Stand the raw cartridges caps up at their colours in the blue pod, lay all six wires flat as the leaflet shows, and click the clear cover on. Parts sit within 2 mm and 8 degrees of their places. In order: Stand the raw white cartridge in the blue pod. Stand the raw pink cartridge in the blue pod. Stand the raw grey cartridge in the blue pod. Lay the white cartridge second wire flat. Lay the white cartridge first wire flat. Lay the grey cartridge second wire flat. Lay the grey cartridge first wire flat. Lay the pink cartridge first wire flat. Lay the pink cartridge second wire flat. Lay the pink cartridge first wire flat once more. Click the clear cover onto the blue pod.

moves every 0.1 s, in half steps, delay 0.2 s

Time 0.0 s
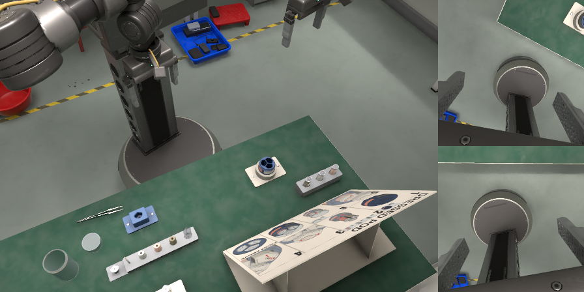C556 R460666404500600500423500436110e423590357 L556648440500600500423500436110e575574498

hold
B505500499
B518500496
B534500493
B545500491
B548500490
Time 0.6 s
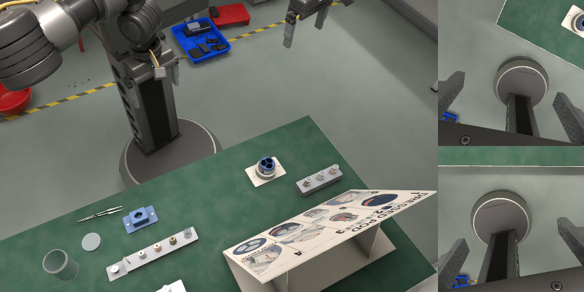C556 R463665400501600500422500437110e426590351 L559647435500600499423500437110e580574491

B542500491
B530500493
B514500497
hold
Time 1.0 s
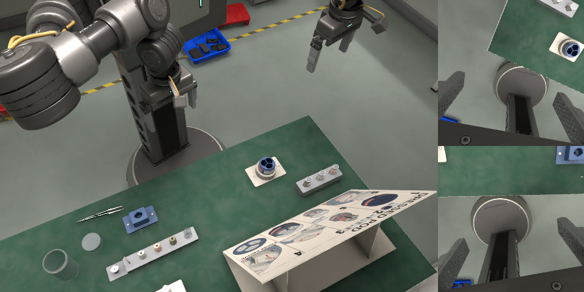C556 R473667383500600501421500439110e433590340 L570649416499600501421500438110e589574476

hold
hold
hold
hold
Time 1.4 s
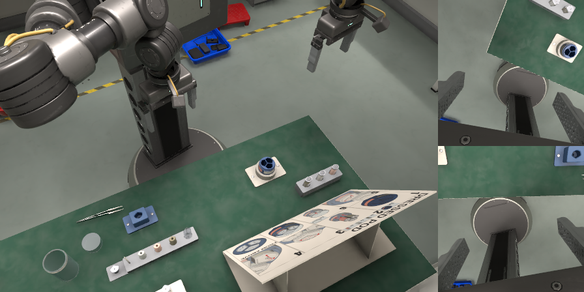C556 R472665385501600500421500439110e434590338 L569647417500600499421500439110e591574473

hold
hold
hold
hold
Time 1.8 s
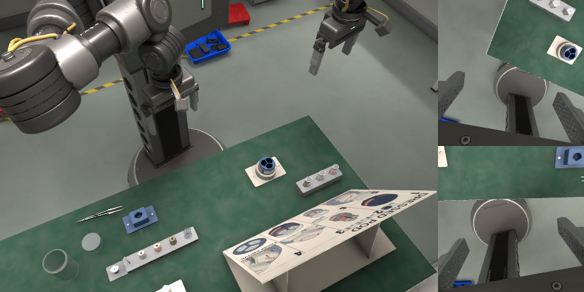C556 R473666383500600501421500439110e434590337 L570648415500600500421500439110e591574473

hold
L503506492500500500460
L502514486500502500460e493496490
L503532468500504500460e484492474
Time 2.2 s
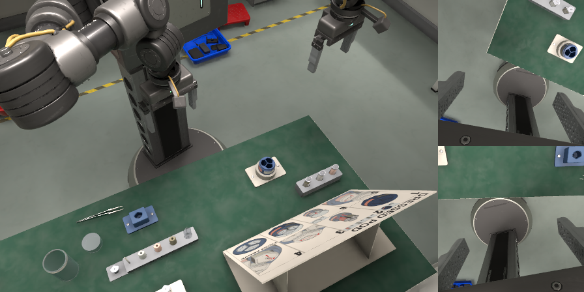C556 R473666383500600500421500439110e434590338 L570648416500600500421500439110e591575473

L505550447500508500460e475494454
L510572423500510500460e471512430
L514588407500512500464e473536414
L514598398500512500500e474558402
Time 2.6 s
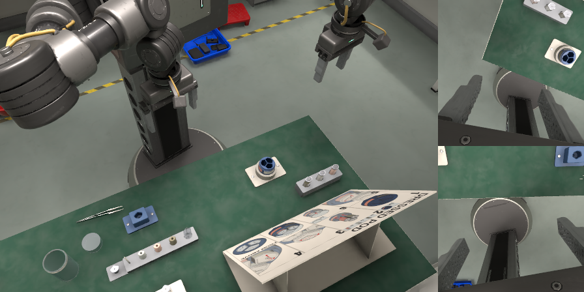C556 R473666384500600500421500439110e434590338 L570655409500600500419500441070e589574468

L514602398498512501500e472570401
L514604398497514499500
L514608402497514499500
L511616410497512499500e458606409
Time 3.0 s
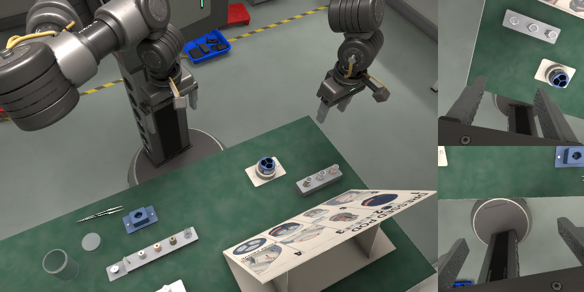C556 R473666383500600500421500439110e434590338 L574677387499600501414500449046e581587445

L510622423499510498500e461614426
L507612447
L504586470497504499500
L501552488
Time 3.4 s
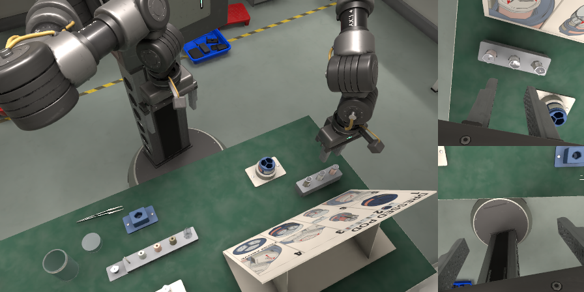C556 R473666383500600500421500439110e434590338 L575699372500600501411500455034e572607430

L499524498
hold
hold
hold
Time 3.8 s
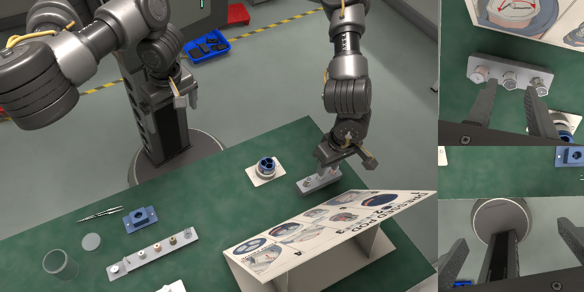C556 R473666384500600500421500439110e434590338 L576706370500600500410500456034e571612428

L500504500
L501510502
L499520503
L499528503
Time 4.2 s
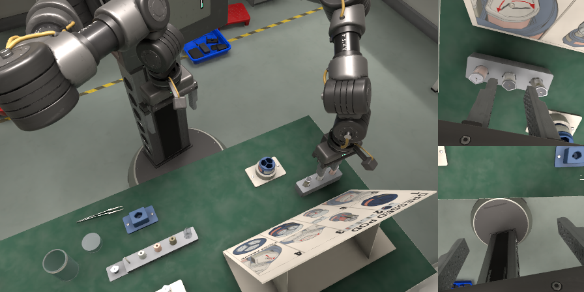C556 R473666383500600500421500439110e434590338 L575706370500600500410500456034e572613428

L498532501
L500532500
L500524500
L500516500
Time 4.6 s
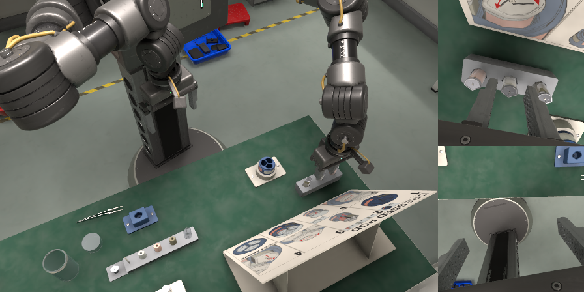C556 R473666383500600500421500439110e434590338 L575712370500600500410500456034e572616428

L500506500
hold
hold
L500500500500500500482
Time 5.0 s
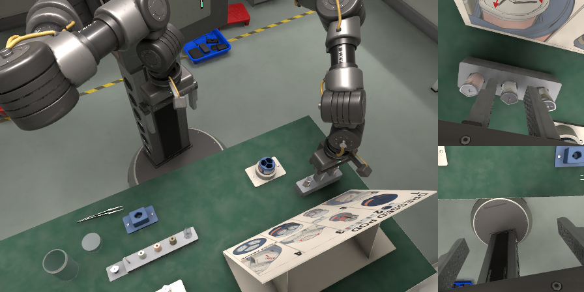C556 R473666383500600500421500439110e434590338 L575715371500600500410500456034e571619427

hold
hold
hold
hold
hold
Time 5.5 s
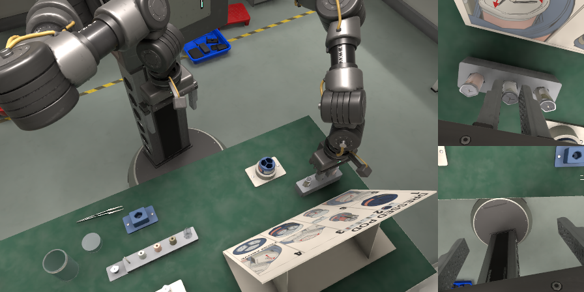C556 R473666383500600500421500439110e434590338 L575715370500600500410500456021e571619427

L500500500500500500495
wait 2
L500490500
L501476502
L501450502
L498430501
L496420500
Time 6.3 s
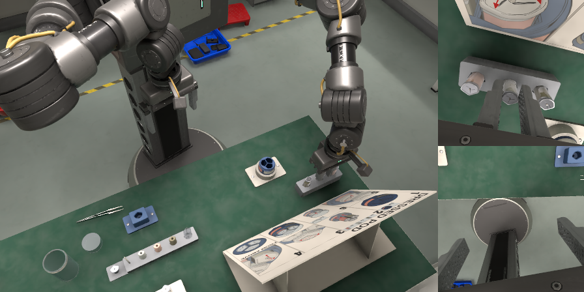C556 R473666383500600500421500439110e434590338 L576712370500600500410500456021e572616428

L488426503
L466448506
L439470511
L415490516
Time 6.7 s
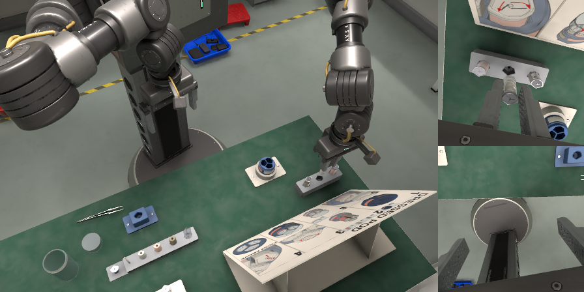C556 R473666383500600500421500439110e434590338 L575699371500600500410500456021e572608430

L400496516
L393498519
L394500518
L406502515e478498484
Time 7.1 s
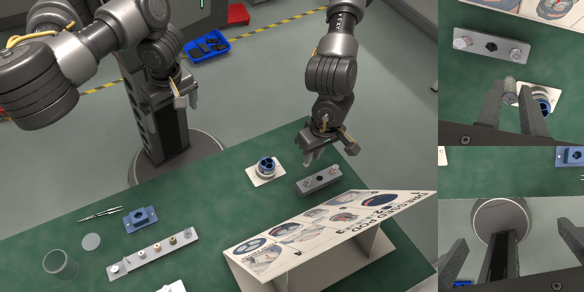C556 R473666383500600500421500439110e434590338 L560695373500600500410500456021e572605430

L425508513e478500484
L453516508
L477522503
L494518501
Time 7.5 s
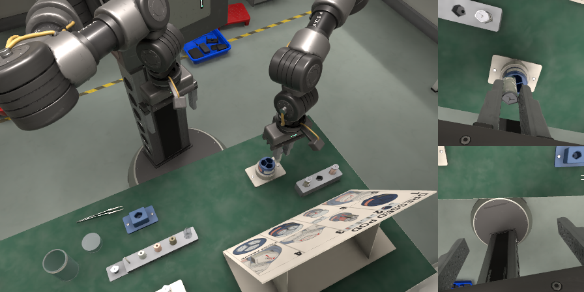C556 R473666383500600500421500439110e434590338 L540696377500600500410500456021e568605427

L498510501
hold
hold
hold
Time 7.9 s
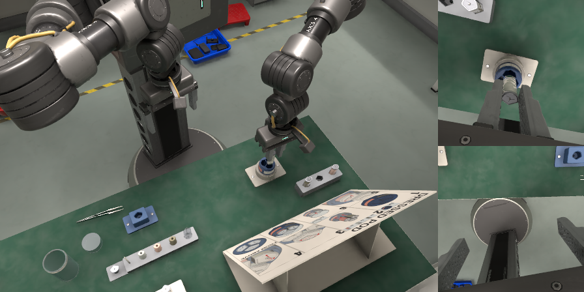C556 R473666383500600500421500439110e434590338 L539699377500600500410500456021e567607426

L501504502
L503510501
L501522502
L500532500
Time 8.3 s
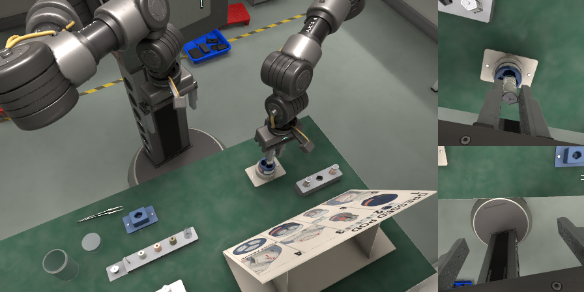C556 R473666383500600500421500439110e434590338 L539699377500600500410500456021e568608426

L500540500498500501500
L500544500
L501542502
L500538500
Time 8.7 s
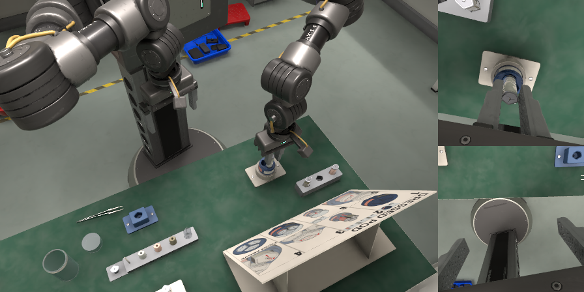C556 R473666383500600500421500439110e434590338 L539705377500600500410500456021e568612426

L500528500
L500518500500500500513
hold
hold
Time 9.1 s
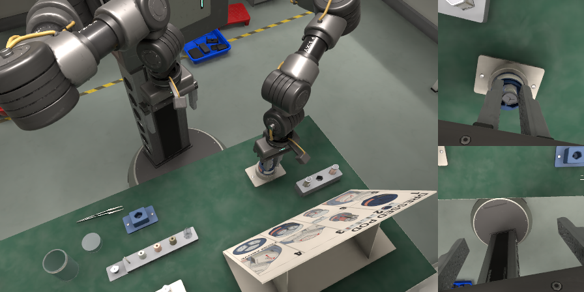C556 R473666383500600500421500439110e434590338 L539712377499600499410499456021e568617425

hold
hold
hold
L500488500
L500476500
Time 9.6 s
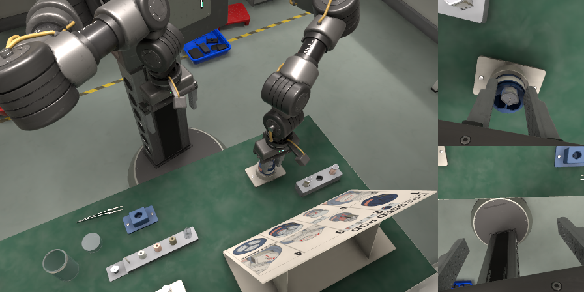C556 R473666383500600500421500439110e434590338 L539713377499600499410499456034e568618425

L500464500e502468504
L504460500
L522472501
L546490500
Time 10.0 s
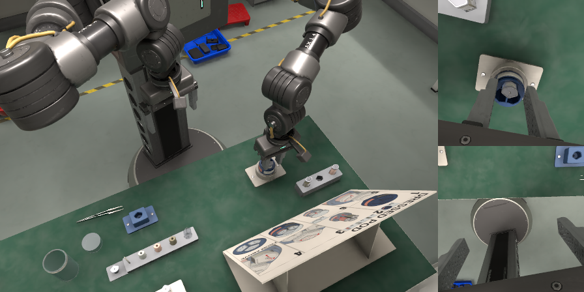C556 R473666383500600500421500439110e434590338 L539708377499600499410499456034e568615426

L578502498
L602506499
L617506499502500499500
L620506500502502499500
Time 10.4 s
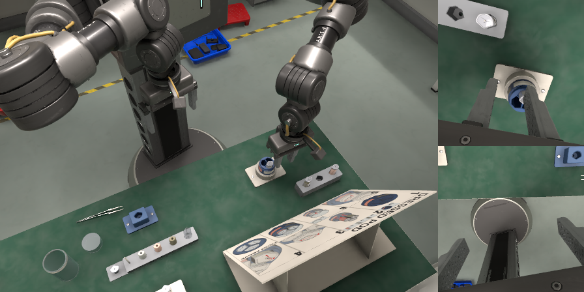C556 R473666383500600500421500439110e434590338 L549706377499600499410499456034e571612428

L620504500e521502517
L615504498e514502511
L597504497499502498500
L574504498
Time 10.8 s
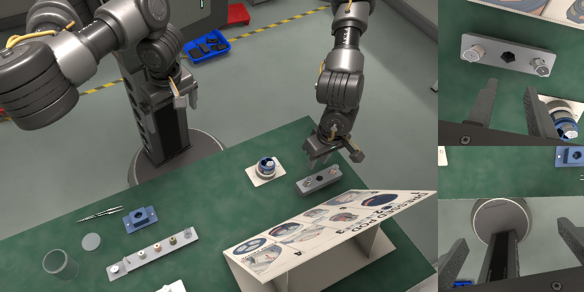C556 R473666383500600500421500439110e434590338 L573707376499600500410499457034e577613432

L541502499
L517500499
hold
hold
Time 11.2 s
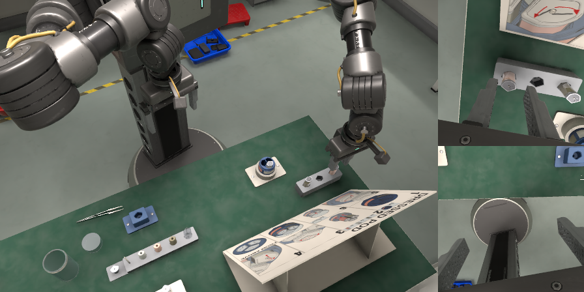C556 R473666383500600500421500439110e434590338 L586708376500600500410500457034e578614433

hold
L501506502
L501512502500498500500
L501524502
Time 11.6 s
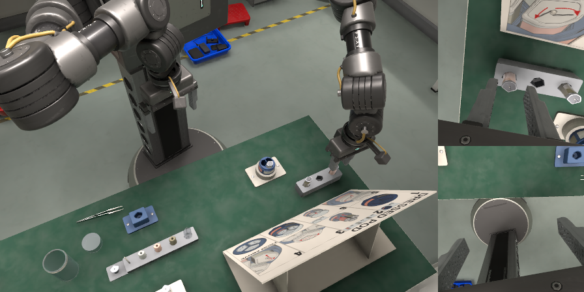C556 R473666383500600500421500439110e434590338 L586708376500600500410500457034e577614433

L502528499500498500500
L500528500500498500500
L500520500
L500510500
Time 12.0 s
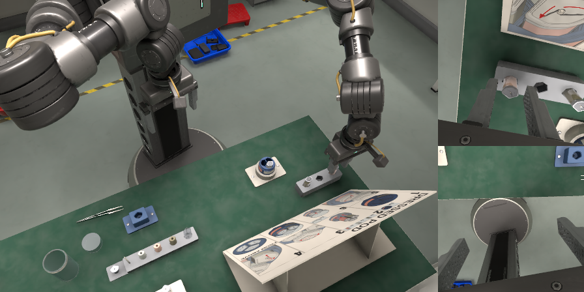C556 R473666383500600500421500439110e434590338 L586713376500600500410500456034e577617432

L500504500
hold
L500500500500500500483
L500500500
hold
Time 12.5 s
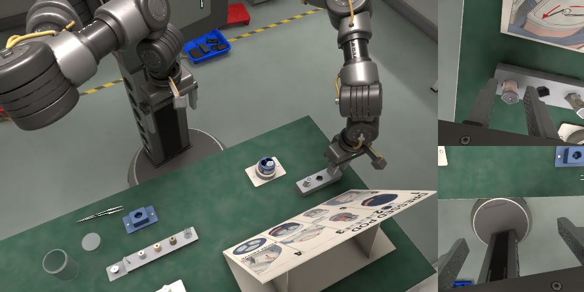C556 R473666383500600500421500439110e434590338 L586715376500600500410500456034e577620432

hold
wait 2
L498500501500500500495
hold
L500500500
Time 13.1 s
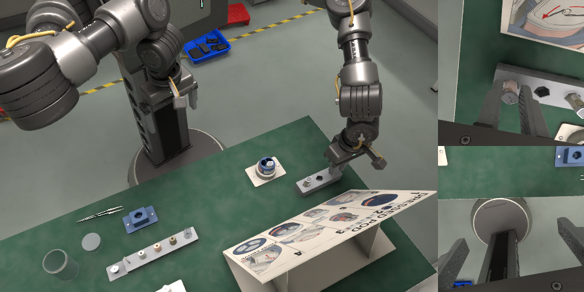C556 R473666383500600500421500439110e434590338 L586715376500600500410500456021e577620432

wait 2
L500490500
L500474500
L500450500
L500430500
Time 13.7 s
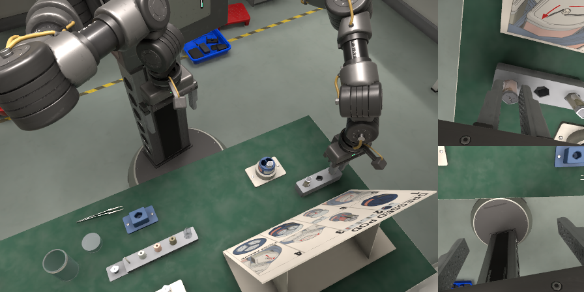C556 R473666383500600500421500439110e434590338 L586714376500600500410500456021e577618432

L498420501500502500500e502440510
L494424501500506500500
L479446503500522500500
L464472503500540500500
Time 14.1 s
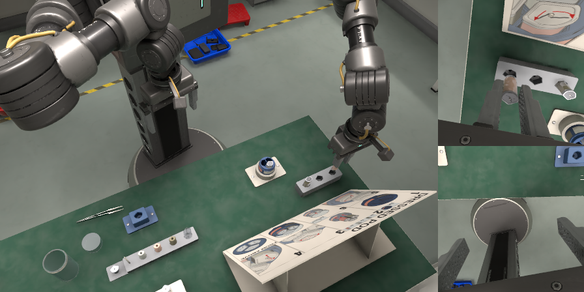C556 R473666383500600500421500439110e434590338 L586702376500600500410500456021e578611434

L441490506500566500500
L423496508501588502500
L406498509501606502500e476460491
L399498509500614500500
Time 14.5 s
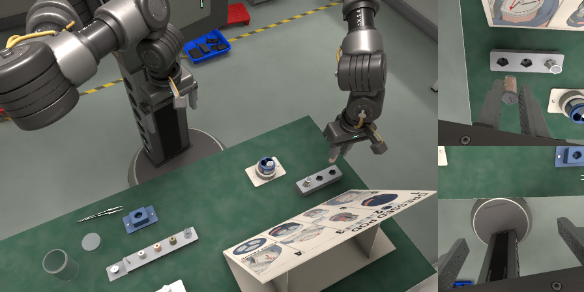C556 R473666383500600500421500439110e434590337 L577695377500600500401500488021e577602435

L396500511500616500500
L396500511500616500500
L397500510501616502500
L401500509500614500500e448468475
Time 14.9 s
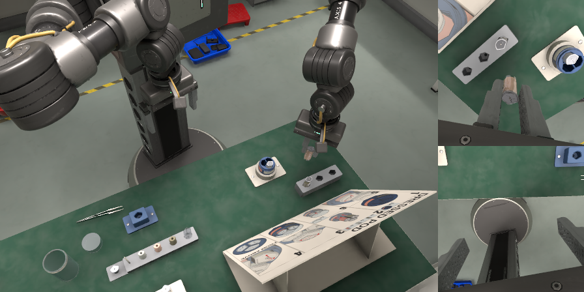C556 R473666383500600500421500439110e434590338 L558695379500600500420500560021e571595432

L410500509500602500500e446470476
L423500508500588500500e449474479
L444504507501562502500e467490484
L467512504500540500500e486508489
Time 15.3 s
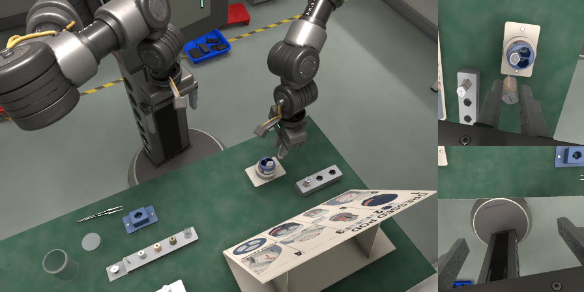C556 R473666383500600500421500439110e434590338 L541695380500600500474500597021e563590428

L483520501e503524492
L496522500500506500500e508528494
L500514500
L500506500500500500500
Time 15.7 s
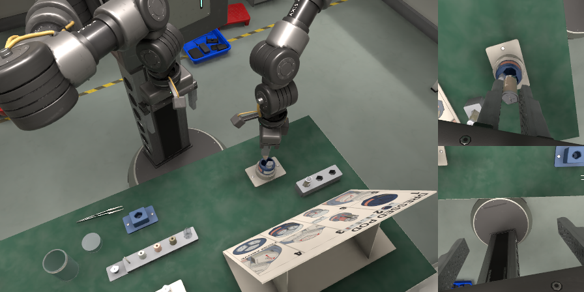C556 R473666383500600500421500439110e434590338 L533698381500600500506500600021e559592425

hold
hold
hold
L501504502
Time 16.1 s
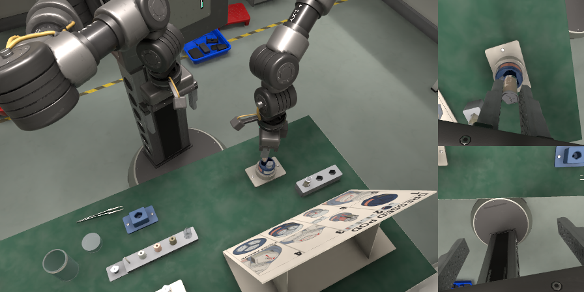C556 R473666383500600500421500439110e434590338 L533699381500600500506500600021e559593425

L500508500498502501500
L500520500
L500532500
L501542502
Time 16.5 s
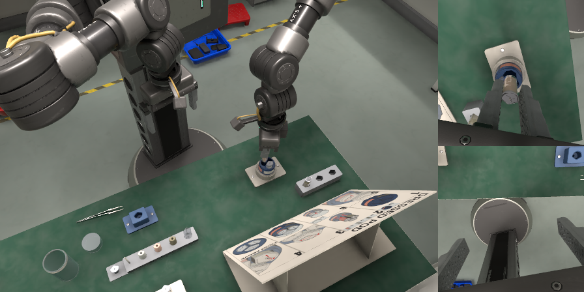C556 R473666383500600500421500439110e434590338 L533700381500600500507500600021e560594425

L500542500
L500542500498500501500e508542492
L500538500e511544495
L500530500e510534498
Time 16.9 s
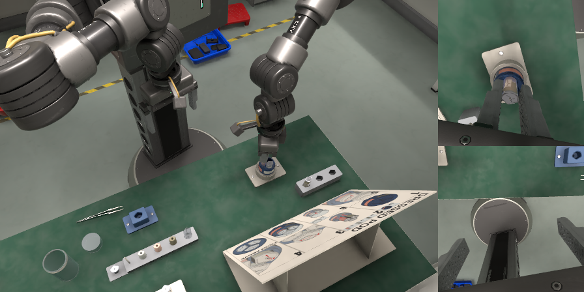C556 R473666383500600500421500439110e434590338 L533708381500600499507501600021e561601423

L500518500500500500513e504518498
Le499506498
hold
hold
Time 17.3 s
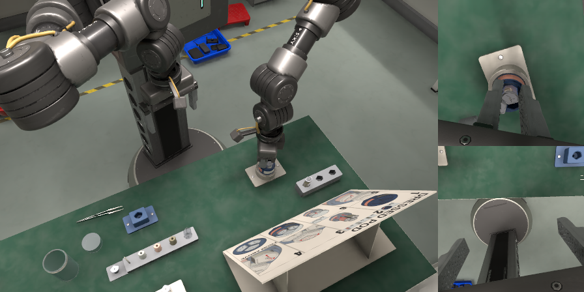C556 R473666383500600500421500439110e434590338 L533713381499600499507501600021e562606423

hold
hold
L500488500
L500474500
L500462500
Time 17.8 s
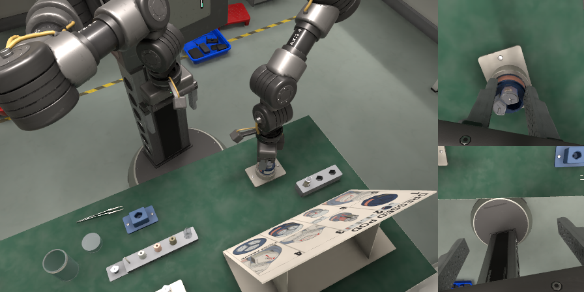C556 R473666383500600500421500439110e434590338 L533713381499600499507501600034e562606423

L506462499500504500500
L522474490500520500500
L542490481500540500500
L567502468502562499500e511510504
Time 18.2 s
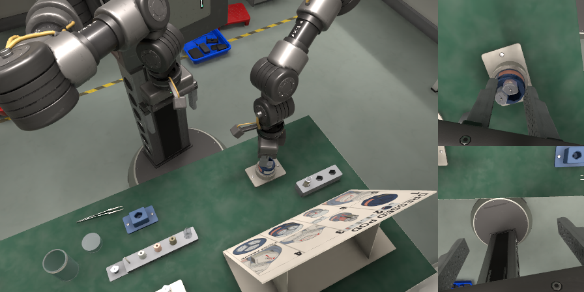C556 R473666383500600500421500439110e434590338 L533706381499600499509501600034e562601425

L585506460502576499500e517528504
L594508456500584500500e516534502
L596506456499586498500e513542499
L591504458499582498500e504544494
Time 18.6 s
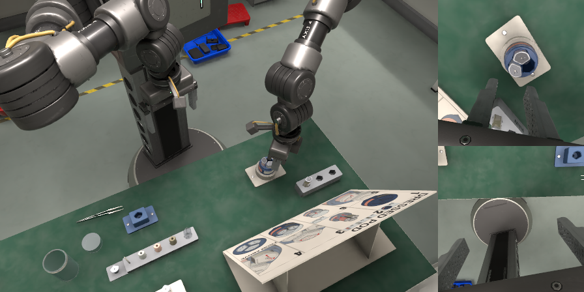C556 R473666383500600500421500439110e434590338 L544706376499600500543500590034e564603425

L576506464499572498500e496540491
L549504476499548498500e489526490
L527502488499526498500
L509500496500510500500
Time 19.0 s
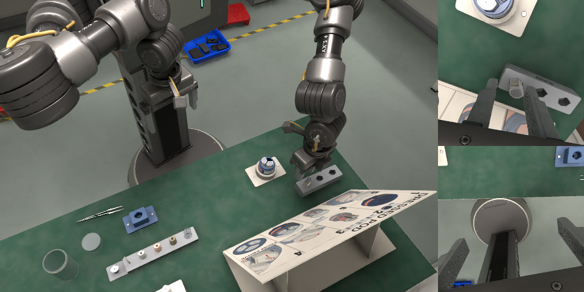C556 R473666383500600500421500439110e434590338 L562707367499600500583501555034e565610424

hold
hold
hold
L500506500
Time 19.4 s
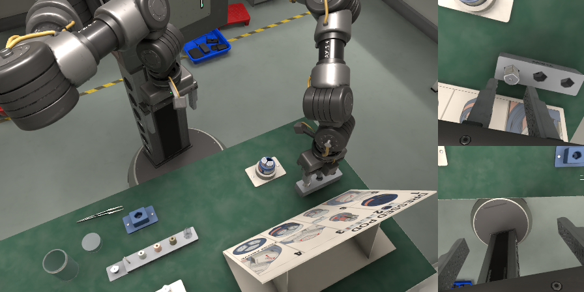C556 R473666383500600500421500439110e434590337 L565708366499600500590500545034e564612423

L500514500
L498524501500502500500
L498530501e499534498
L498528501
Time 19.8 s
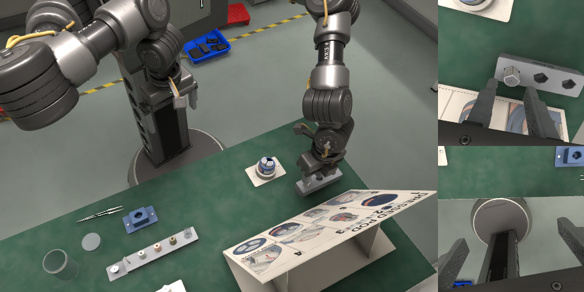C556 R473666383500600500421500439110e434590337 L565710366500600500590500544034e564614423

L500522500
L500510500
hold
L500500500
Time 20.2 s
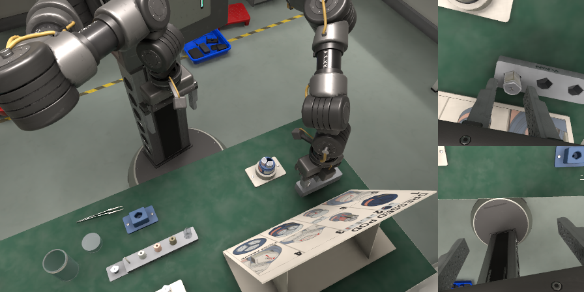C556 R473666383500600500421500439110e434590338 L565714366499600500590500544034e564618423

L500500500499500498483
hold
L500500500500500500500
hold
hold
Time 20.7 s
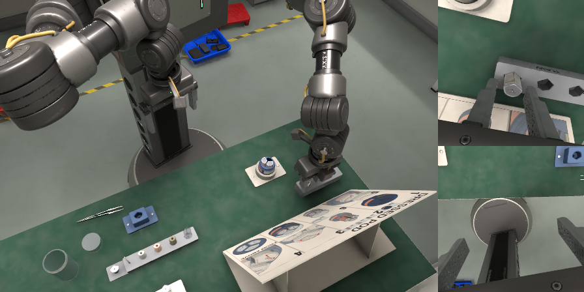C556 R473666383500600500421500439110e434590338 L565715366500600500590500544025e564619423

hold
L500500500500500500495
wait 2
L500488500
L500474500
L500450500
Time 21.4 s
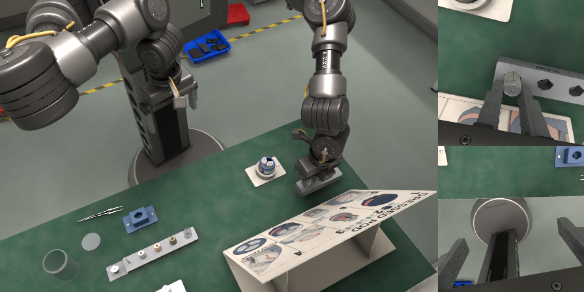C556 R473666383500600500421500439110e434590338 L565715366500600500590500544021e564619423

L499432503
L501420502500498500500
L497426503500494500500
L490448507500478500500
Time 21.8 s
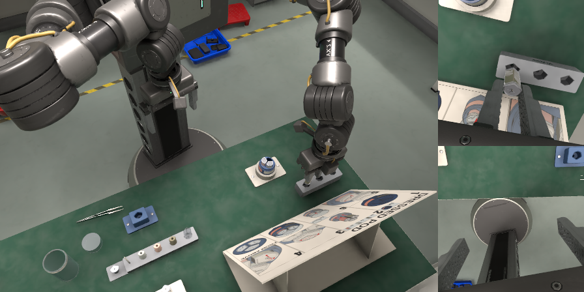C556 R473666383500600500421500439110e434590338 L565704366500600500590500544021e565613424

L481472513500460500500
L472490521503434501500
L462496528501412502500
L454500534500394500500e522502515
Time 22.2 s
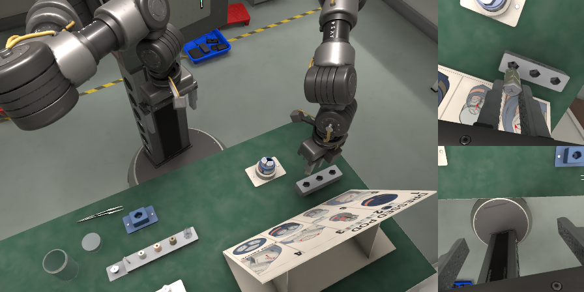C556 R473666383500600500421500439110e434590338 L563695367500600499580500560021e566606426

L453500536500388500500e517490514
L448498536500384500500e509482511
L448498536501382502500e508490508
L448500536501382502500e505490507
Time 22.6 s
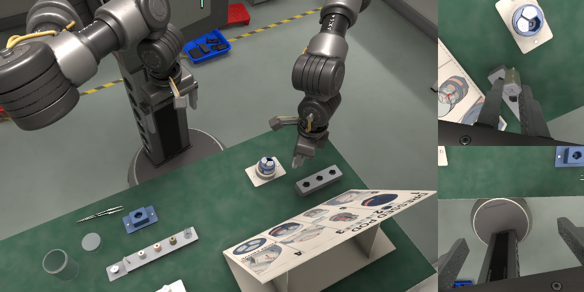C556 R473666383500600500421500439110e434590338 L554695374500600500522500597021e571606429

L451500537501384502500e504494505
L454500534501394502500e498490501
L460500528500408500500e501494502
L472506521500434500500
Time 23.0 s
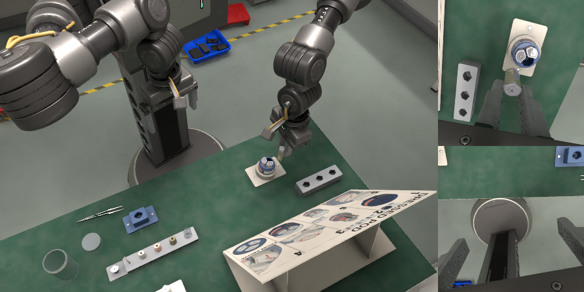C556 R473666383500600500421500439110e434590338 L543695381500600500440500580021e572603431

L482514514501458502500
L493520505501480502500
L498522501
L500514500
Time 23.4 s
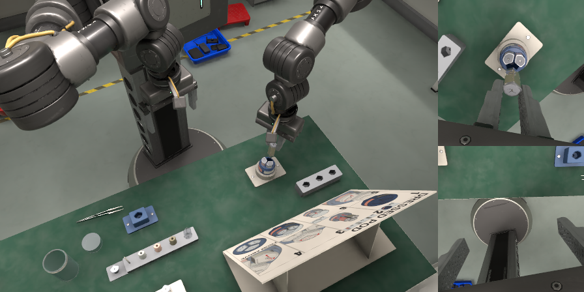C556 R473666383500600500421500439110e434590338 L539697384500600500418500557021e573604431

hold
hold
L500504500
L500510500499500498500
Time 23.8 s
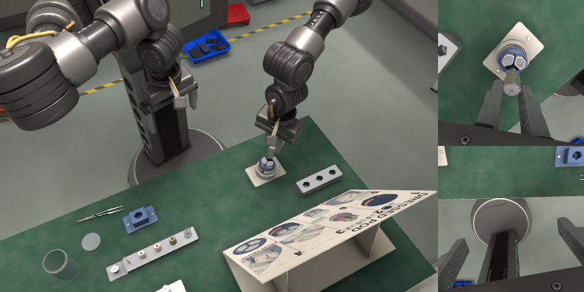C556 R473666383500600500421500439110e434590338 L539699384500600500417500556021e573607430

L500522500
L500532500
L500540500
L498542501
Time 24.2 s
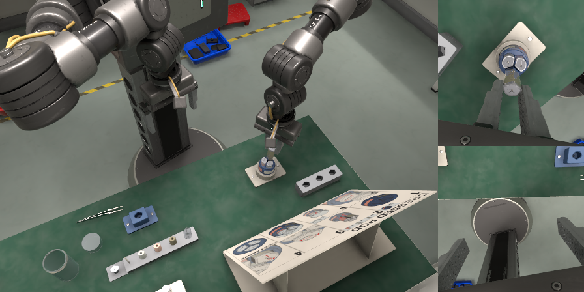C556 R473666383500600500421500439110e434590338 L539703384500600500417501556021e572609429

L499542503
L501540502
L500528500
L500516500500498500513
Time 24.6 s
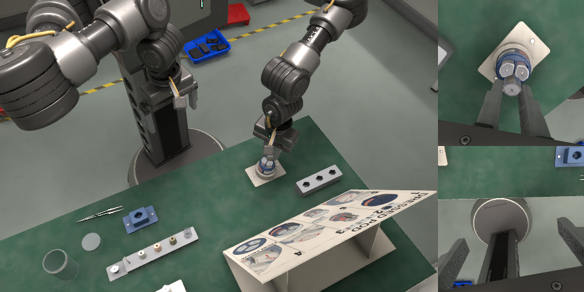C556 R473666383500600500421500439110e434590338 L539711385501600500417501556021e572616428

L500506500
hold
hold
hold
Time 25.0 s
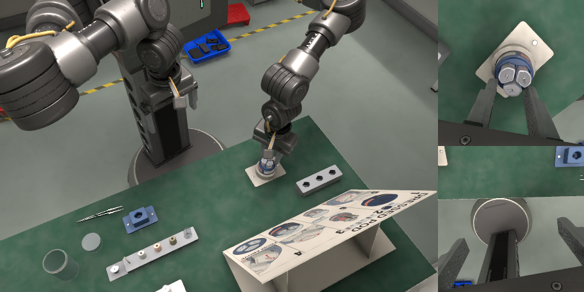C556 R473666383500600500421500439110e434590338 L539713384501600500416501555034e572617428

hold
L500488500
L500476500
L500468500
L497470499500494500467
L493480490500474500500
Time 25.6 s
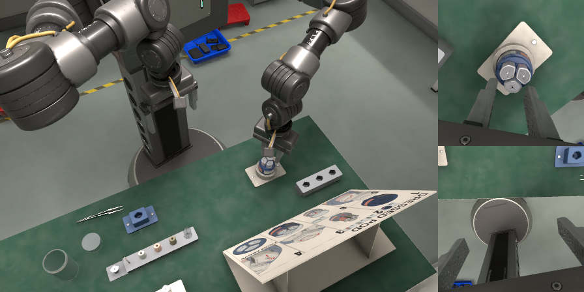C556 R473666383500600500421500439110e434590338 L539710384501600500416501555034e572616428

L489492479500452500500e484502488
L483502470501432502500e471496480
L482506469501424502500e465500476
L482504469500426500500e471506480
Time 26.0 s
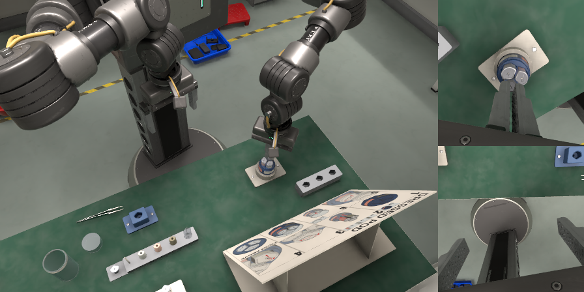C556 R473666384500600500421500439110e434590338 L538707382500600500407501536000e571614428

L484504474500436500500
L491502484500458500500
hold
L499500498
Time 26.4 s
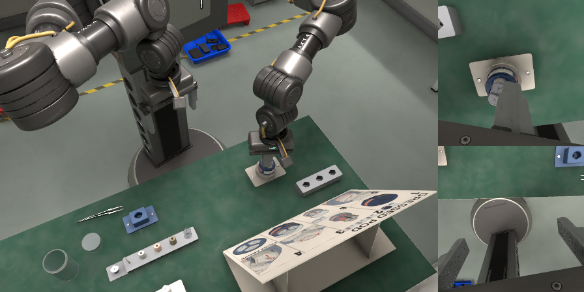C556 R473666383500600500421500439110e434590338 L534708376500600500401500489000e565615424

L500500500500500500500
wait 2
L503504501500498500500
L507510501500496500500
L512508503
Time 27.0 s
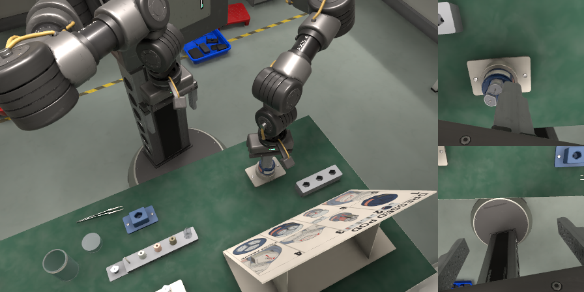C556 R473666383500600500421500439110e434590338 L534708376500600500401500485000e564616423

L517504504
L519500505
L521498504
L521496504
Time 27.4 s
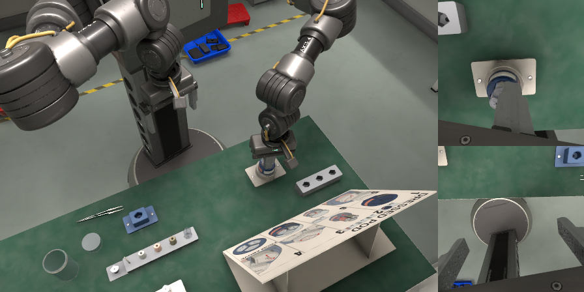C556 R473666383500600500421500439110e434590338 L536709376500600500401500483000e565617424

L521494502
L517496504
L512500503
L506508504
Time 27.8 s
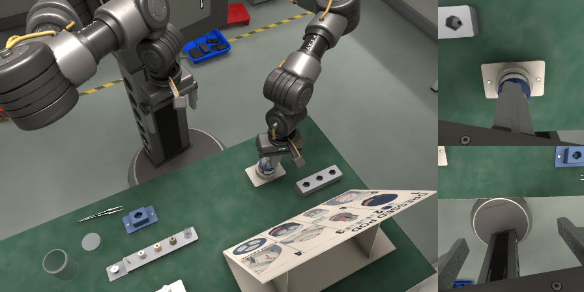C556 R473666383500600500421500439110e434590338 L540709377500600500401500483000e568617425

L501516502
L500514500
L500508500
L501500502
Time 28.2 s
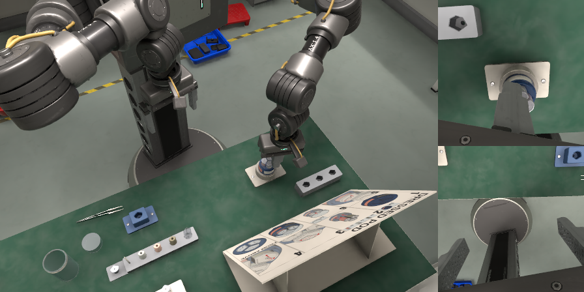C556 R473666383500600500421500439110e434590338 L542710377500600500401500483000e569617426

L502494504
L501494508
L499496513
L491498510
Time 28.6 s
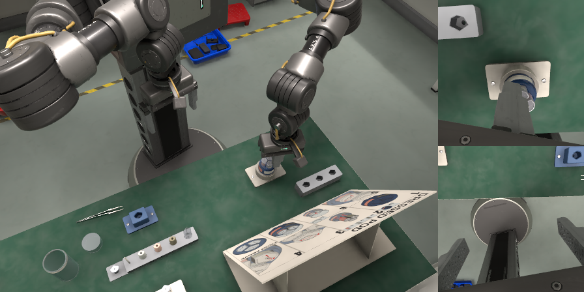C556 R473666383500600500421500439110e434590338 L542710378500600500401500483000e569617426

L486498502
L480500494
L480500489
L480496489
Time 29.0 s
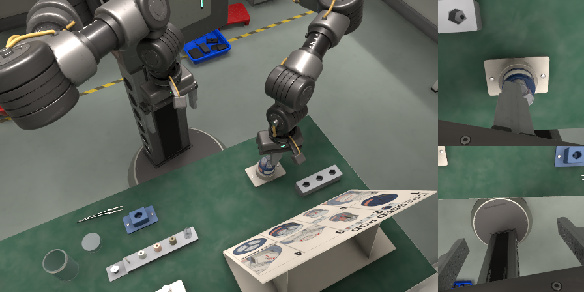C556 R473666384500600500421500439110e434590338 L540709379500600500401500483000e570617427

L481494491
L481494491
L486500493
L492508497
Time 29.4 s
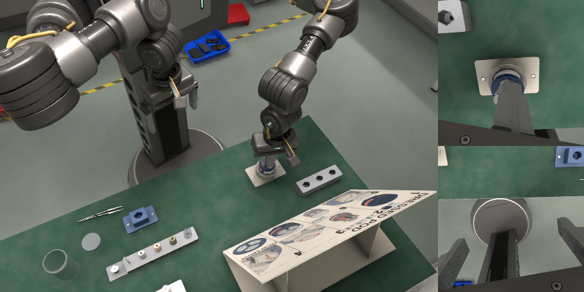C556 R473666383500600500421500439110e434590338 L536709377500600500401500483000e566617424

L497516499
L500514500
L500508500
L501500502e500494500
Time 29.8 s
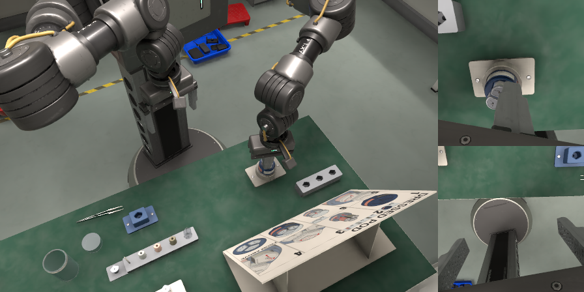C556 R473666383500600500421500439110e434590338 L535710376500600500401500483000e565618424

L501492502500502500500e501486502
L503486503500514500500
L509482505500532500500
L516486511500564500500
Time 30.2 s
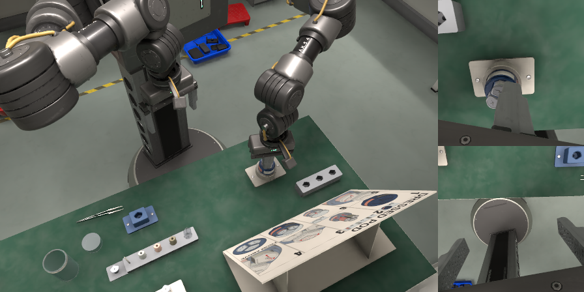C556 R473666383500600500421500439110e434591338 L535709376500600500401500486000e565617424

L522496516500592500500
L529502520500610500500e517470514
L529502520500610500500e515470513
L522500516500590500500e512472512
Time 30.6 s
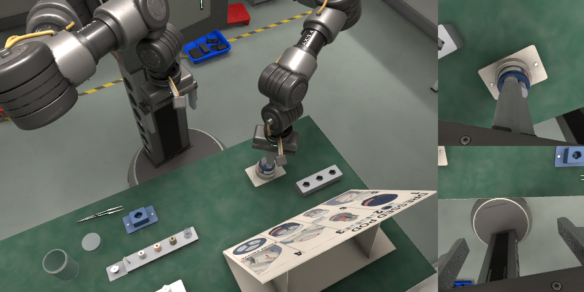C556 R473666383500600500421500439110e434590338 L538708379500600500405500531000e567613425

L514502511501564502500e505484507
L507500506501532502500
L503500503500512500500
hold
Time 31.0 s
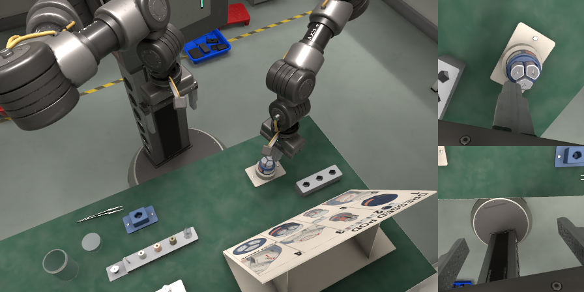C556 R473666383500600500421500439110e434590338 L543708381500600500436500577000e569608427

hold
L500504500500506500500
L498508501500512500500
L494508507
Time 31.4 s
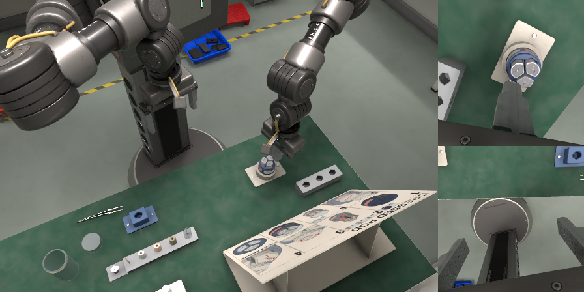C556 R473666383500600500421500439110e434590338 L543708381500600500438500579000e570608428

L490504513
L489500516
L488500516
L488496518
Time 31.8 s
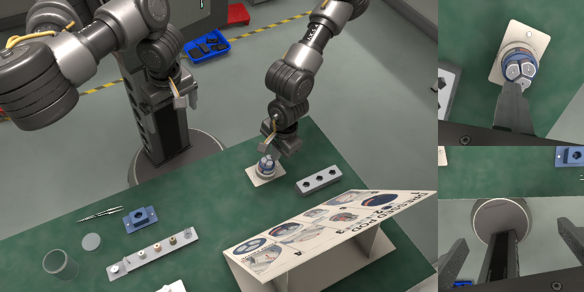C556 R473666383500600500421500439110e434590338 L541709383500600500442500581000e570608428

L488494516
L489494514
L491500510
L496510506
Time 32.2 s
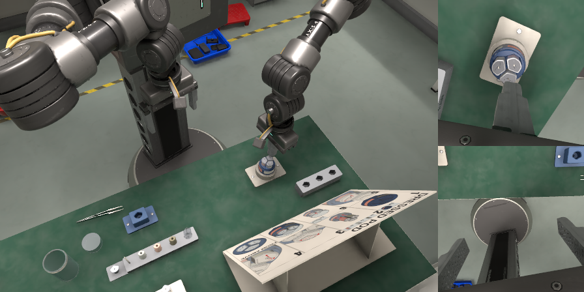C556 R473666383500600500421500439110e434590338 L539709386500600500442500581000e571608429

L499516503
L500516500
hold
L498500501
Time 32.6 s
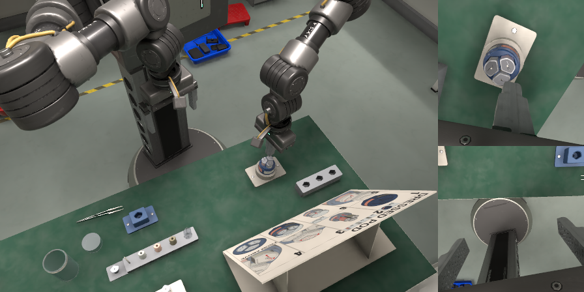C556 R473666383500600500421500439110e434590338 L538710387500600500442500581000e571609428

L496494500
L491492495
L488496492
L493498490
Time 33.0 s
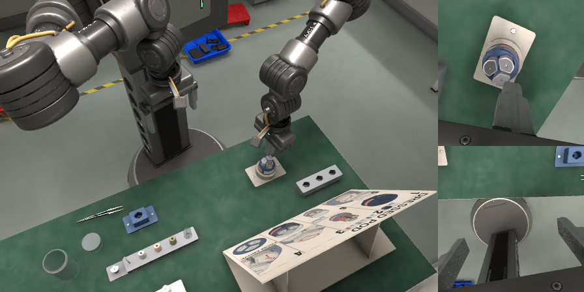C556 R473666383500600500421500439110e434590338 L538710387500600500442500581000e571609428

L502498486
L515498485
L520498487
L519496487
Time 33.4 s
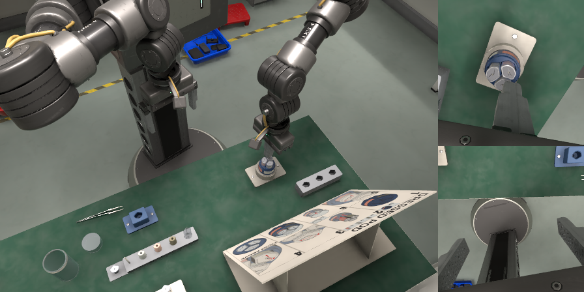C556 R473666383500600500421500439110e434590338 L538709385500600500442500581000e569609427

L519494487
L513496490
L508502492
L505510496
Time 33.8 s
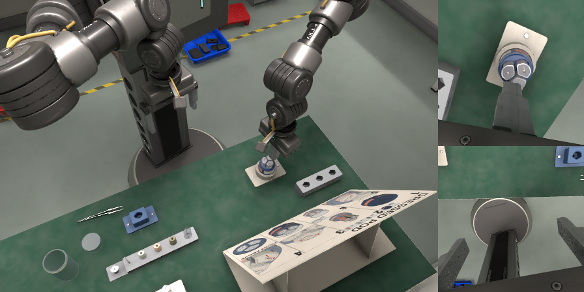C556 R473666383500600500421500439110e434590338 L541708382500600500442500581000e570608428

L502516499
L500514500
hold
L498500501
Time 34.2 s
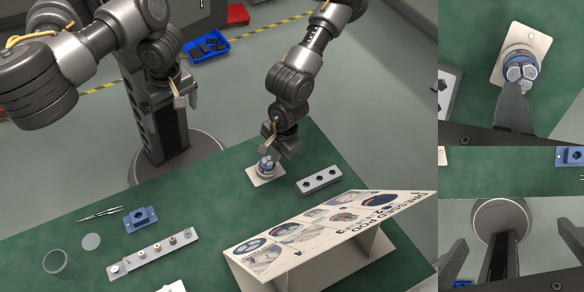C556 R473666383500600500421500439110e434590338 L542710382500600500442500581000e570610427

L498492501500504500500e498486501
L496486502500516500500
L491482504500534500500
L481488511500566500500
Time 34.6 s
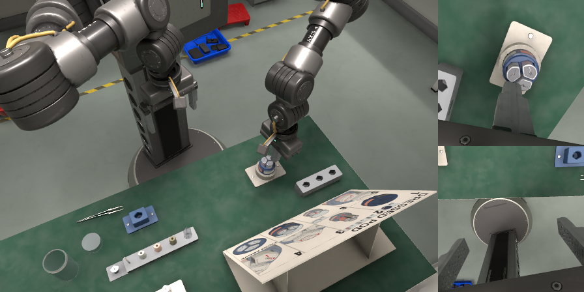C556 R473666383500600500421500439110e434590337 L542709382500600500445500583000e569608427

L472496515500594500500
L468500516500608500500e476470491
L470502516500606500500e474472490
L477500512500582500500e479480492
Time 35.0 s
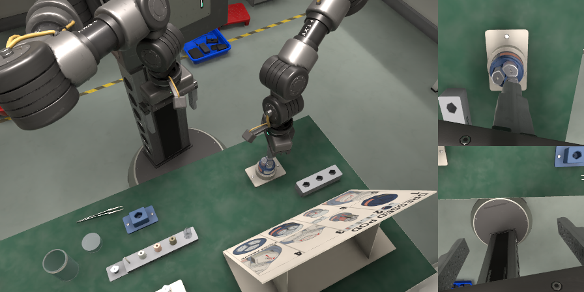C556 R473666383500600500421500439110e434590337 L537708384500600500497500600000e566603426

L484500509500550500500e490486498
L495500504500522500500
hold
hold
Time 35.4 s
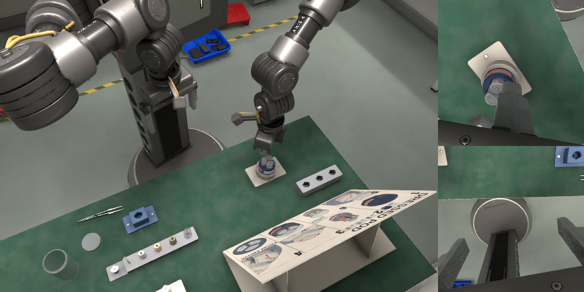C556 R473666383500600500421500439110e434590338 L534708386500600500536500593000e564600425

hold
L497504499
L497508497
L496508491
L495504485
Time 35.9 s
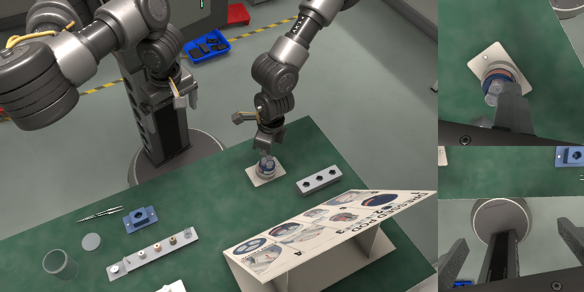C556 R473666383500600500421500439110e434590338 L534708386500600500537500593000e563600425

L492502482
L491500480
L491496480
L489492479
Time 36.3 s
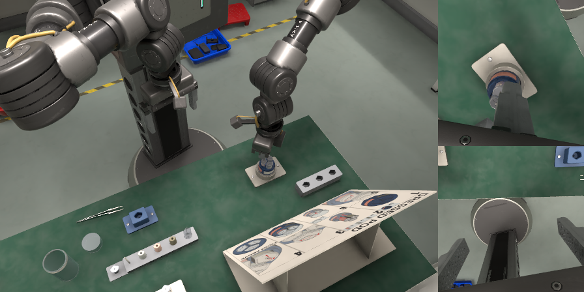C556 R473666383500600500421500439110e434590338 L533709383500600500537499593000e561602423

L492496482
L496502486
L499510494
L499516498
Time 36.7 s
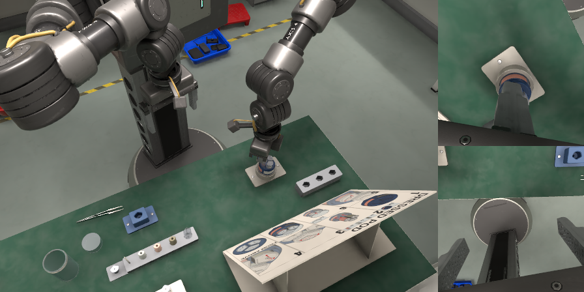C556 R473666383500600500421500439110e434590338 L531709379500600500537500593000e558602422

L501514502
hold
L502500499
L503494497
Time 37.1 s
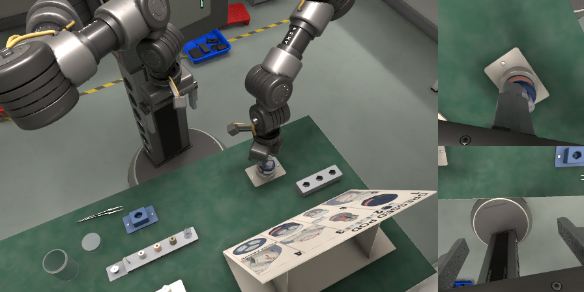C556 R473666384500600500421500439110e434590337 L531710379500600500537500593000e558604421

L508494494
L513496494
L512498503
L506498513
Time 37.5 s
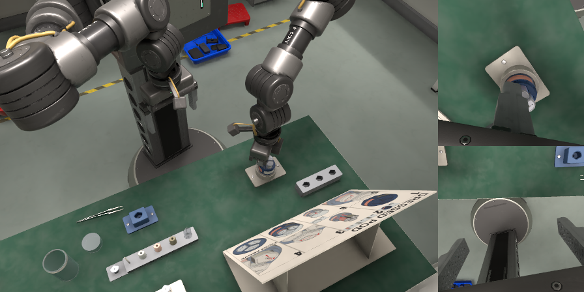C556 R473666383500600500421500439110e434590338 L532710378500600500537500593000e558603422

L503498521
L502498523
L502496523
L503494521
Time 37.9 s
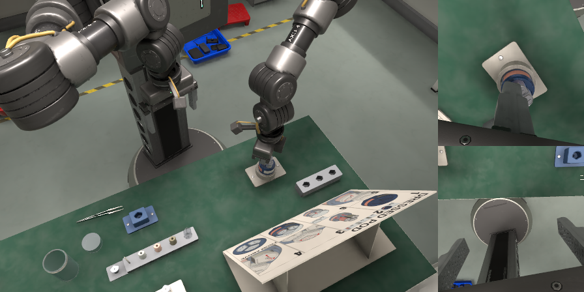C556 R473666383500600500421500439110e434590338 L533709380500600500537500593000e560603423

L503496516
L501502513
L500510509
L500516504
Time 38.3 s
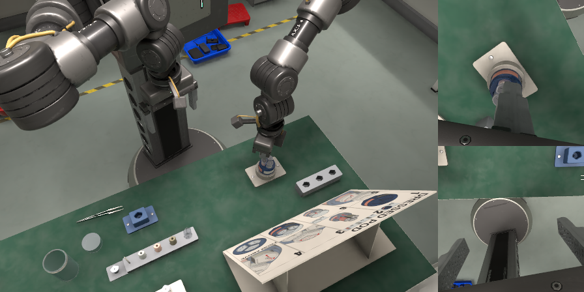C556 R473666383500600500421500439110e434590338 L534709384500600500537500593000e563602425

L500514500
hold
L500500500
L500492500
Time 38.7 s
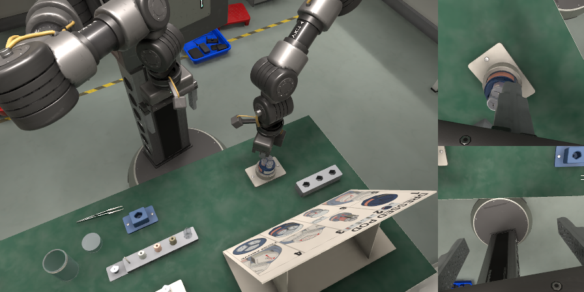C556 R473666383500600500421500439110e434590338 L533710385500600500537500593000e563603424

L498484501
L495478502e497480503
L490474507e495476504
L490476507e495480502
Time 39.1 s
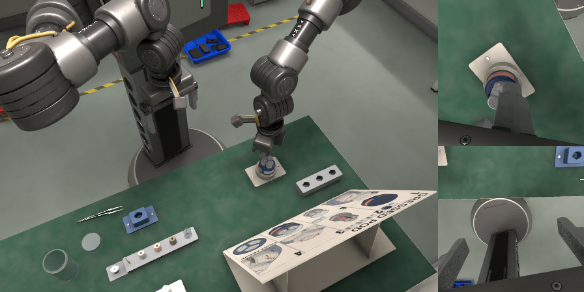C556 R473666383500600500421500439110e434590338 L533709385500600500537500593000e563601425

L493486505e499488503
L498494501e501494502
Le500498500
hold
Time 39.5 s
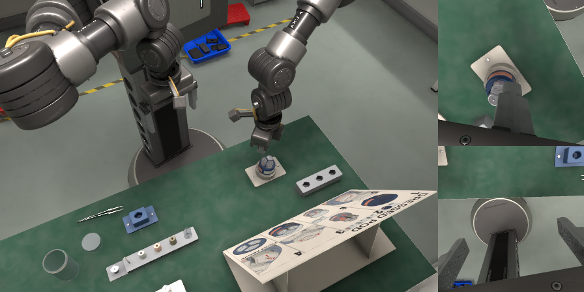C556 R473666383500600500421500439110e434590338 L532705386500600500537500593000e562598425

hold
R495502498500502500500 L506500504500498500500
R492504491500506500500e478484501 L516500506500494500500
R478514475500516500500e449442514 L540500517500488500500
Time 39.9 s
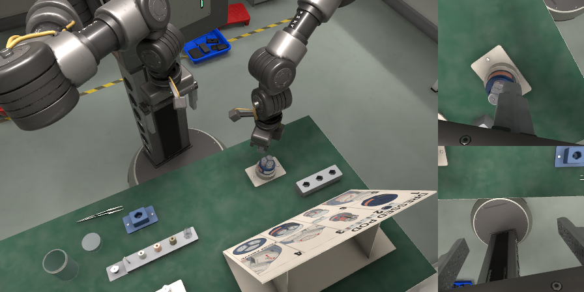C556 R473666383500600500421500439110e434590337 L532705386500600500537500593000e563598425

R464522459500528500500e424410527 L563500529500482500500
R446530443500540500500e409418527 L586498541500478500500
R432538429500550500500e400468507 L600500548500474500500
R421546415500558500460e386524485 L612500551500470500500e585508574
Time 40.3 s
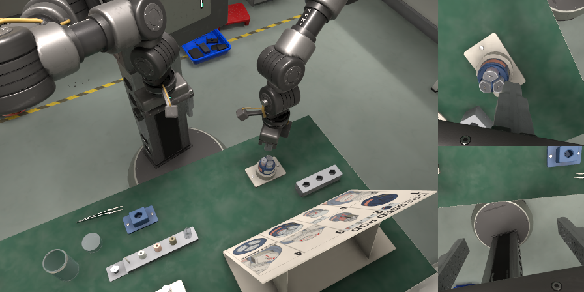C556 R469669379500600500415500447110e426581340 L539705389500600500530500595000e568598429

R411554402500564500460e373562475 L620502554500468500500e588518586
R403560394500570500460e362576480 L628502557500466500500e584520592
R401560393500572500460e363578492 L631500558500464500500e578524597
R399558396498572501500 L621498556500466500500e561520585
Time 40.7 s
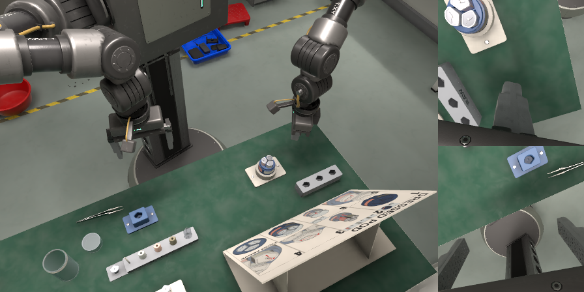C556 R452679361500600501401500488099e397586338 L563705400500600500509500600000e588600447

R399558396499572503500 L608500553502470499500
R406556400499568503500 L585500539502478499500
R412554403499562503500 L554500524500486500500e521510537
R428558420498550501500 L526500510500494500500e511508521
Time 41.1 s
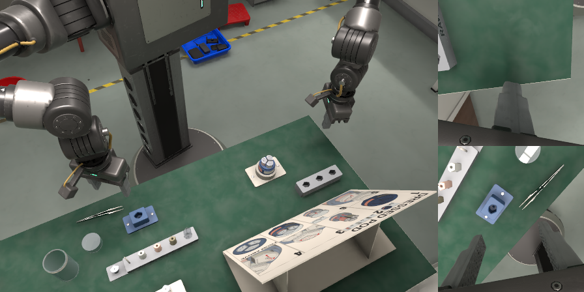C556 R435689343501600501405500530066e379597339 L584705409500600500489500599000e597602460

R446568443498538501500e468552507 L511500504e506508508
R468578466498524501500e490554498
R486586484e505558491
R497584493498504501500e509556490
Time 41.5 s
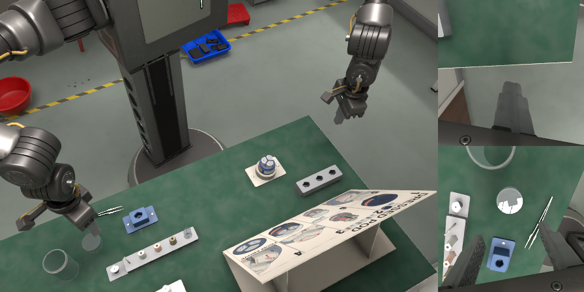C556 R420701328500600501421500562066e367608343 L591705412500600500482500598000e600604465

R501572497e511546491 L500500500
R502548499
hold
R501504502
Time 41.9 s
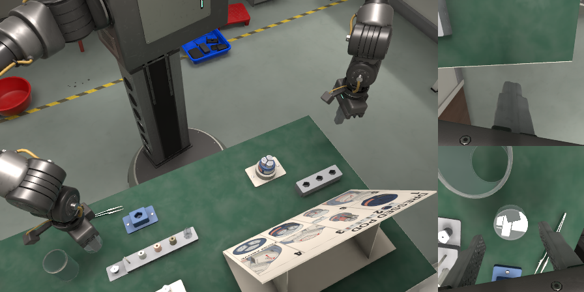C556 R418718325499600501425499566066e369619340 L592705412500600500482500598000e600604465

hold
hold
R500506500
R500512500
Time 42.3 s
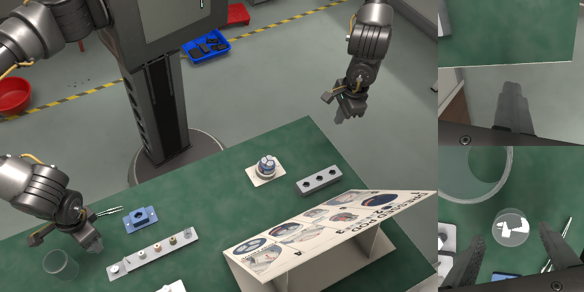C556 R418720325500600500425499566066e369620340 L592705412500600500482500598000e600604465

R500520500
R500526500
R500524500
R500518500
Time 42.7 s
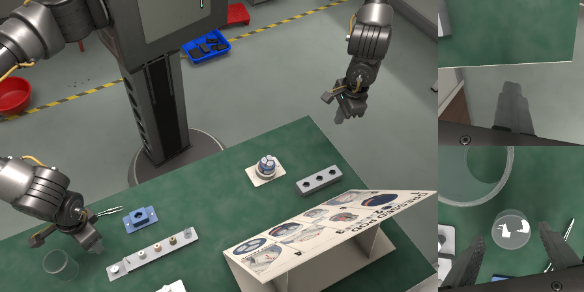C556 R418722325500600500425500566066e369621340 L591705412500600500482500598000e600604465

hold
R500502500
hold
R500500500500500500470
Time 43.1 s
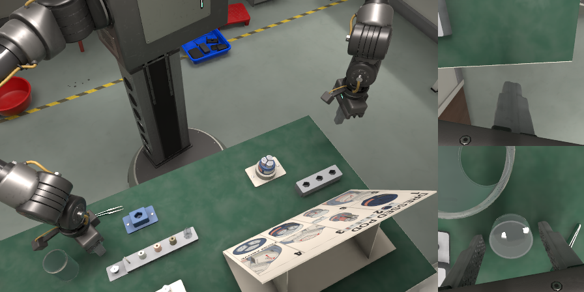C556 R418725325500600501425499566066e370622340 L591705412500600500482500598000e600604465

hold
hold
hold
hold
hold
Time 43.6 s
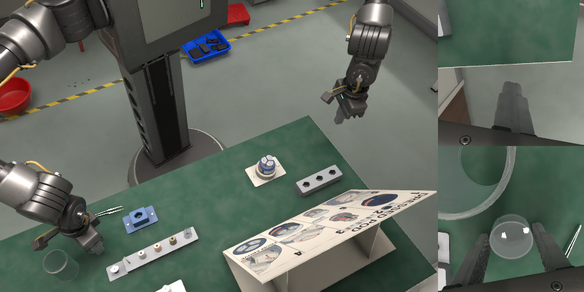C556 R418726325500600501425499566047e370622340 L591705412500600500482500598000e600604465

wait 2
R500492500
R500478500
R500452500
R500428500
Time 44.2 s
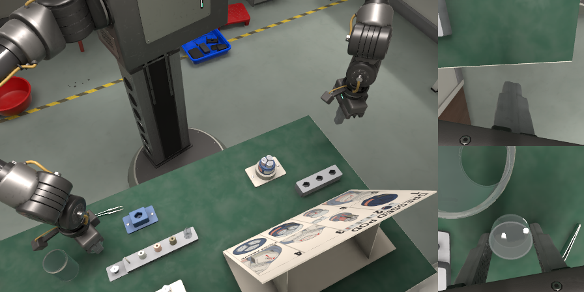C556 R418725325500600501425499566047e370622340 L591705412500600500482500598000e600604465

R501414502
R504410505
R515420509
R528432514
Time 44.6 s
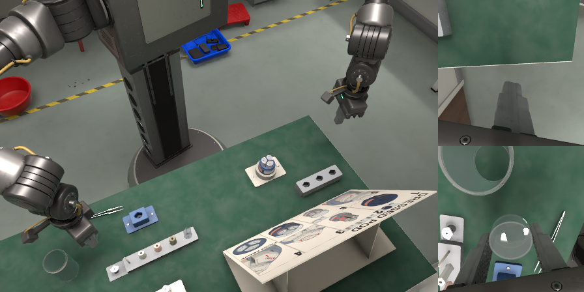C556 R419711325500600500425500566047e366618342 L591705412500600500482500598000e600604465

R549456522
R569480533
R594494544
R611500554e610466462
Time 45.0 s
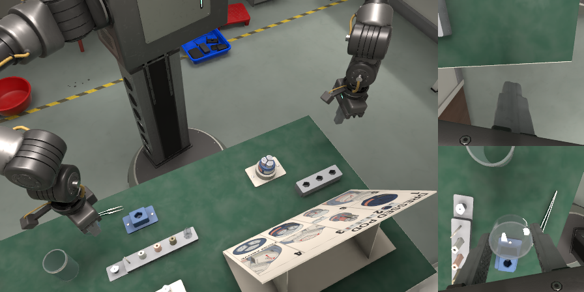C556 R427699329500600500425500566047e372612339 L591705412500600500482500598000e600604465

R628500562e633460464
R635498568e649466472
R638498570e656482482
R642500571e661490493
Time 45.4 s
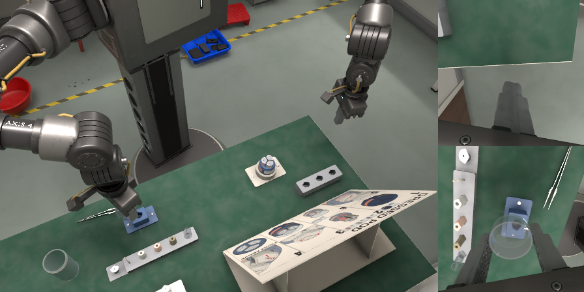C556 R451699340499600500425499566047e397606332 L592705412500600500482500598000e600604465

R642500569e663492507
R642500571
R644498570
R640500570
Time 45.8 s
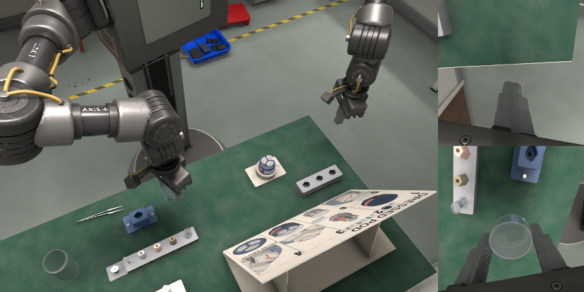C556 R479699353499600500425499566047e429604333 L591705412500600500482500598000e600604465

R642500569
R639500568
R636500567
R628498562
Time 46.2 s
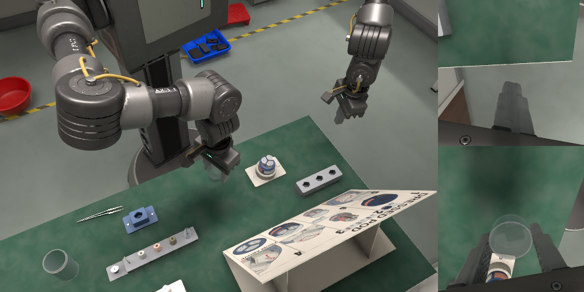C556 R503699365499600501425499566047e450605339 L592705412500600500482500598000e600604465

R611498554
R594498546
R570500535
R550504524
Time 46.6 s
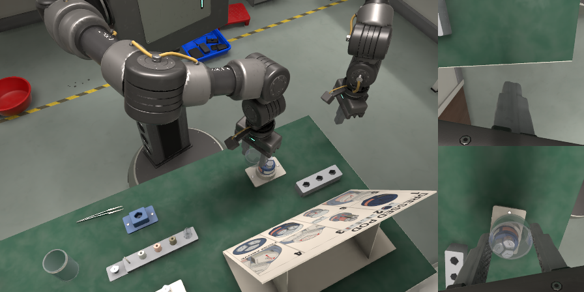C556 R527699377499600501425499566047e474607353 L592705412500600500482500598000e600604465

R530514513
R515524504
R505530502
R500526500
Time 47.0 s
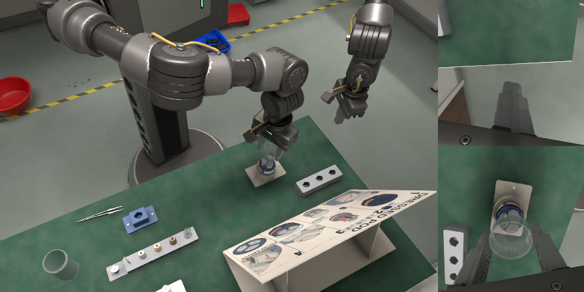C556 R537701381499600501425499566047e483609362 L592705412500600500482500598000e600604465

R500516500
hold
hold
hold
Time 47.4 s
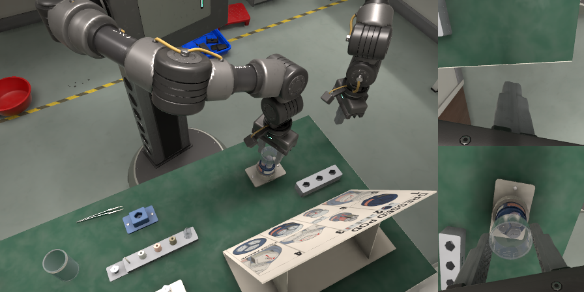C556 R537705381500600501425499566047e484612362 L592705412500600500482500598000e600604465

R498504501
R498510501
R498518501
R500526500
R500530500
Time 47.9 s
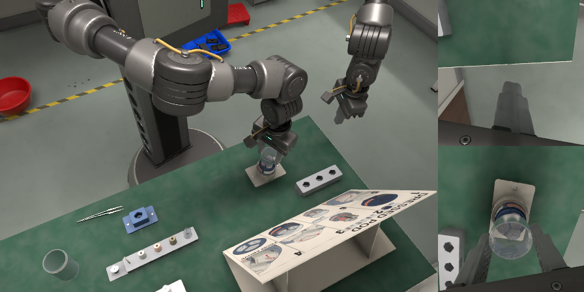C556 R537706381500600500425499566047e484613362 L592705412500600500482500598000e600604465

R500530500
R500522500
R500516500
R500512500
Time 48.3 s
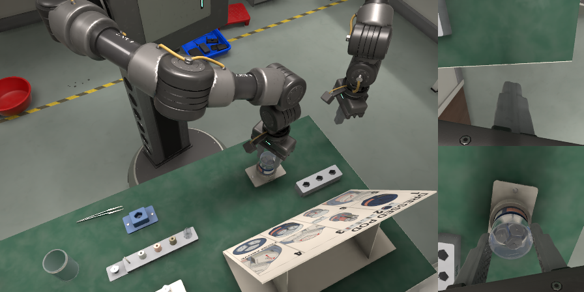C556 R537712381500600501425499566047e485618363 L592705412500600500482500598000e600604465

R498514501
R498516501
R498520501
hold
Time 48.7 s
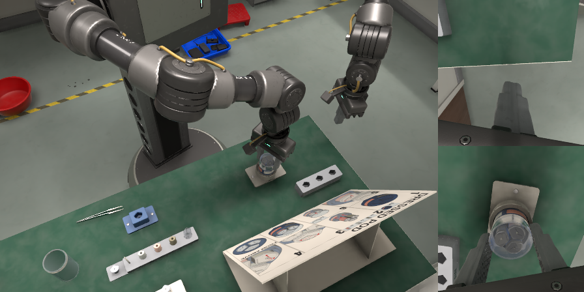C556 R537713381500600500425500566047e485618363 L591705412500600500482500598000e600604465

hold
R498510501
R498502501
R498496501
R498490501
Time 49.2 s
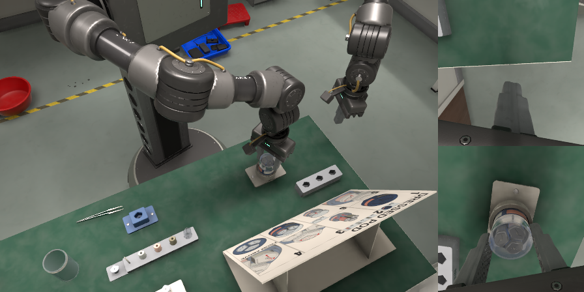C556 R537714381500600500425500566047e485618363 L591705412500600500482500598000e600604465

R498490501500500500500
hold
R500496500
hold
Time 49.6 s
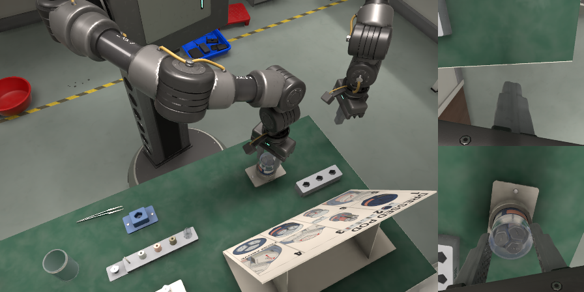C556 R537713381500600500425500566047e485618363 L592705412500600500482500598000e600604465

hold
hold
R498502501
R498506501
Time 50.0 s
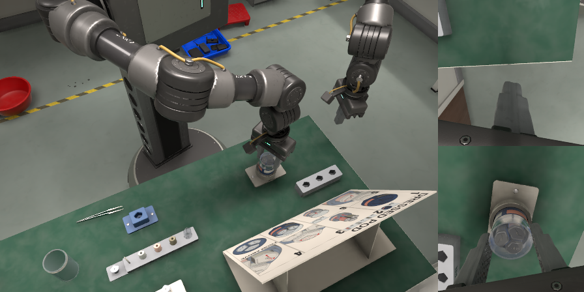C556 R537712381500600500425500566047e485617363 L592705412500600500482500598000e600604465

R500508500
R500506500500500500519
R500504500
hold
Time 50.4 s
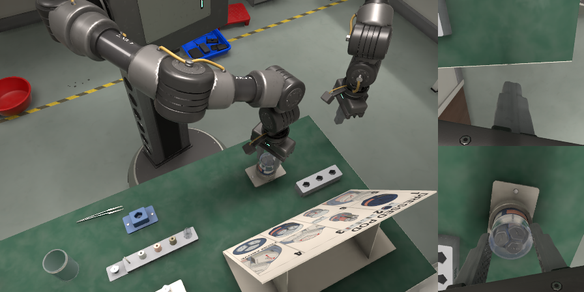C556 R537713381500600500425500566049e485618363 L592705412500600500482500598000e600604465

hold
R498498501
R498490501
R500478500
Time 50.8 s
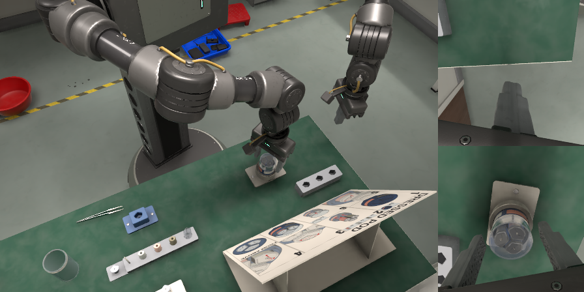C556 R537714381500600500425500566066e485618363 L592705412500600500482500598000e600604465

R500454500
R500432500
R500420500
R499420498e490438502
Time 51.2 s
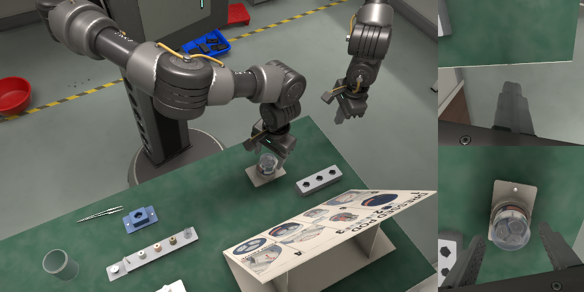C556 R537706381500600500425500566066e484613362 L592705412500600500482500598000e600604465

R499432498e493446505
R500452500e494454507
R500474500
R498490501
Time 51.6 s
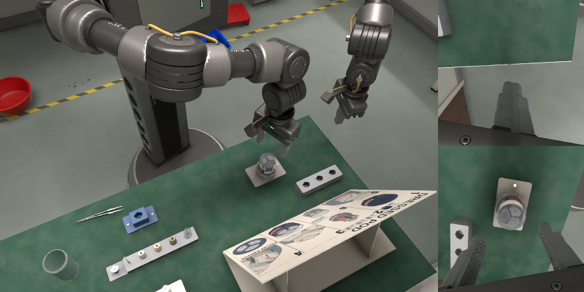C556 R537692381500600500425500566066e482602363 L592705412500600500482500598000e600604465

hold
hold
hold
hold
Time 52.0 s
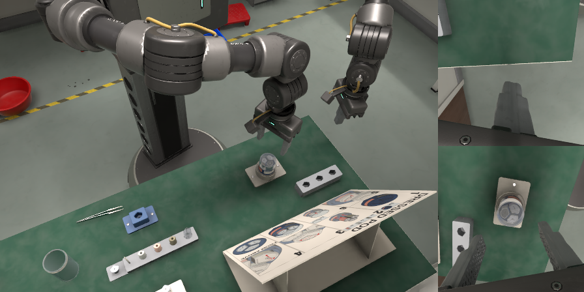C556 R537691381500600500425500566066e482601363 L592705412500600500482500598000e600604465

hold
hold
hold
hold
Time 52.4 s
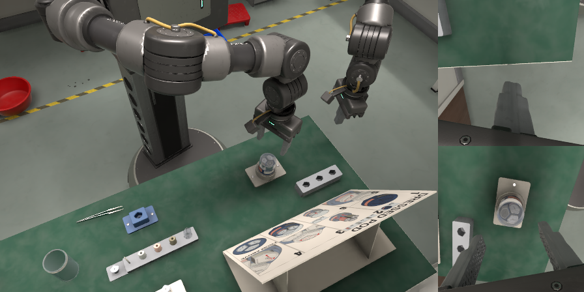C556 R537691381500600500425500566066e482601363 L592705412500600500482500598000e600604465

R500500500
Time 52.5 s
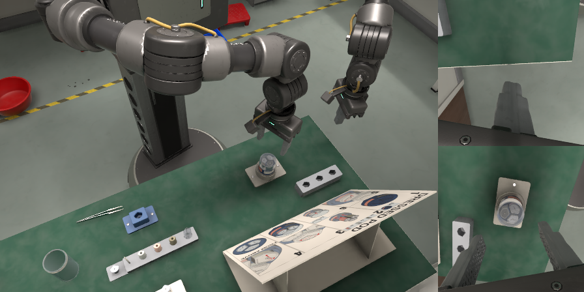C556 R537691381500600500425500566066e482601363 L592705412500600500482500598000e600604465

done
